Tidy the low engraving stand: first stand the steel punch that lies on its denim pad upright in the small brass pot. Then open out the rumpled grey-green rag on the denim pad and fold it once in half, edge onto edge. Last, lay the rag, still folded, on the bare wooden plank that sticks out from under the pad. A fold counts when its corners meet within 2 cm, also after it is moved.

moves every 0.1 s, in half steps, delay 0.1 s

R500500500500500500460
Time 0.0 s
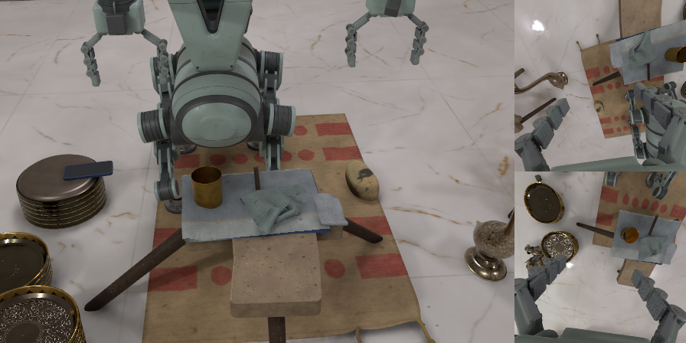C536 R438627499500600500600500507116e374577555 L563626516500600500400500493116e594578595

R509510505498500499460
R520524516494500500460
R534540528489500500500
R549556535485500499500
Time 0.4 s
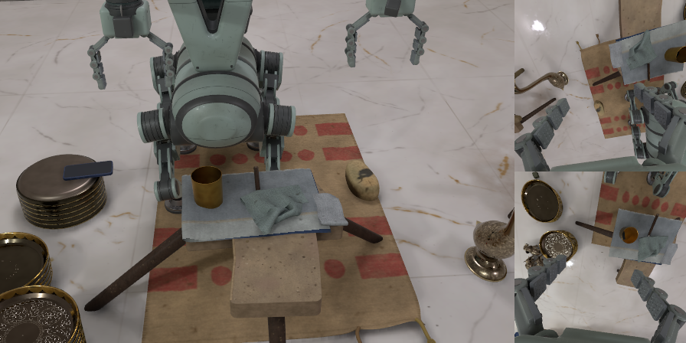C536 R442632502500600495600500507113e373579555 L563626516500600500400500493116e594578595

R557566541484500498460
R560566544484500498460
R560566546484500498460e514520490
R558568545482500497460e524518488
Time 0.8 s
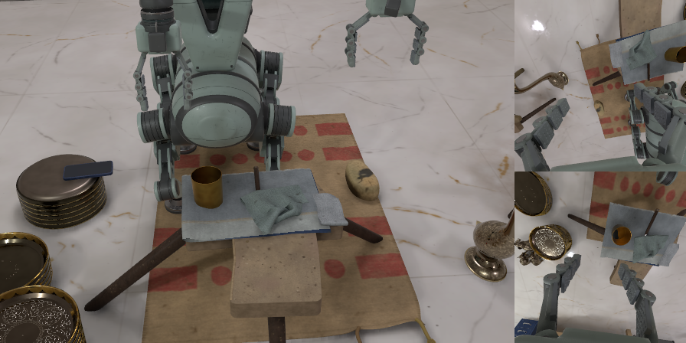C536 R455647512501598482600501507060e375584553 L563626516500600500400500493116e594577595

R559568543482500497500
R560568544484500498500
R560566544484500498500
R560566546484500498500
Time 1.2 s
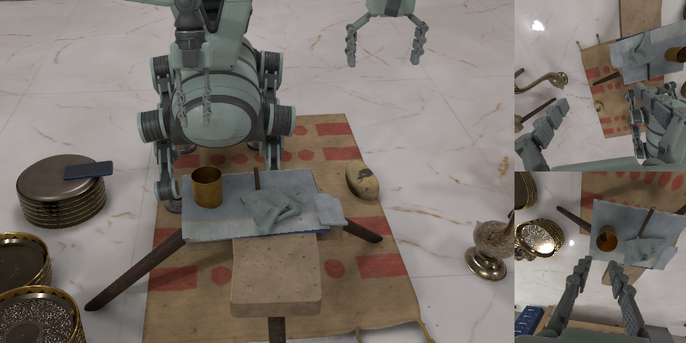C536 R468662522501595469600501506034e384590549 L563626516500600500400500493116e594578595

R558568545484500498500
R559568543482500497500e566536484
R560566544482500497500e575542487
R560566546484498498500e577550493
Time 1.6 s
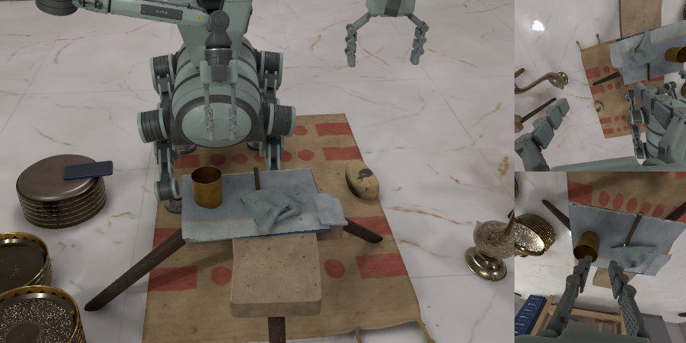C536 R482677531502590456600500506034e399599545 L563626516500600500400500493116e594578595

R559566543484500498500e580552498
R557566542484500498500
R550556538485500499500
R538542529488500498500
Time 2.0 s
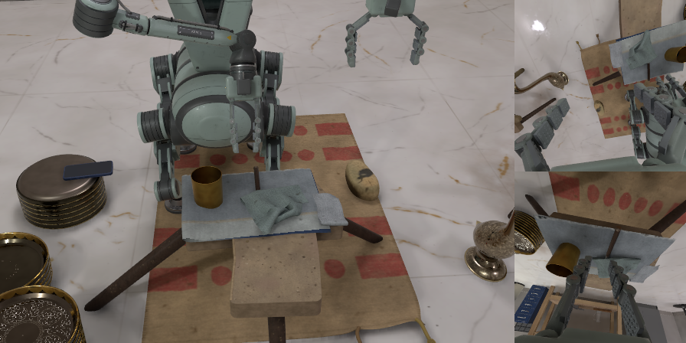C536 R494691541503584445600500506034e417611546 L563626516500600500400500493116e594578595

R523524517
R508510507498498499500
hold
hold
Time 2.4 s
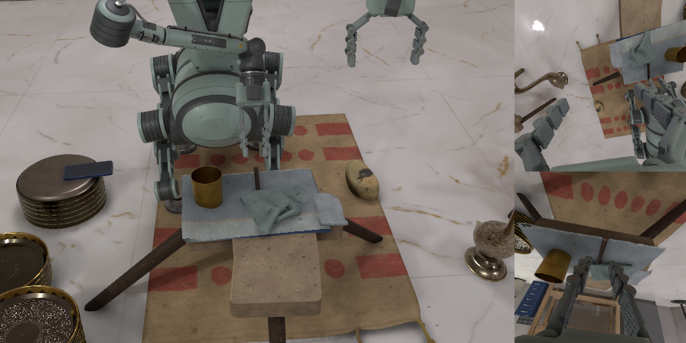C536 R497694543504582443600500507034e421615547 L563626516500600500400500493116e594578595

hold
hold
R501518498
R501538498
R503544499e511518506
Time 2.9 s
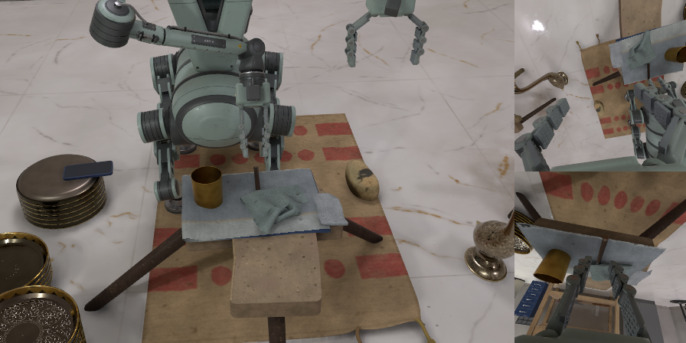C536 R497697543504582443600500507034e421617548 L563626516500600500400500493116e594578595

R501540498
R501534498
R499528502
R499514502
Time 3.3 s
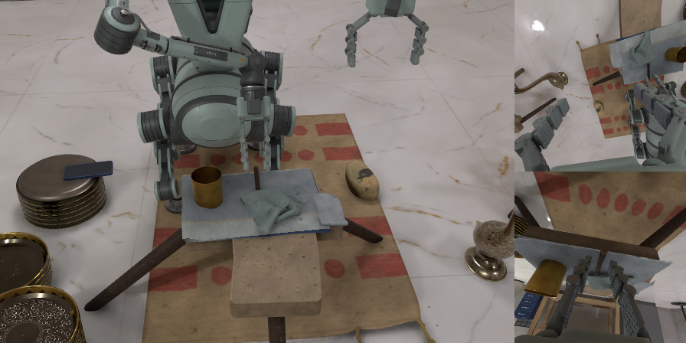C536 R497705542504582443600500507034e422621549 L563626516500600500400500493116e594578595

hold
R500500500
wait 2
R500504500
R500506500
hold
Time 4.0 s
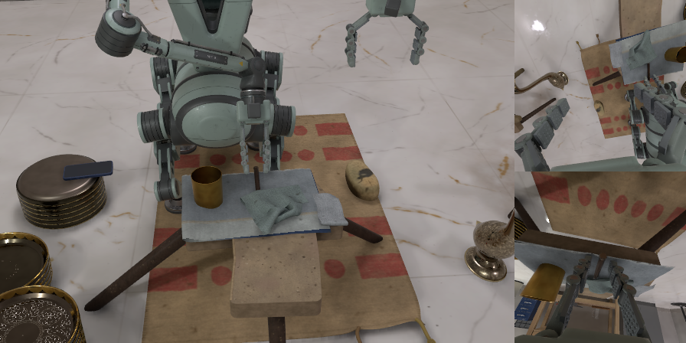C536 R497706542504582443600500507034e422621549 L563626516500600500400500493116e594578595

hold
hold
R498506499499500502490
R498506499499500502490
R498506499502500501490
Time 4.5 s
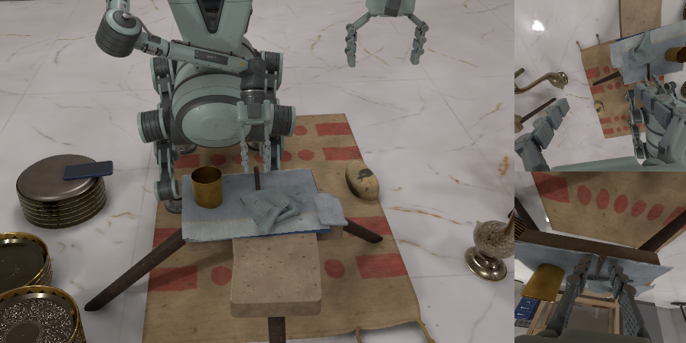C536 R497706542504582442600500507029e422622550 L563626516500600500400500493116e594578595

R498506499502502501490
R498506499500502500490
R497506501499500502490
R497506501501500503490
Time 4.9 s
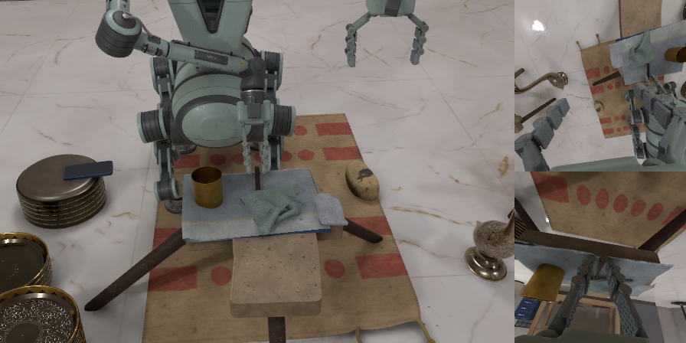C536 R497706542504582442600500506018e422622550 L563626516500600500400500493116e594578595

R500504500502500501491
R500504500502500501493
R497504501500500500494
R497504501500500500494
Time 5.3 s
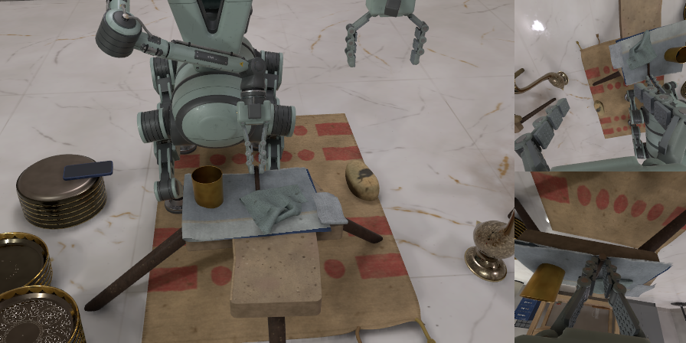C536 R497706542504582442600499507011e422622550 L563626516500600500400500493116e594578595

R497504501502500501495
R499498502506500502500
R499488504515500501500
R500476506525500503500e483472489
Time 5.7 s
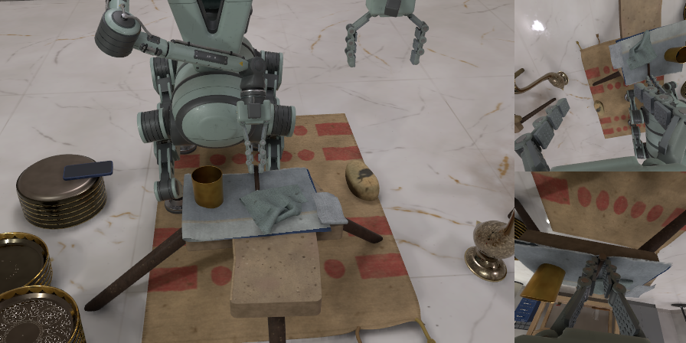C536 R497705543504585447600500507011e421621549 L563626516500600500400500493116e594578595

R500466506533500504500e479466488
R499458508535500503500e472470490
R498458506536500501500e473474492
R497456501535506498500e472478494
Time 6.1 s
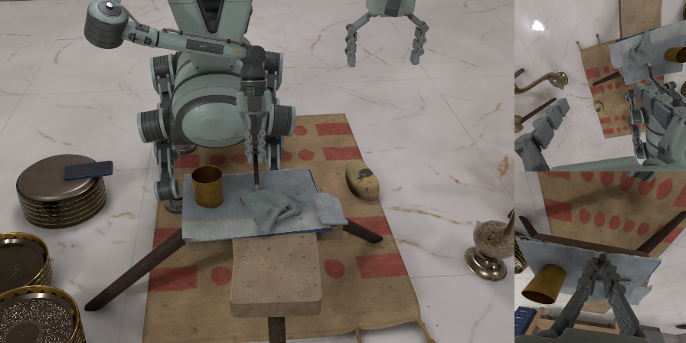C536 R497697545502596471600500507011e415614547 L563626516500600500400500493116e594578595

R496450492529514492500e465484496
R494448487525522486500e454488498
R491448484521524482500
R491448479521524482500
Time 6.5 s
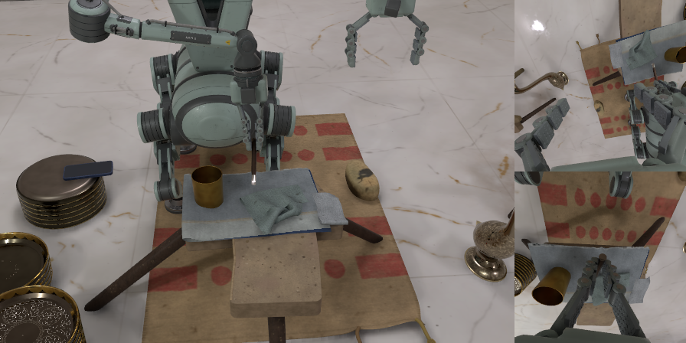C536 R495684542511599492599489489011e406611546 L563626516500600500400500493116e594578595

R491450479523524485500
R491450479523526485500
R491450479521526482500
R489452479521524482500
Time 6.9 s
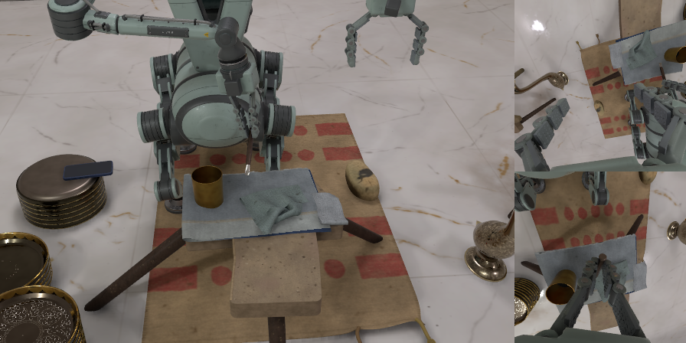C536 R493674538521598505594481470011e396611548 L563626516500600500400500493116e594578595

R486456480523524483500
R482462479523524483500
R479468475523524485500e459504512
R475474476523524485500e458504514
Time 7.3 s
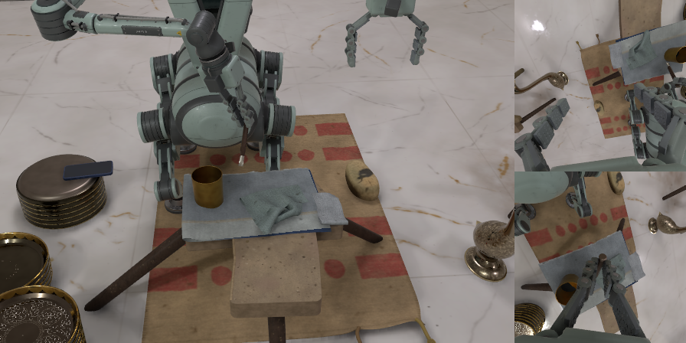C536 R490666533535592517583477450011e387612550 L563626516500600500400500493116e594578595

R472480477523524483500
R469486475521526482500
R467492475521526484500
R463496473523524485500
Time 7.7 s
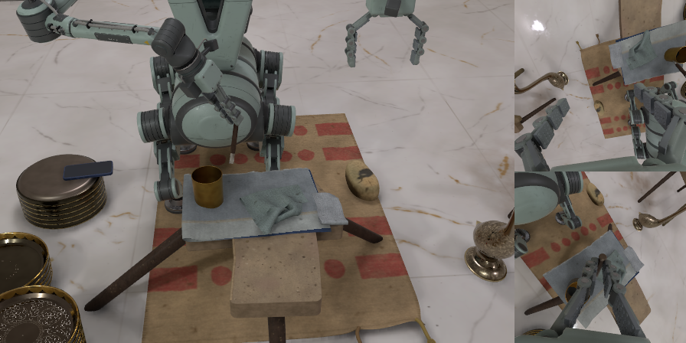C536 R483662527551583523569477431011e378615555 L563626516500600500400500493116e594577595

R461498473523524483500
R459498472521524482500
R459500474523524483500
R459500474523524483500
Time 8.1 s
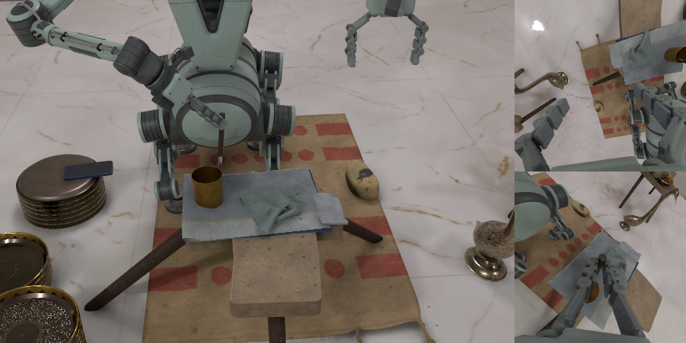C536 R474662521566571527552483416011e369621561 L563626516500600500400500493116e594577595

R461498473523526485500
R461498473523526485500
R459498472521524482500
R462500475519522484500
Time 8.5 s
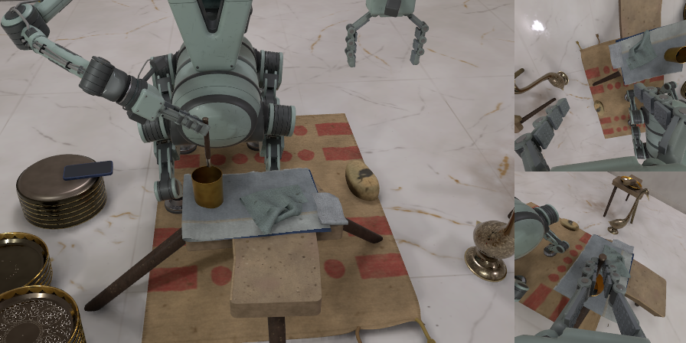C536 R465662515579557524533493406011e363625567 L563626516500600500400500493116e594577595

R469500480517518489500
R481500487511512493500
hold
hold
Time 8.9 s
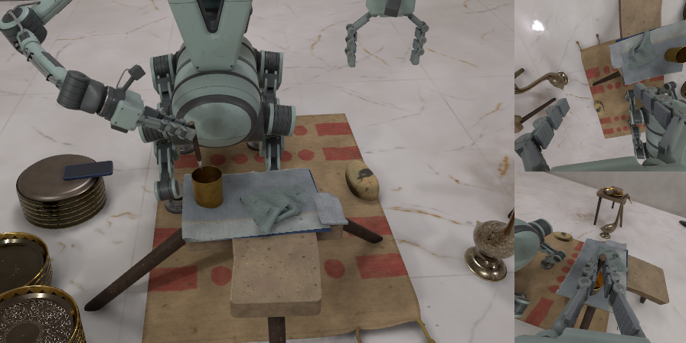C536 R460662512584550520524500403011e361627570 L563626516500600500400500493116e594577595

R500500500500500500500
hold
R500510500e501498498
R498530499e503504499
R496550499
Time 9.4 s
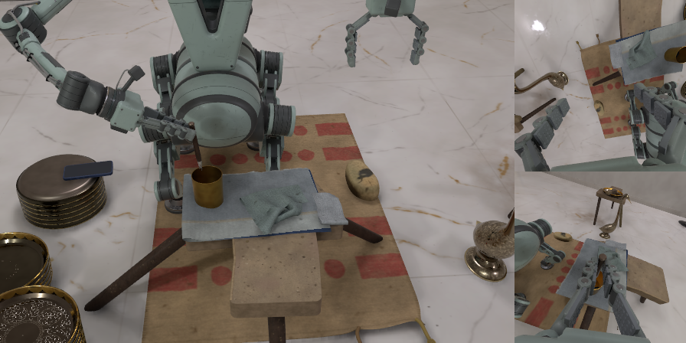C536 R460663512584550521524500403011e361627569 L563626516500600500400500493116e594578595

R494566500
R494568500
R496560500
R496546499500500500500
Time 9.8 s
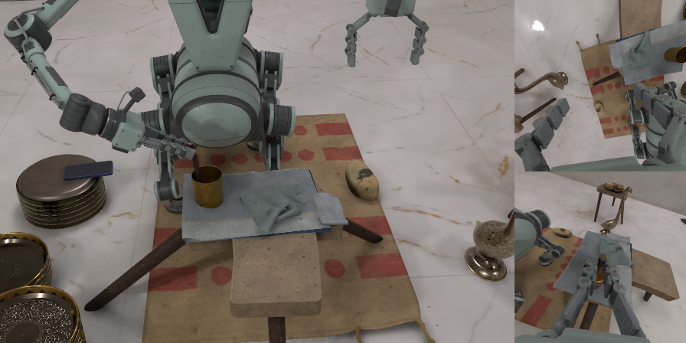C536 R459677512584550521524500403011e364633571 L563626516500600500400500493116e594578595

R496534499
R500520500
hold
hold
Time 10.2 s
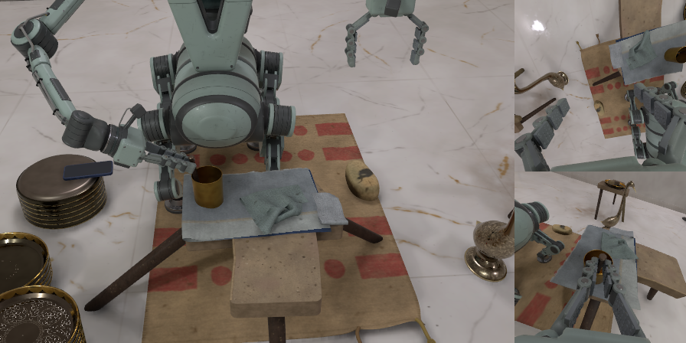C536 R459684512584550521524500403011e366635571 L563626516500600500400500493116e594578595

R498500499
hold
R500500500500500500513 L500500500500500500460
L500500500500500500460
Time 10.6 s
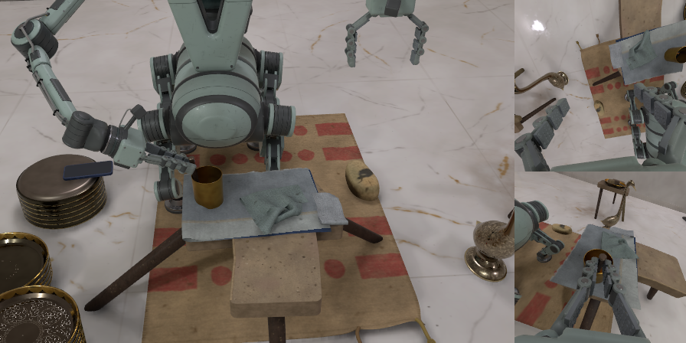C536 R459684512584550521524500403011e365635571 L563626516500600500400500493116e594578595

L500500500500500500460
hold
L500500500500500500460
L500500500500500500460
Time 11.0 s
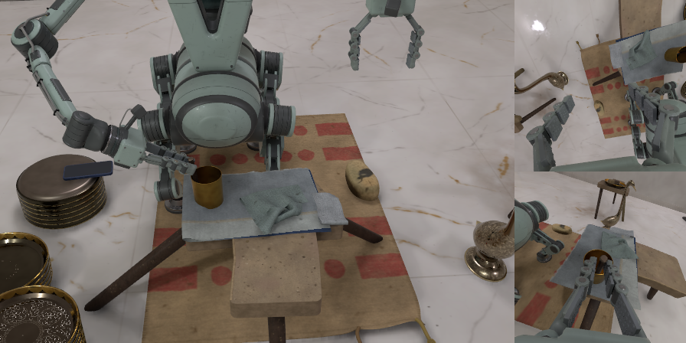C536 R459684512584550521524500403024e365635571 L563626516500600500400500493087e594578595

L500500500500500500460
L500500500500500500460
L500500500500500500466
hold
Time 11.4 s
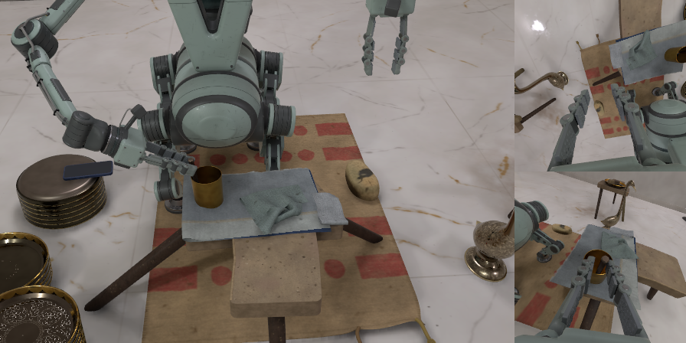C536 R459684512584550521524500403024e365635571 L563626516500600500400500493029e594578595

hold
hold
R494490500499500502500 L496510500499504502500
R484472496498498506500 L485528499497514501500
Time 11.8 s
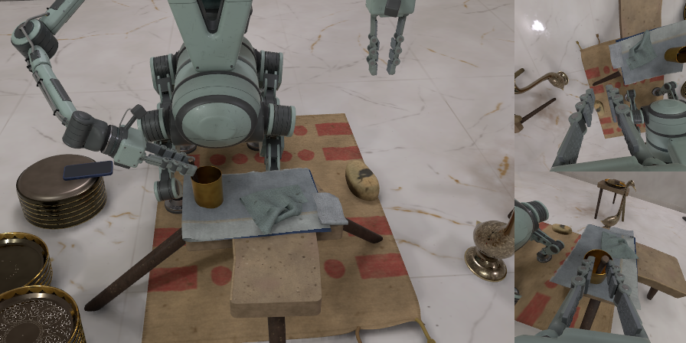C536 R458682512583551521524500403024e365634571 L562628516499600499400499496024e594578595

R486454491495496513500 L474548497495524502500
R500446487492496521500 L465564497492532504500
R522452487490494526500e511450464 L463572497492536505500
R546468485489492530500e533450452 L459574495492536505500
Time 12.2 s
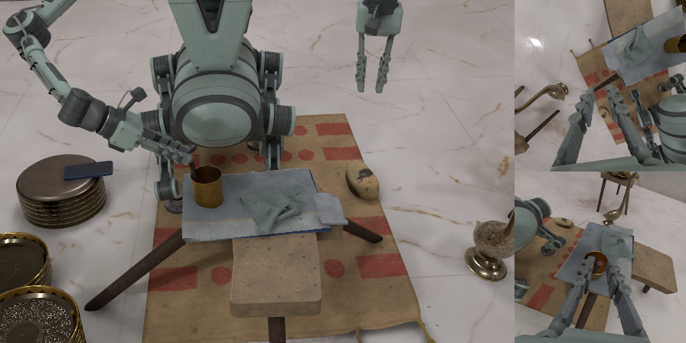C536 R460672509573565520528498404024e364625566 L554642516496600495402497521024e595583595

R561480484488492532500 L459574495492536505500
R566484484488492532500 L460574498492536505500
R566488484488494532500 L460574498492536505500e501522498
R563498485488494532500 L461574496492536505500e496522492
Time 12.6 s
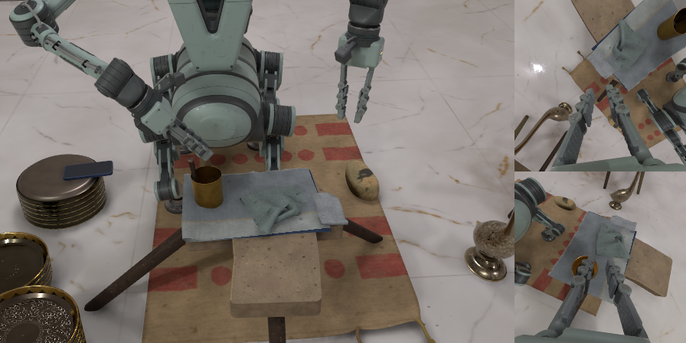C536 R473669506556581518533497406024e378616555 L546657515491599491410496544024e595589594

R560508488488492532500 L458574497492536505500e495528490
R557522489488492532500 L458576497492538505500e495530492
R554536492486494531500 L461572496492538505500e490526486
R551554495487494529500 L461574496492536505500
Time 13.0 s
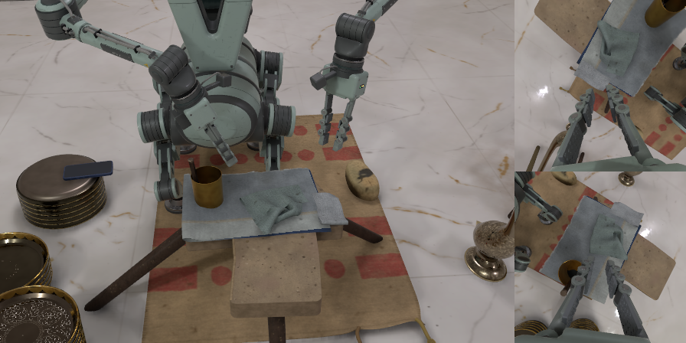C536 R487675503531594511540498408024e397610547 L536675514484598488429496570024e593595591

R548570498487494529500 L458576497492536505500
R545578500486494531500 L460574498490536505500
R539572499490494528500 L465564497492532505500
R530558500492494522500e580506508 L471554498494526504500
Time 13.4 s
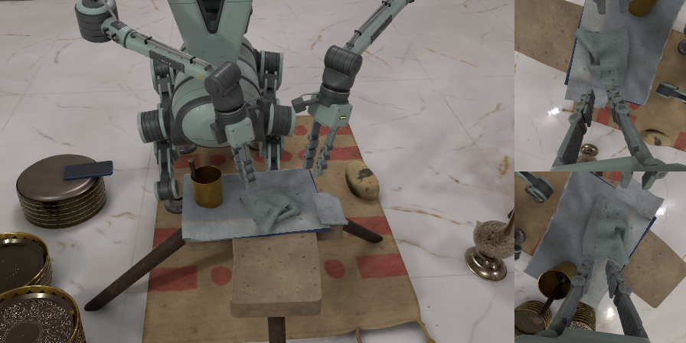C536 R496691503509599505545500411024e419613547 L528691513477596488449499586024e589603587

R519536501493496514500e553506507 L479534499495518502500
R509514499e520502503 L492514499
hold
hold
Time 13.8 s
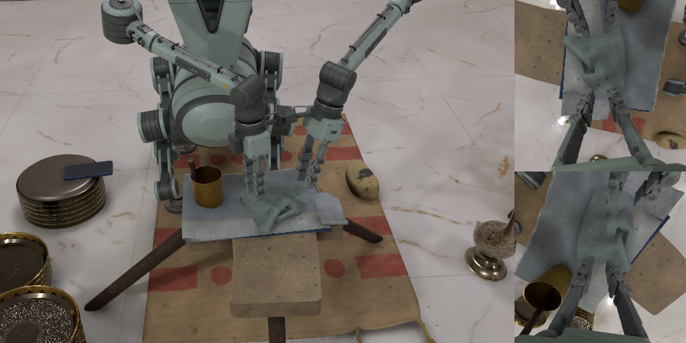C536 R497694503504600502546500411024e426613548 L526694513475596488454500589024e588605586

hold
hold
R500518500 L502518501
R500536500 L502538501502500501500
R499546502 L499548502504498501500
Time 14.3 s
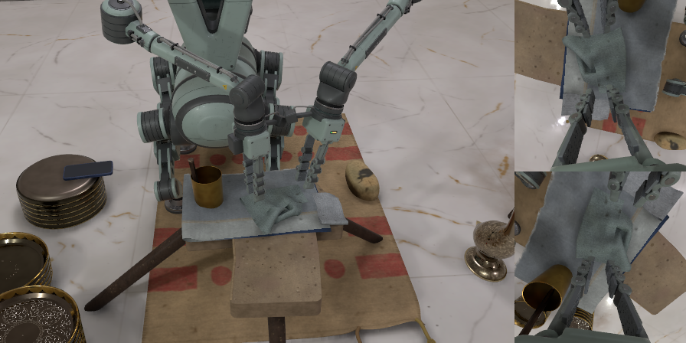C536 R497697503505600502546500411024e427615548 L526696513475596488454500589024e587607585

R499544502500498500500 L499544502504498501500
R500536500 L500538500e490512492
R500528500 L500528500
L500512500
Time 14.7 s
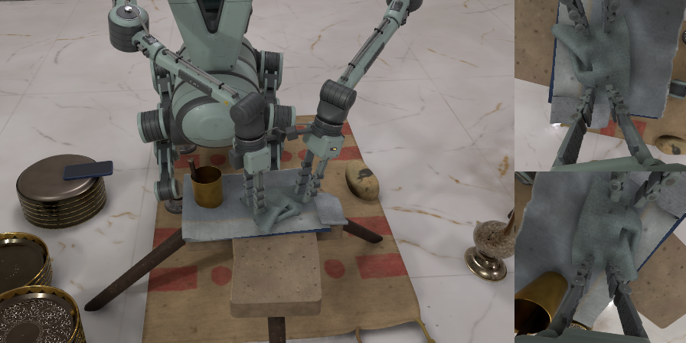C536 R497705503505600503547500411024e429620550 L526705513475596490454497589024e585611583

R500504500
hold
hold
R494502511500500500490 L502502501500500500476
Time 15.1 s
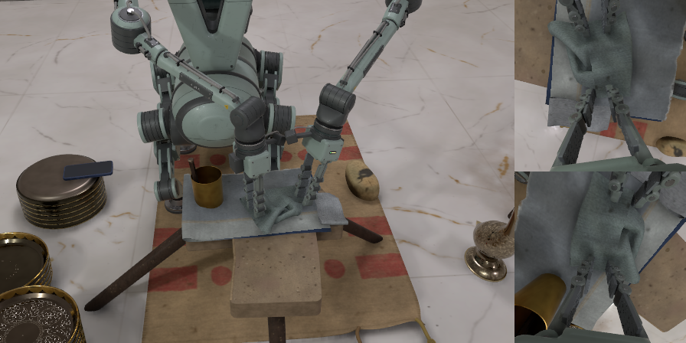C536 R497706503505600503547500412024e429620550 L526706513475596489454498589024e585611583

R490502520500500500490
R493502514500500500490
hold
R499500502502500501490
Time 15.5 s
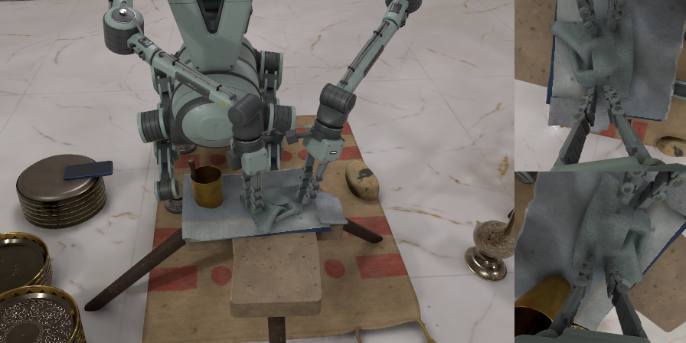C536 R496706506505600502546500411014e425620549 L526706513475596489454498589004e585611584

R500500500500500500493
hold
hold
hold
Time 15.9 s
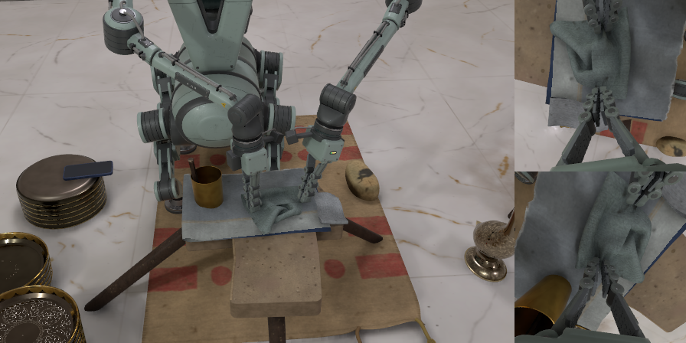C536 R496706506505600502547500411006e425620549 L526706513475596489454497589001e585611584

hold
R498480510500504500490 L497480507500504500500
R494456521500508500500e466472487 L496456518498508499500
R490430533500512500500e451456484 L493428525496512499500
R487418542503516499500e446454484 L490412533497516497500
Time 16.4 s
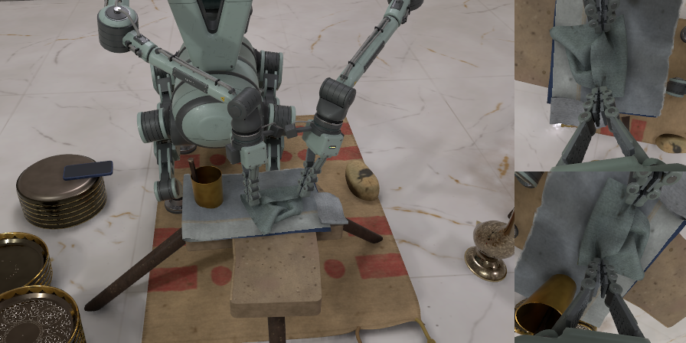C536 R495698510505600501541499409002e419615547 L525697517475596489458499591001e588606586

R485412546503518497500 L489404534500518494500
R484412548502520494500 L489404536503520491500
R484412549503520493500 L488402538504522489500e506450502
R484412548505522493500 L487400536505522487500e503452499
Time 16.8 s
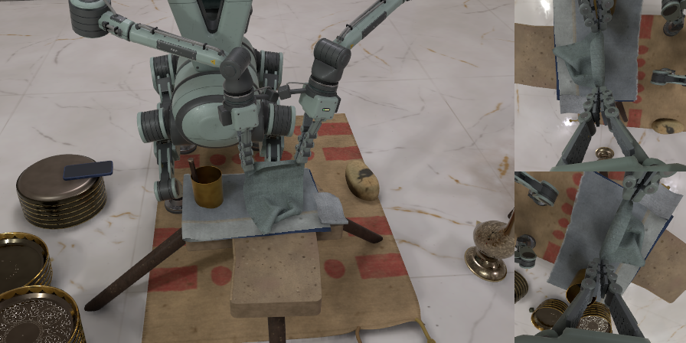C536 R491678520510600501528498404002e405606545 L523676525480598493472501596001e592597590

R487410536505522493500e477480498 L489400524504522489500e496458494
R489408517504522495500e470456500 L493400508503522491500e492456488
R494410487503518497500e488446498 L496404482505518493500
R499414457501514498500e506450496 L500412453503516497500
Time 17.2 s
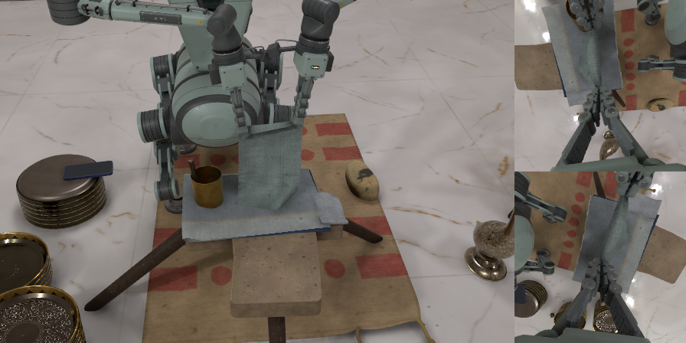C536 R489661525514599501514499401002e398597545 L521657528486599497486501599001e590587587

R503438429498510499500 L504436427500512500500
R506460410494508500500 L506460410500506500500
R507480400489504500500 L506480398
R508496398485502499500 L507496396498502499500e444496445
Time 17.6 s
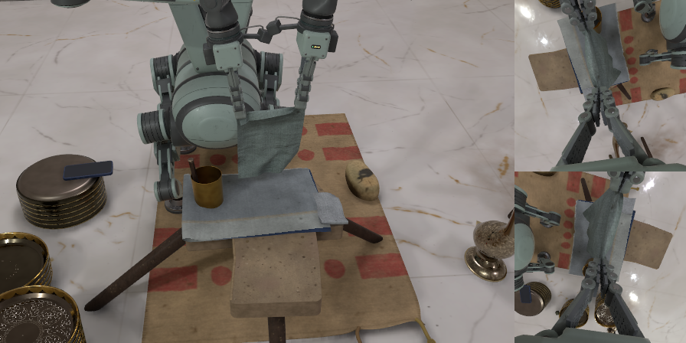C536 R490648506514599498507497400002e405592544 L522644508486599500493499600001e581585577

R507504396485500499500 L508506394e437500445
R507506396485500499500 L508508394e427502443
R508510394485500499500 L508512394496498499500
R506508398485500499500 L509508397
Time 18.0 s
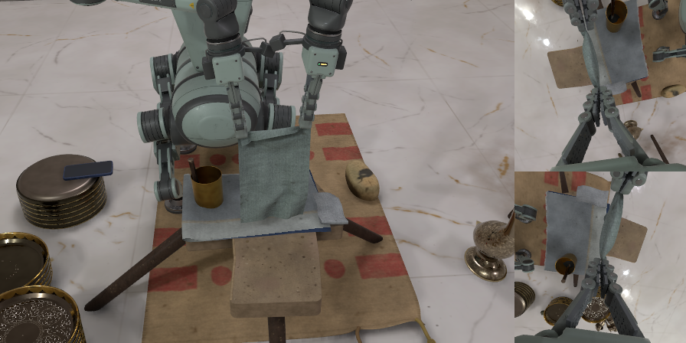C536 R492649483515598489507488401002e417592544 L524645485486599499493500600001e565585564

R505506417485500499500 L506506415
R505506440 L505506440496500499500
R504502467494500500500 L504504467
R500502489 L502504488
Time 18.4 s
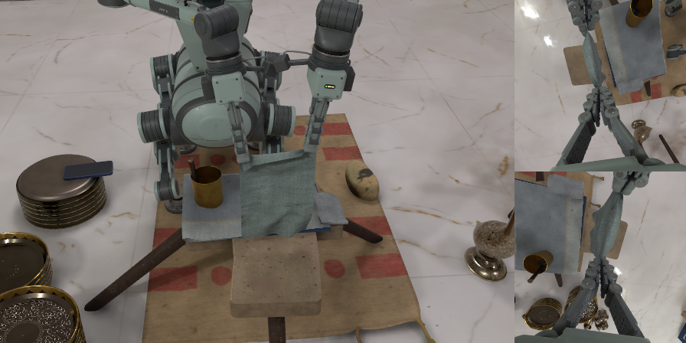C536 R493650470516597484507483402002e429593546 L525645472485599499493500600001e548588556

R499502497
hold
hold
hold
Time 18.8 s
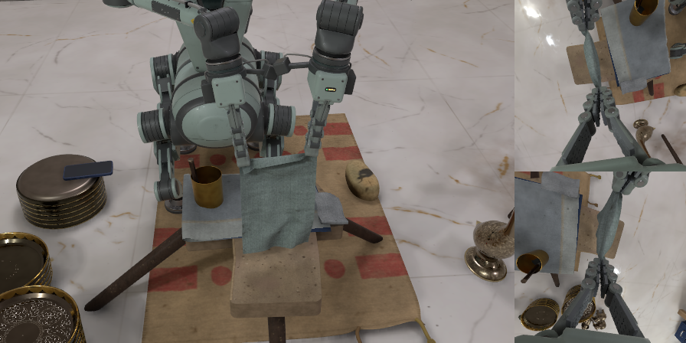C536 R493650470515597483507481402002e428593546 L525646471486599498493501600001e549588557

hold
hold
hold
hold
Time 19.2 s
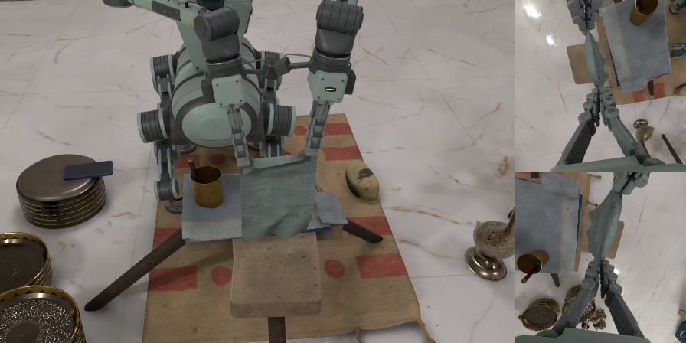C536 R493650470515597483507481402002e428593546 L525646471486599497493502600001e549588557

hold
hold
hold
hold
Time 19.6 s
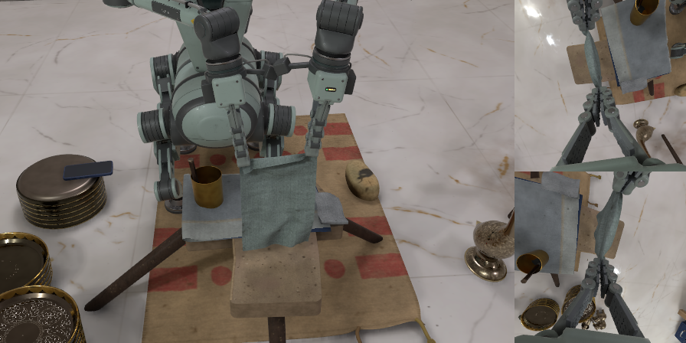C536 R493650470515597483507481402002e428593546 L525646471486599497493502600001e549588557

hold
hold
hold
hold
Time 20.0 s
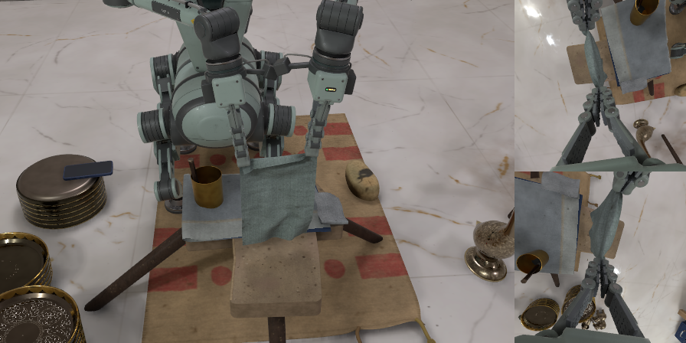C536 R493650470515597483507481402002e428593546 L525646471486599497493502600001e549588557

hold
hold
hold
R499516515506500500500 L499518515
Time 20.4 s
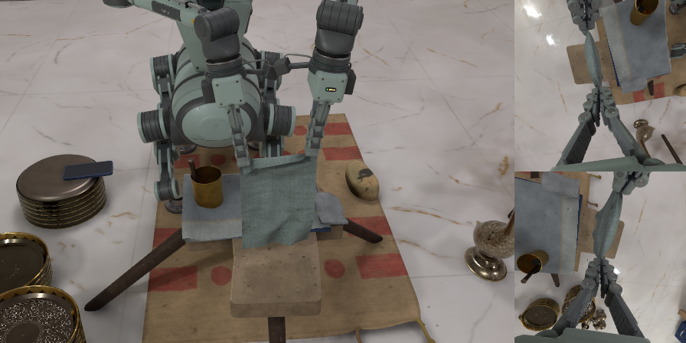C536 R493650470515597483507481402002e428593546 L525646471486599498493502600001e549588557

R497536531515500501500 L498538533
R497558548523500502500e497522501 L498558552503500499500e567516527
R495568560525502503500 L495570566504500500500e567520533
R495570566518502503500 L496576573506500502500e561528531
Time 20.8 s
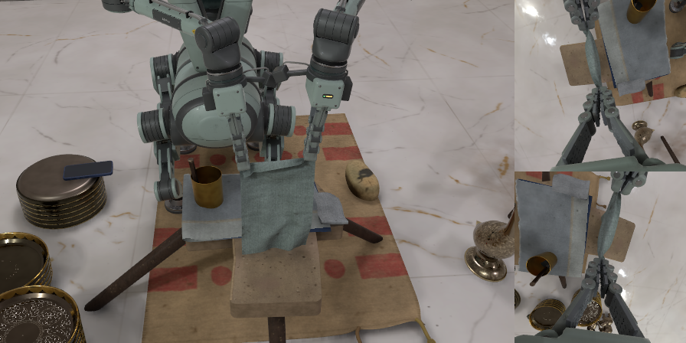C536 R492660478514599495507494400002e427598545 L524655480487599498493501600001e562591562

R494570568513500500500 L495576575507500503500e551530530
R494568568511500500500 L495576577508502501500e543528529
R496566567508500501500 L495576577508502501500e541528532
R496568567508500501500 L495576575508500501500e536532530
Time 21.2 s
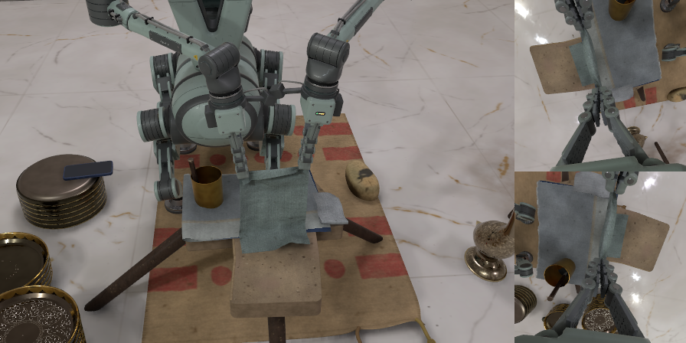C536 R491675493514599504507503400002e417606545 L523672497487599503493496600001e573598569

R494566568509500499500 L495574575508500501500e529530526
R494564568509500499500 L495574575506500500500e528526528
R495566566508500501500 L495574575506500500500e524528526
R497556561508500501500 L496564567506500500500e519522522
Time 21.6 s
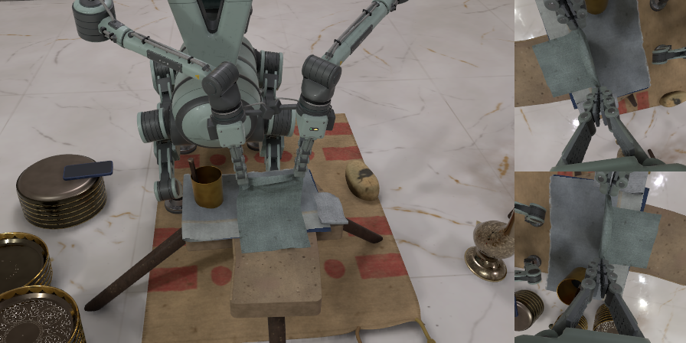C536 R490691510513599510507509401002e410614547 L522691515486599508493491599001e579604575

R495546554506500500500 L498552557506500500500e513518516
R496540550506500500500 L498542552508500501500e512516515
R495536547506500500500 L496536550e512514515
R497534544506500502500 L498534546506500500500e508512512
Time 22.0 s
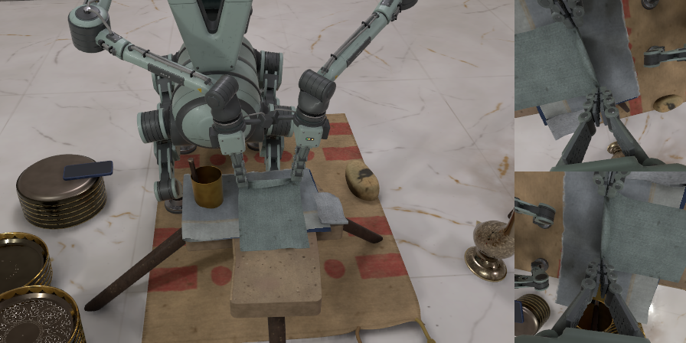C536 R489700520513598514507513401002e407620549 L521700526485598512493487599001e582608579

R497528537504500501500 L499528538
R498516523 L501516522
hold
R498500499502500501500 L500500500502502501500
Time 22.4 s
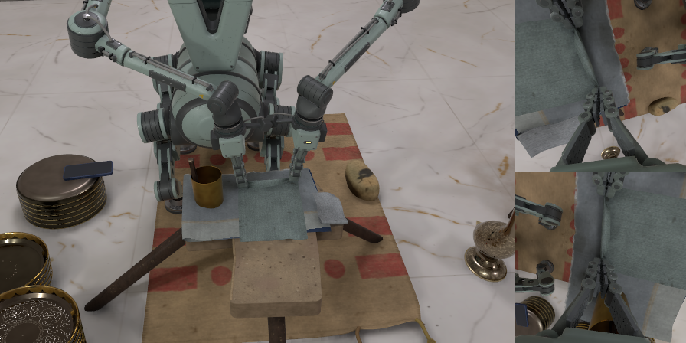C536 R489705526513598516507515401002e406622549 L521705532485598514493485599001e583609580

hold
hold
R500500500500500500536 L500500500500500500522
hold
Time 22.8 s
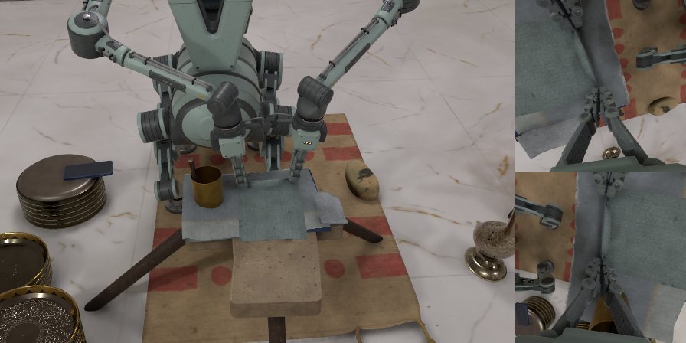C536 R489705526513598516507516401002e406622549 L521705532485598515494484599001e583609580

hold
hold
hold
hold
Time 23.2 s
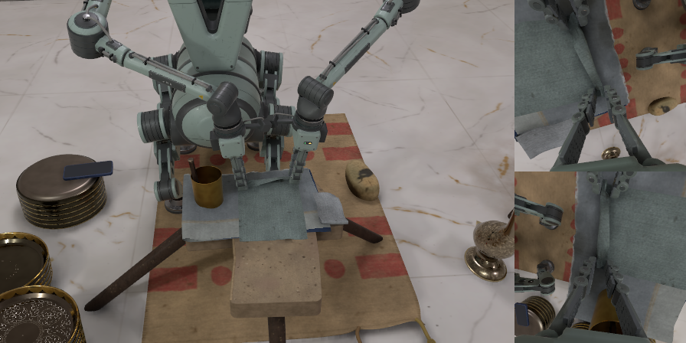C536 R489705526513598516507516401032e406622549 L521705533485598515493484599023e583609580

hold
hold
R500500504 L499500502
R499500521 L500500513
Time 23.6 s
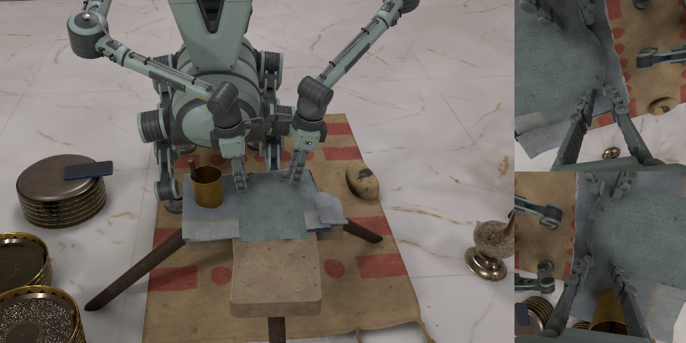C536 R489705527513598516507516401038e406622549 L521705533485598515494484599023e583609580

R497500537 L498500527
R497496548 L497496535
R496490550 L498490533498500499500
R497474526492500499500 L501472515492500499500
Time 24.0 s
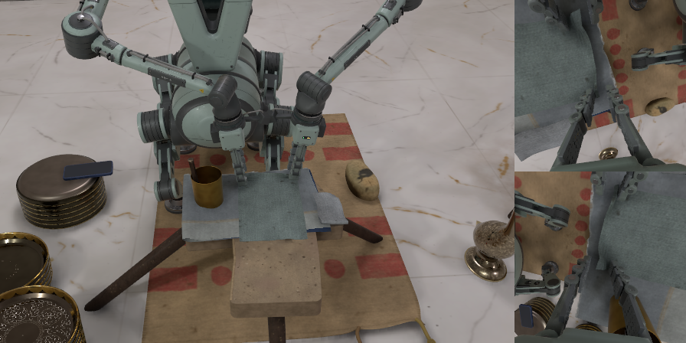C536 R488704536513598516506515401038e401623550 L520704539485598514493485599023e586608584

R499460502484500498500 L501458496485500499500
R500468489481500499500 L501468485481500499500
R500488487483500500500 L501488485481500499500
R501500492489500500500
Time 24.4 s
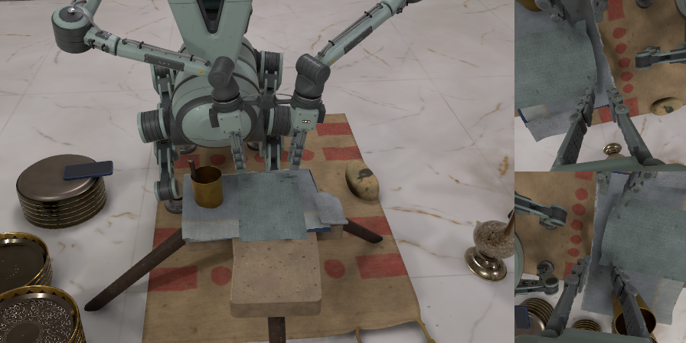C536 R488698535514599503506502400038e398619549 L521698537486599501493498600023e590605588

L500500496496500500500
hold
hold
R497518501500500500485 L497518501e493500491
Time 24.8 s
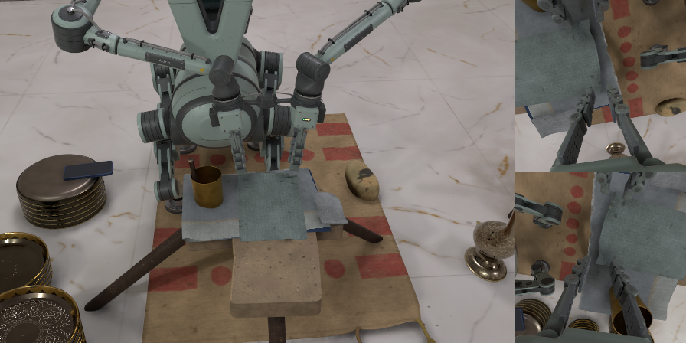C536 R488698535514599501506500400038e398619549 L521698537486599499493500600023e590605588

R497536503500502500500 L496536500501502498500e488512487
R496540505 L498540499e489516489
R499530504 L500530500500502500500
R500516500 L499516502
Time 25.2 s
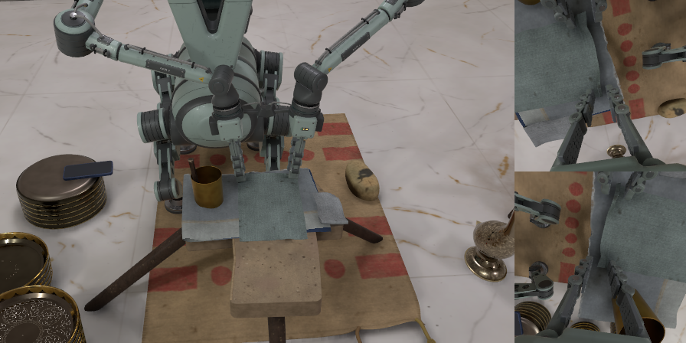C536 R487705535514599501506500400023e398622550 L520705537486599499495500600023e588608586

R500506500 L499506502
L500500500
hold
hold
L500500500
hold
hold
R500500500500500500477 L500500500500500500477
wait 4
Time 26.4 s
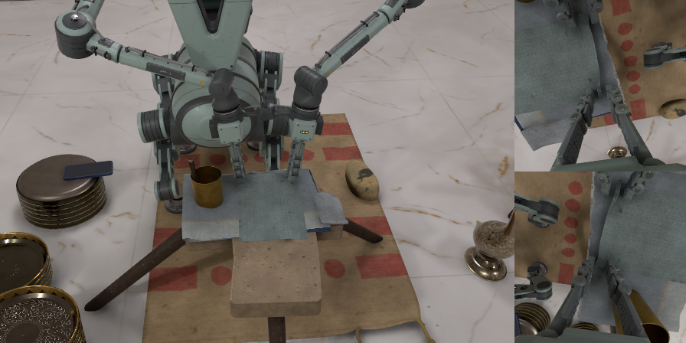C536 R487706535514599501506500400023e398623551 L520706537486599499495500600023e588608586

hold
hold
hold
hold
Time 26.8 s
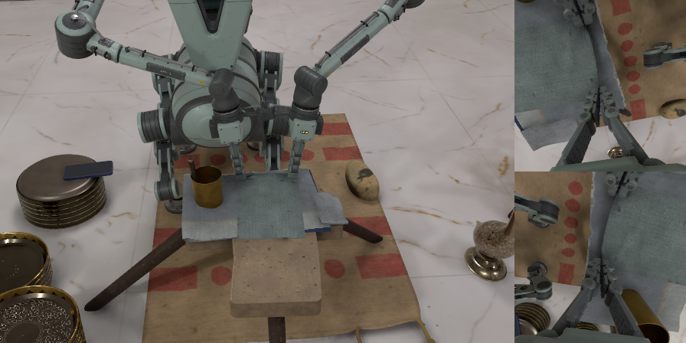C536 R487706535514599501506500400001e398623551 L520706537486599499495500600001e588608586

hold
hold
hold
R501480492e498484495 L501480492
R501460481e497470490 L501460481
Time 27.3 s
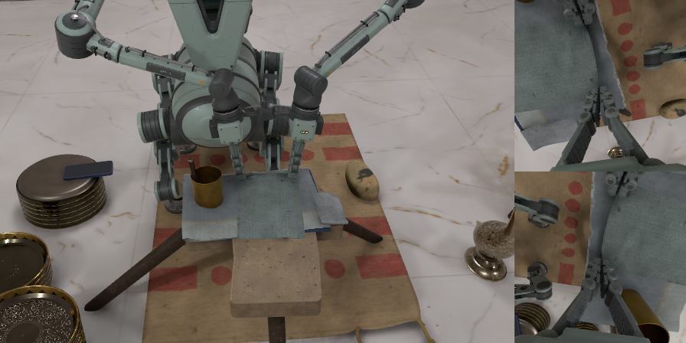C536 R487706535514599501506500400001e398621550 L520706537486599500495500600001e588608586

R501442462498502499500 L500440460
R501434445 L502434443
R503438429498502499500 L502440426500502500500
R503452418496502500500 L502452413
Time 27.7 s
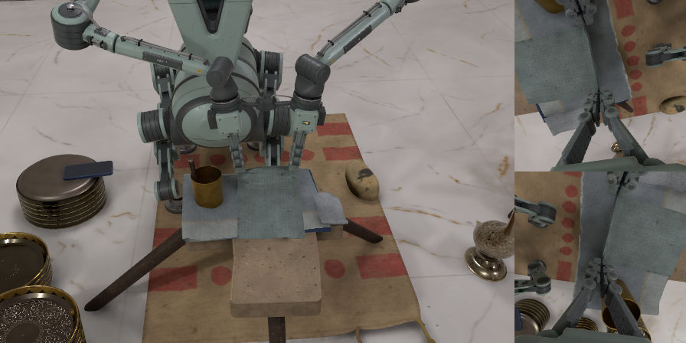C536 R488691523514599499504499400001e399614548 L521691524486599499495500600001e586603582

R503470412 L503468407500502500500e459490455
R504484408494502500500 L504484403e452496452
R504508410492502499500 L503508405498502499500e443512451
R502530413492502499500 L504530410e440526456
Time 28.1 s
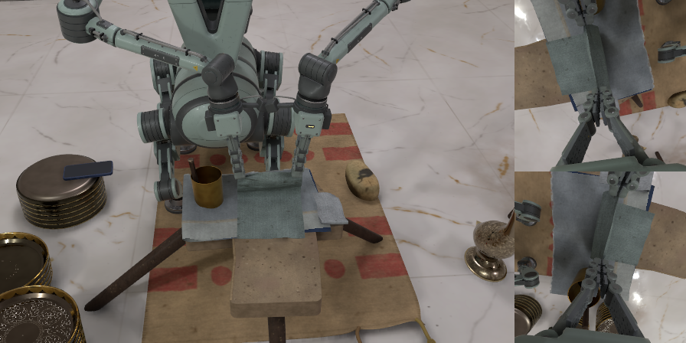C536 R489687506514599496503496400001e407612546 L521687506486599500497500600001e575603572

R502542426492502499500 L503544422496502499500e441530463
R501544441491500501500 L503548435e445530471
R502544456491500501500 L503546452e450532475
R502546467494502500500 L502548467e459528485
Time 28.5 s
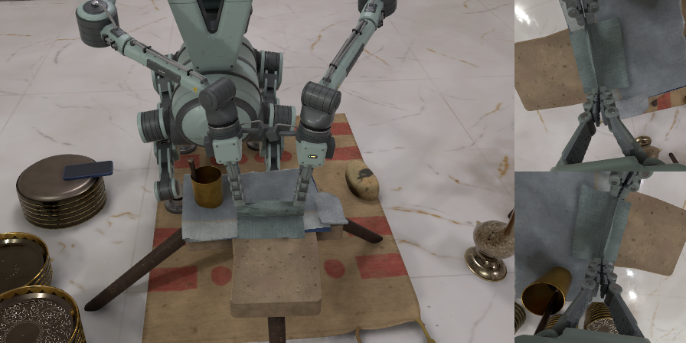C536 R489695491514599492503491400001e416617547 L522696490486599500498500600001e562610564

R501542475494502500500 L502544473
R501536481 L501538479
R500520487 L500522487
R501506496
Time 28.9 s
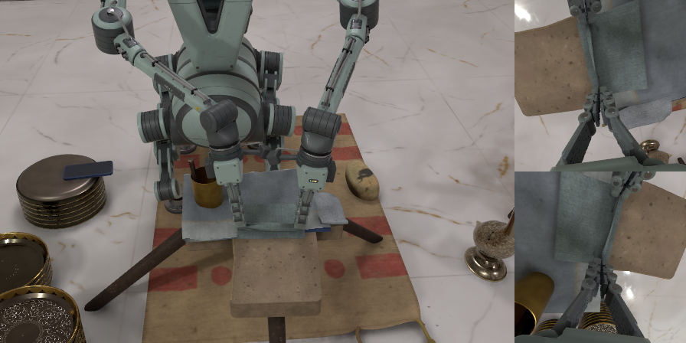C536 R489704485514598489502489401001e422620549 L522704485486599499498501600001e554615562

R500500500498500499500 L501500498497500501500
L502500501
hold
hold
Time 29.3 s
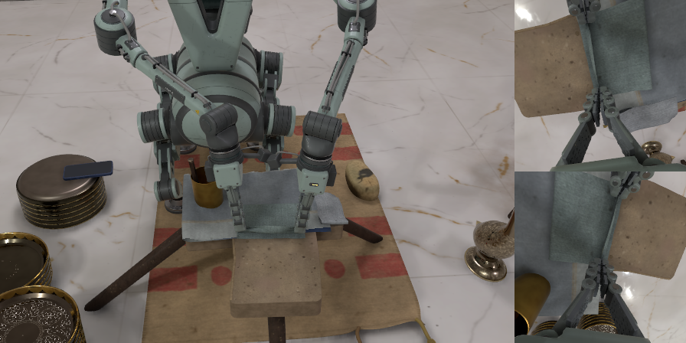C536 R489704485514598488502488401001e421620549 L522705485486599498498502600001e555615562

R500500500500500500523 L498500499500500500523
hold
hold
hold
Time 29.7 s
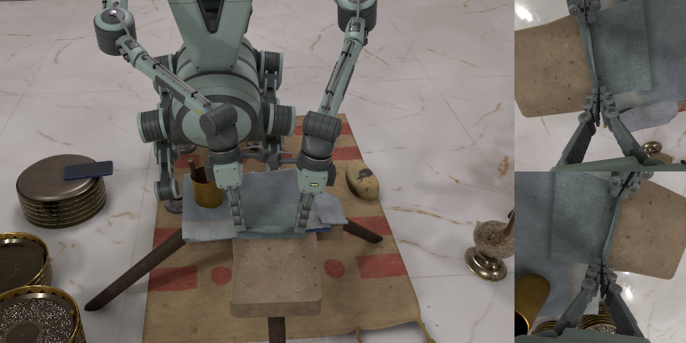C536 R489704485514598488502488401002e421620549 L522705484486599498498502600002e555615562

hold
hold
hold
hold
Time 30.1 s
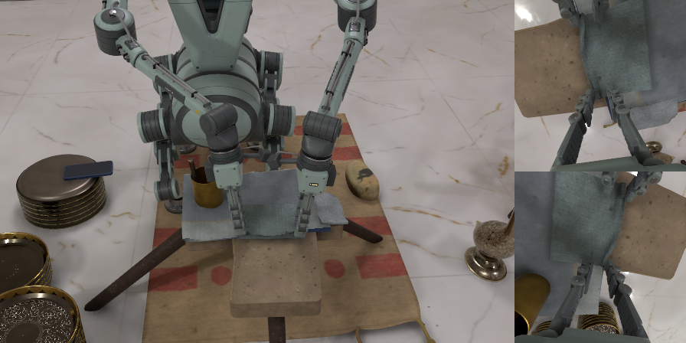C536 R489704485514598488502488401024e421620549 L522705484486599498498502600024e555615562

R501500498 L501500496
R503500480 L503500480
R503496465 L503496465
R502474473 L501474475
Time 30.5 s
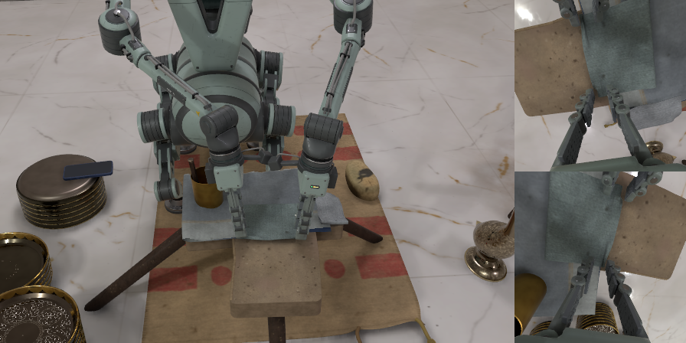C536 R490704481514598489502488401024e426620550 L522704480485599498498501600024e549616560

R502452494502500501500 L500452496
R501454532504500500500e454472485 L501452532
R499470566509500499500 L498468570501500498500e589462531
R497486588511500500500 L497484595503500499500e594468546
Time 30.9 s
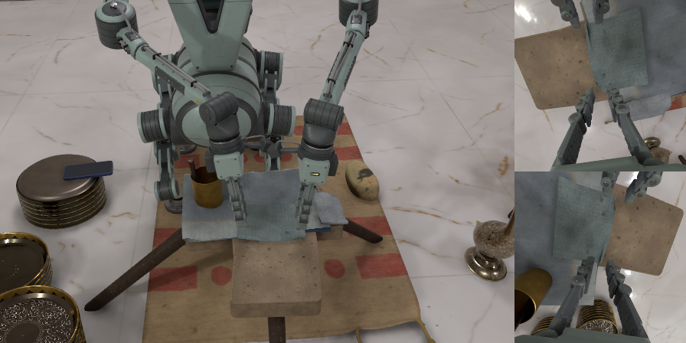C536 R490695487514599492502491400024e419615547 L522695487487599498498502600024e561609563

R498498597513500500500 L495496605504500501500e582482548
R498506587513500500500 L496504592e562488540
R497506565510500502500 L496504569
R499504536 L497502542
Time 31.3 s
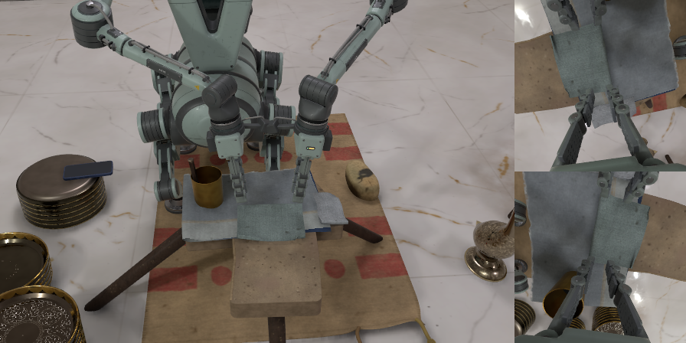C536 R489695505514599499502499400024e409616547 L521695506486599499498501600024e575606572

R501502513
hold
L500502500
hold
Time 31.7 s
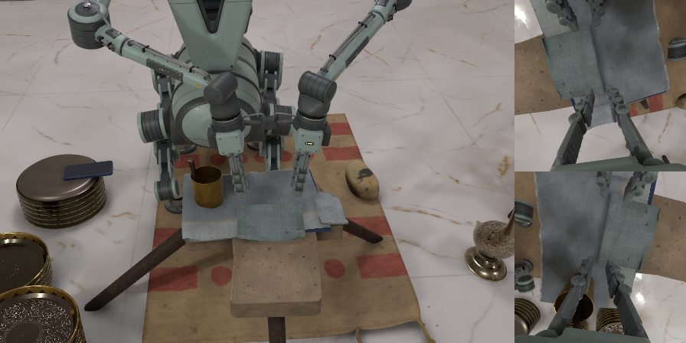C536 R489695507514599500502500400024e408616547 L521695508486599499498500600024e576606573

hold
R499516497 L500516500
R497534497501498498500 L500534500
R497542497 L500542500500498500500
R499538497500498500500 L501538498500496500500
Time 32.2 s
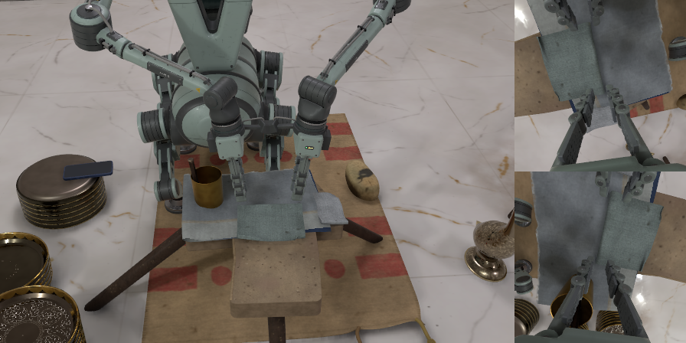C536 R489700506514599501503500400024e409619548 L521700508486599500498500600024e575609573

R499532497 L503532499
R500526500 L500526500
R500514500 L500514500
hold
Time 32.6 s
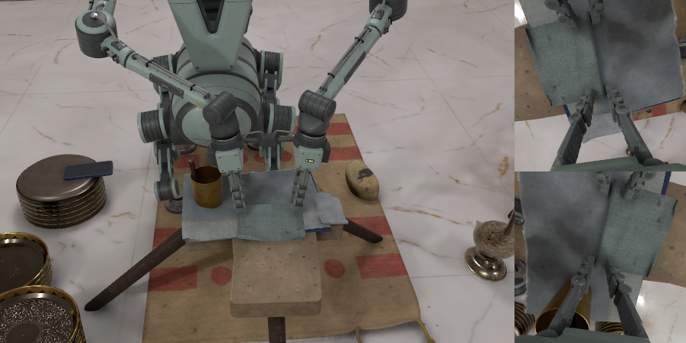C536 R489706506514599500503500400024e411622549 L521706507486599499496500600024e573612572

hold
hold
hold
R499502491500500500476 L501502492500500500476
R499502485 L499502485
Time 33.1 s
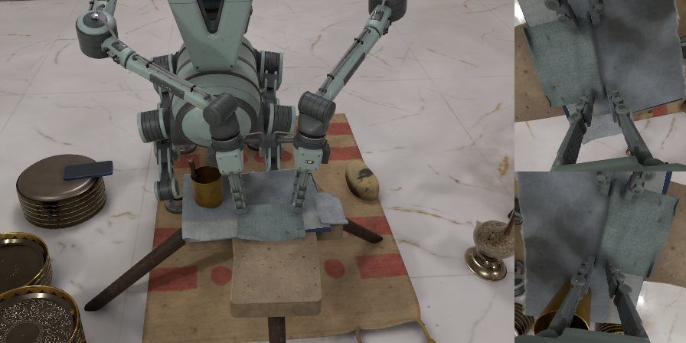C536 R489706505514599500503500400024e411622549 L521706507486599499496500600024e573612572

R500502487 L500502489
hold
hold
hold
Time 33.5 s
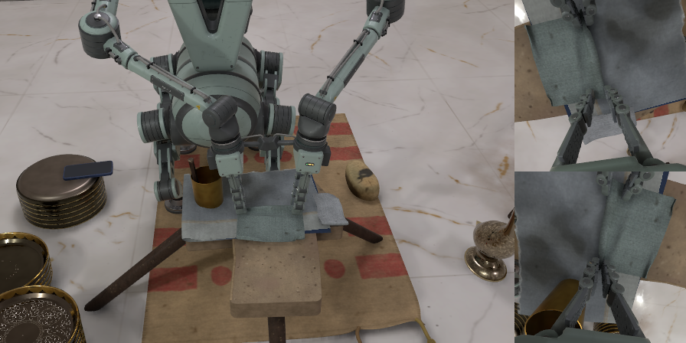C536 R489706504514599500503500400004e412622549 L521706505486599499496500600017e572612572

hold
L501500498
hold
hold
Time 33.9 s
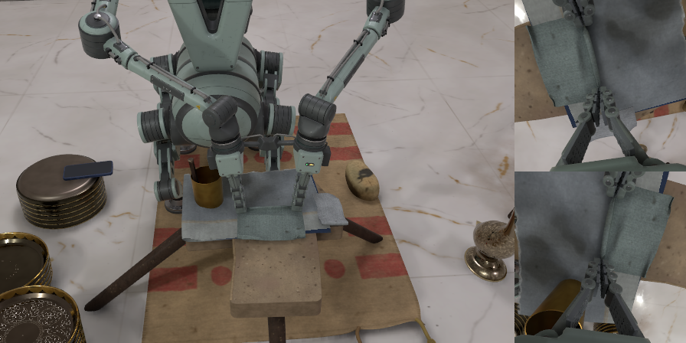C536 R489706504514599500503500400002e412622549 L521706505486599499496500600002e572612572

L500500500
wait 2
R500480494 L501478492
R500454483 L500454483e500474494
R500428470 L500430470e493464485
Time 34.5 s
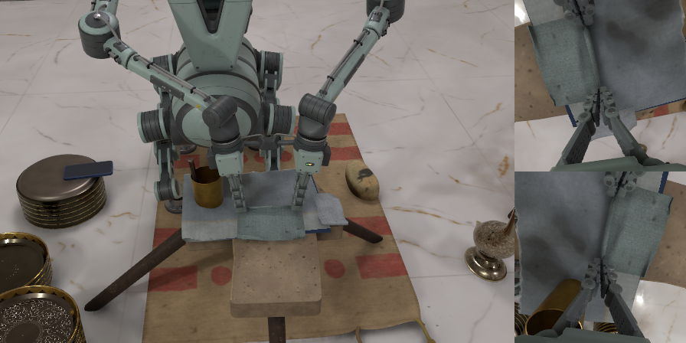C536 R489703503514599500503500400002e412620548 L521703504486599499496500600002e572610571

R500416460 L502416460
R503414446500498500500e528452487 L503414446
R504424433e547452490 L503424435
R503438424496498500500 L502438426498498499500
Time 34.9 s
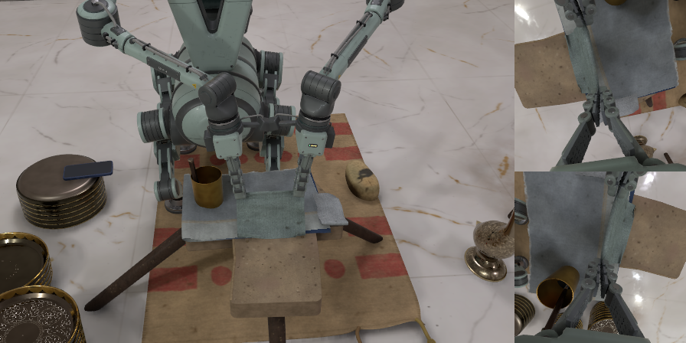C536 R489684491514599501504500400002e418610546 L522684492486599500496500600002e567603566

R503452422491498501500 L504452420494496498500
R505472425479498499500 L505472425488498498500
R506488427467498498500 L505488429479498499500
R507500430462498499500 L507498430475498499500e483500494
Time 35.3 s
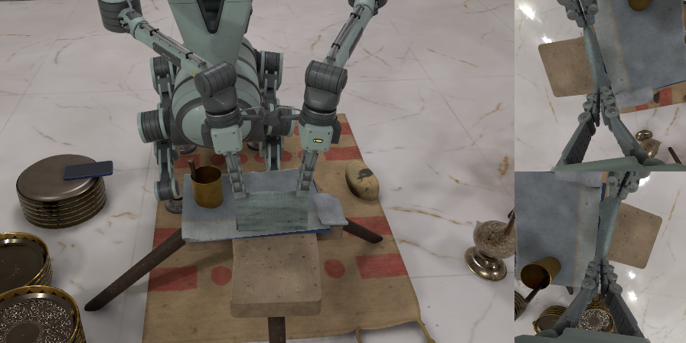C536 R490677476515598491506490401002e426606546 L522677477486599494495505600002e557602560

R508506428462500499500 L507504430475498497500e476502491
R506510427461500496500 L505506429475498497500e470508489
R506512432463498497500 L506510432475500497500
R504524455473498498500 L505522453484500498500
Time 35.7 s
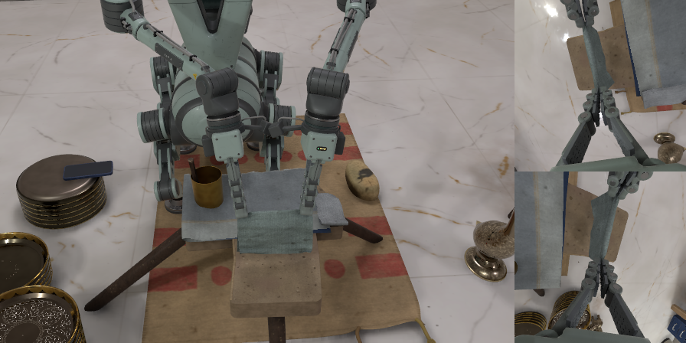C536 R491677461516592465506463407002e428608547 L524677462488596477494523597002e550603558

R503538482 L503540482
R500556517504500500500 L500558517506500500500
R498568544516500502500 L498570544516500502500
R495568554521500501500 L496568552519500501500
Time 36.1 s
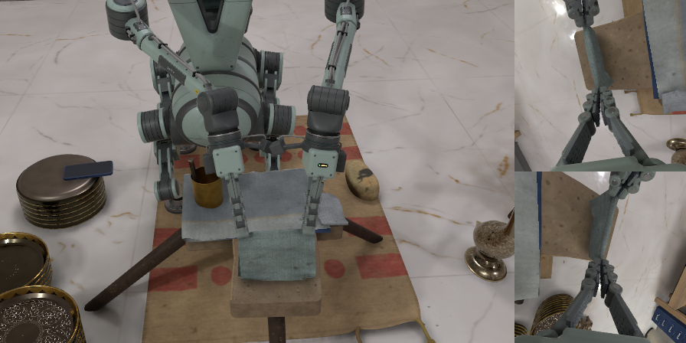C536 R492687460517591461506460409002e429614548 L524687461488596476494523597002e547610557

R496560550519500501500 L496562550519500501500
R497550544516500502500e502516505 L497552544515500501500
R499544538515500501500 L499546538513500500500
R497536531511500500500 L498542533511500500500
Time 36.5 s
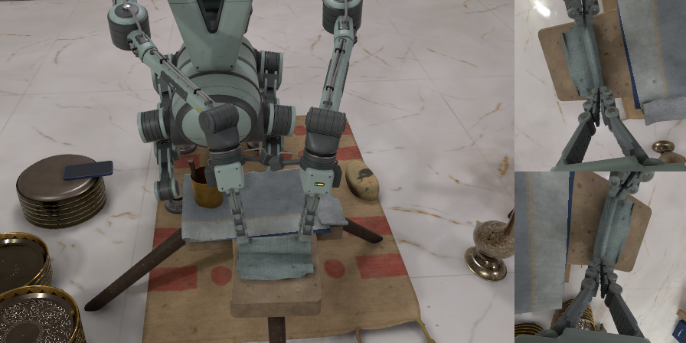C536 R491701471516595475507473404002e429619550 L523701472487599490493510599002e546616559

R497532526508500501500 L497534526510500502500e489510500
R498518516506500500500 L498520516
R502506507 L500506504
hold
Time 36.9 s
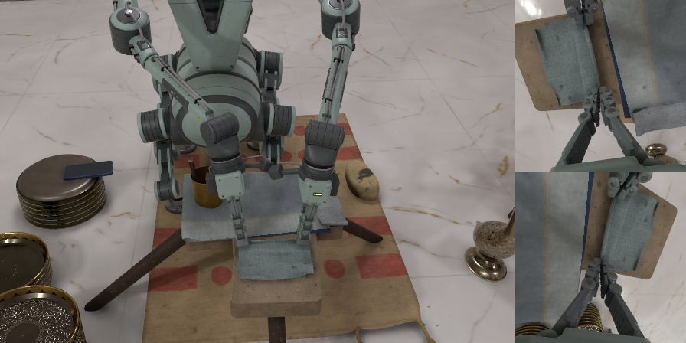C536 R491705475516596479507478403002e429621550 L523706476486599494493505600002e545617559

R500500500
hold
R499496497 L501496498
R500478496 L500476496503500499500
R502454490502500501500 L502450490
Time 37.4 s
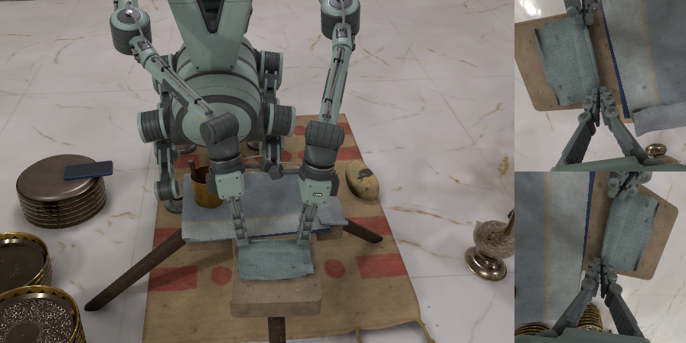C536 R491704474516596479507478403002e429620550 L523705476486599494493505600002e545616559

R501428481504500501500 L501424479502500501500
R503412469502500501500 L503408469500500500500
R502412449487500500500 L504408450488500498500
R505426434473500498500 L505424434475500497500
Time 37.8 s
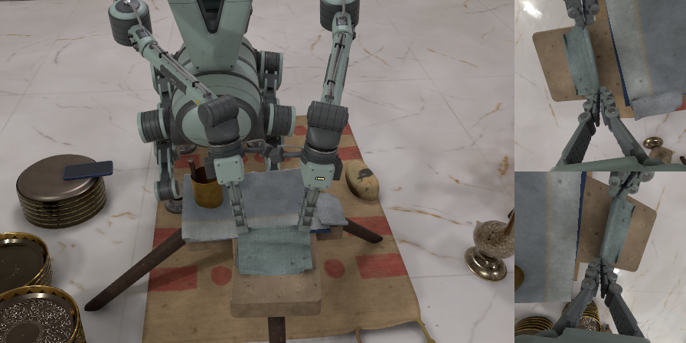C536 R491686467516596477507475403002e431612548 L523685468487599492493508599002e543608556

R506454432467500498500e493478495 L504454431468500499500
R504480437463500497500e485494494 L504480437467500498500
R503502439461500496500e485508499 L505500442467500498500
R504512444463500497500 L506510445468500499500
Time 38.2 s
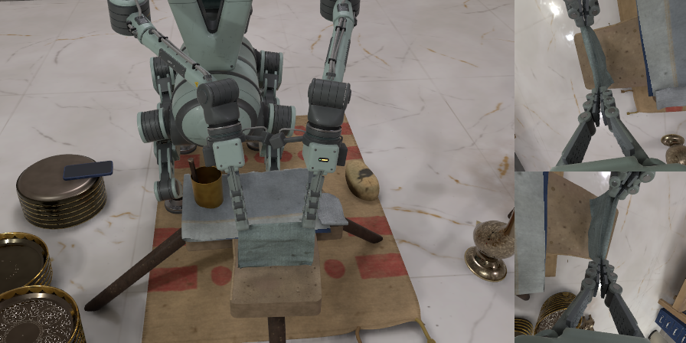C536 R492679453517586452506451413002e430610547 L524679454488594469494531595002e545606556

R504514455468500499500 L504514455473498498500
R502510467475500499500 L503510465477498498500
R501506481485500499500 L501504481487500500500
L500504494
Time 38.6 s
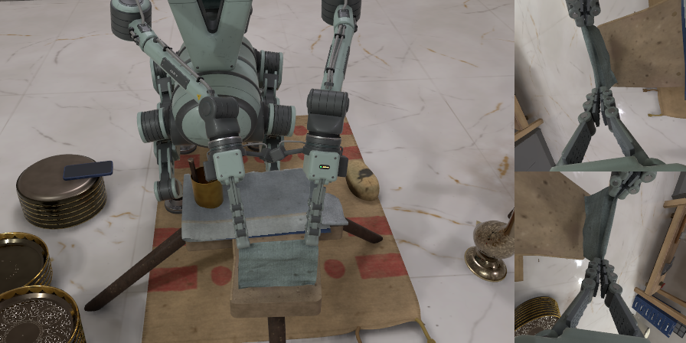C536 R493681446518577438505437423002e431613548 L525681447490589455494545589002e545609557

R500502500
hold
hold
hold
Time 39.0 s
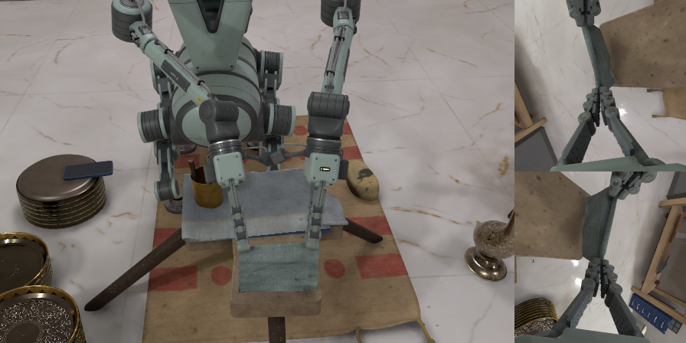C536 R493682445518576438505436423002e431613549 L525681447489588455494545589002e545609557

hold
hold
hold
hold
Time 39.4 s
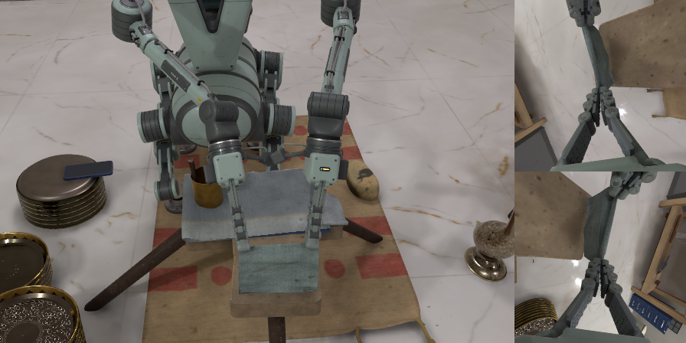C536 R493682445518576438505436423002e431613549 L525681447489588455494545589002e545609557

hold
hold
R499518508 L501516509e508500501
R499532519503500499500 L499532519504500500500e507504503
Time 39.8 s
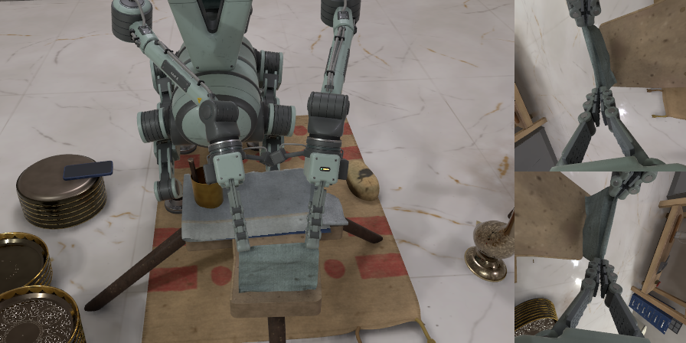C536 R493682446518576438505436423002e431613549 L525681447489588455494545589002e545609557

R497528531513500500500 L499530532515500501500
R494514538525500501500 L495514541523500502500
R496504545533500502500 L496502545525500501500
R496508550535500503500 L496508550529500502500
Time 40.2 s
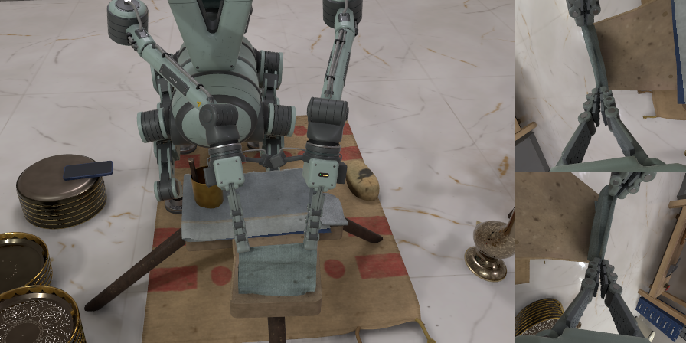C536 R492687453518583448505446416002e429614548 L524686454488593465493534594002e546609557

R498516557535500503500 L498520557531500503500
R496526563535500503500 L496530563529500502500
R497540559526500503500 L495540558525500501500
R496548550518500503500 L496548550519500501500
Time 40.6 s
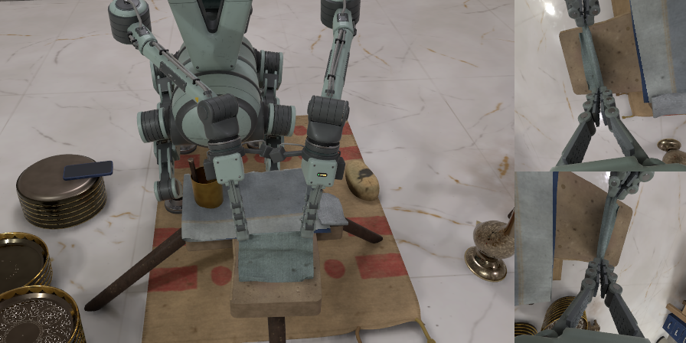C536 R491691465516594471506469405002e430615549 L524691467487598486493514599002e545611557

R496548539513500500500e495516502 L496552539513500500500
R497544531508500501500 L500548530508500501500
R498540523 L498544523506502500500
R498534516 L498536516
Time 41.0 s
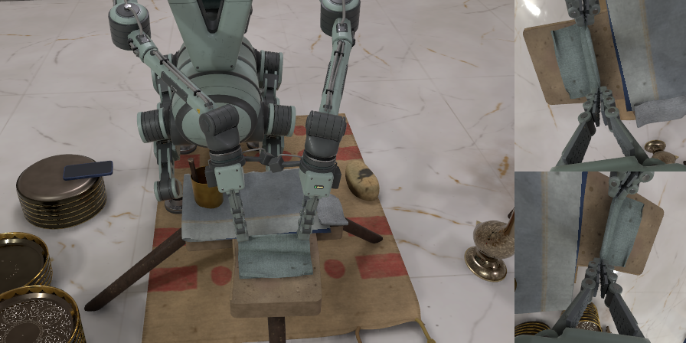C536 R491702474515596478507477403002e429619550 L523702475486599495493504600002e544617558

R499518508 L501522509
hold
hold
R500500500
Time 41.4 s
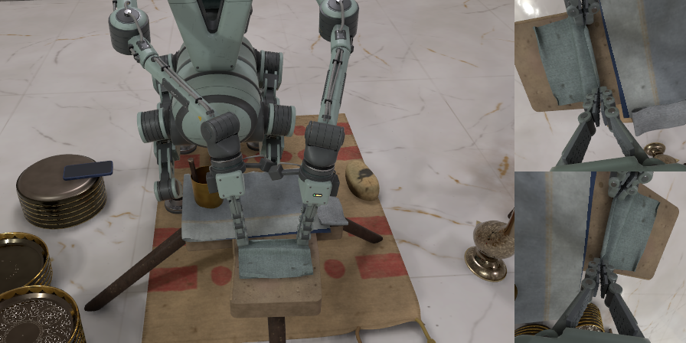C536 R491705475515596478507477403002e429621550 L523706476486599495493504600002e544618559

R500500500501500498513 L500500500502500501513
hold
L499500502500500500500
hold
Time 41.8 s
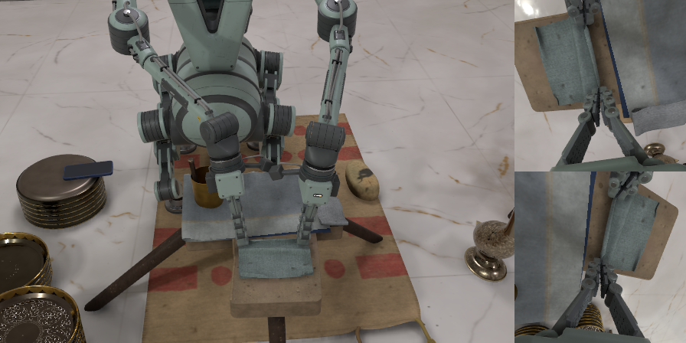C536 R491705475516596479506477403006e428621550 L523706476486599496493503600002e544618559

hold
hold
R499500502 L499500502
R498500516 L498500516e528488504
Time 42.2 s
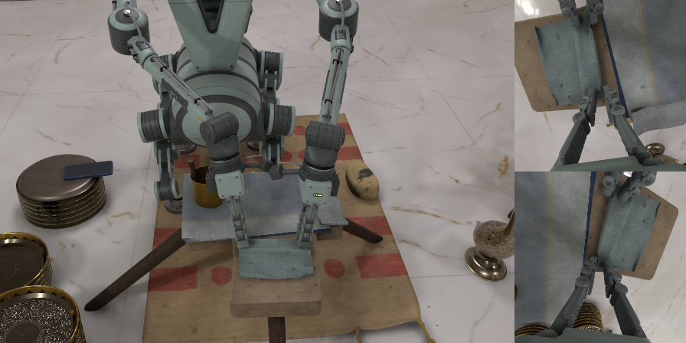C536 R491705475516596479506478403015e428621550 L523706477486599496493503600015e545618559

R497498531 L499498532
R497484537 L496484539
R495468541 L497468542
R495446543e445464486 L500444540
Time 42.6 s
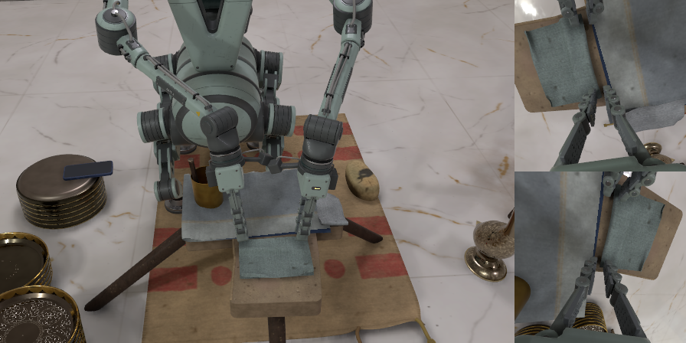C536 R490703482516596478506477403015e417619548 L522704483486599495493504600015e558613563

R493426542e448452485 L502426541
R487416540 L508416541
R479418539 L514416542
R475420538 L519418541e549452529
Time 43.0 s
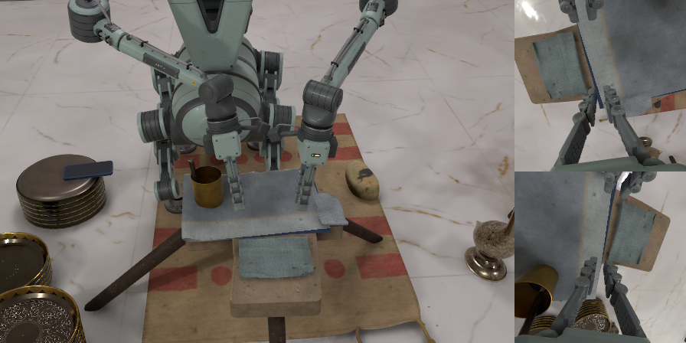C536 R488687491516596478506477403015e404609546 L524688493487599495493504600015e572604569

R476422536 L518422539
R481438527 L516438532
R489458519 L511458523
R494478511 L505478510
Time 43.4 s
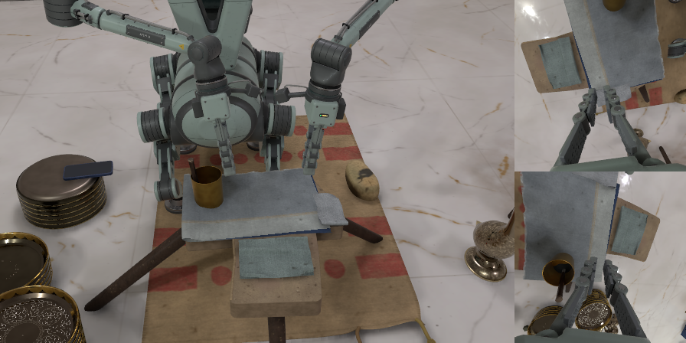C536 R483672498516596478506477403015e396602546 L527673500486599495493504600015e580596575

hold
hold
L500500500
R500500500
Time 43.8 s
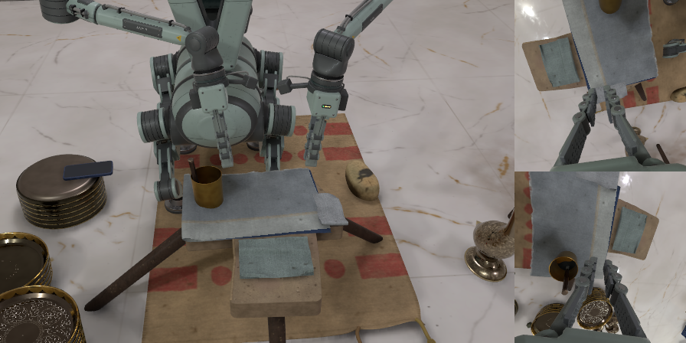C536 R483670499516596479506477403015e395601546 L527671501486599496493503600015e580596575

hold
hold
hold
hold
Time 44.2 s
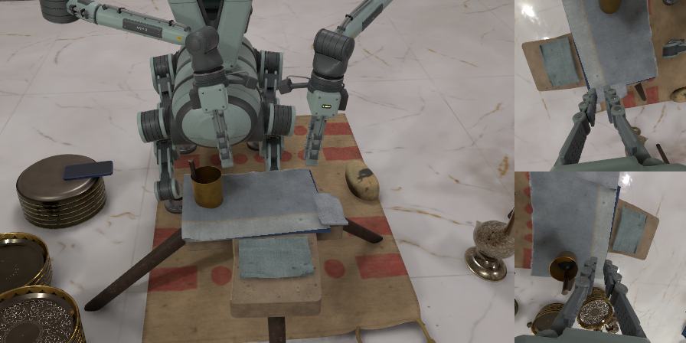C536 R483670499516596479506478403015e395601546 L527671501486599496493503600015e580596575

hold
hold
hold
hold
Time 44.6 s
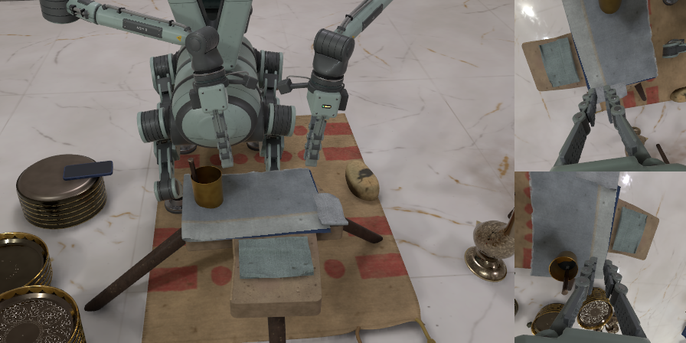C536 R483670499516596479506478403015e395601546 L527671501486599496493503600015e580596575

done
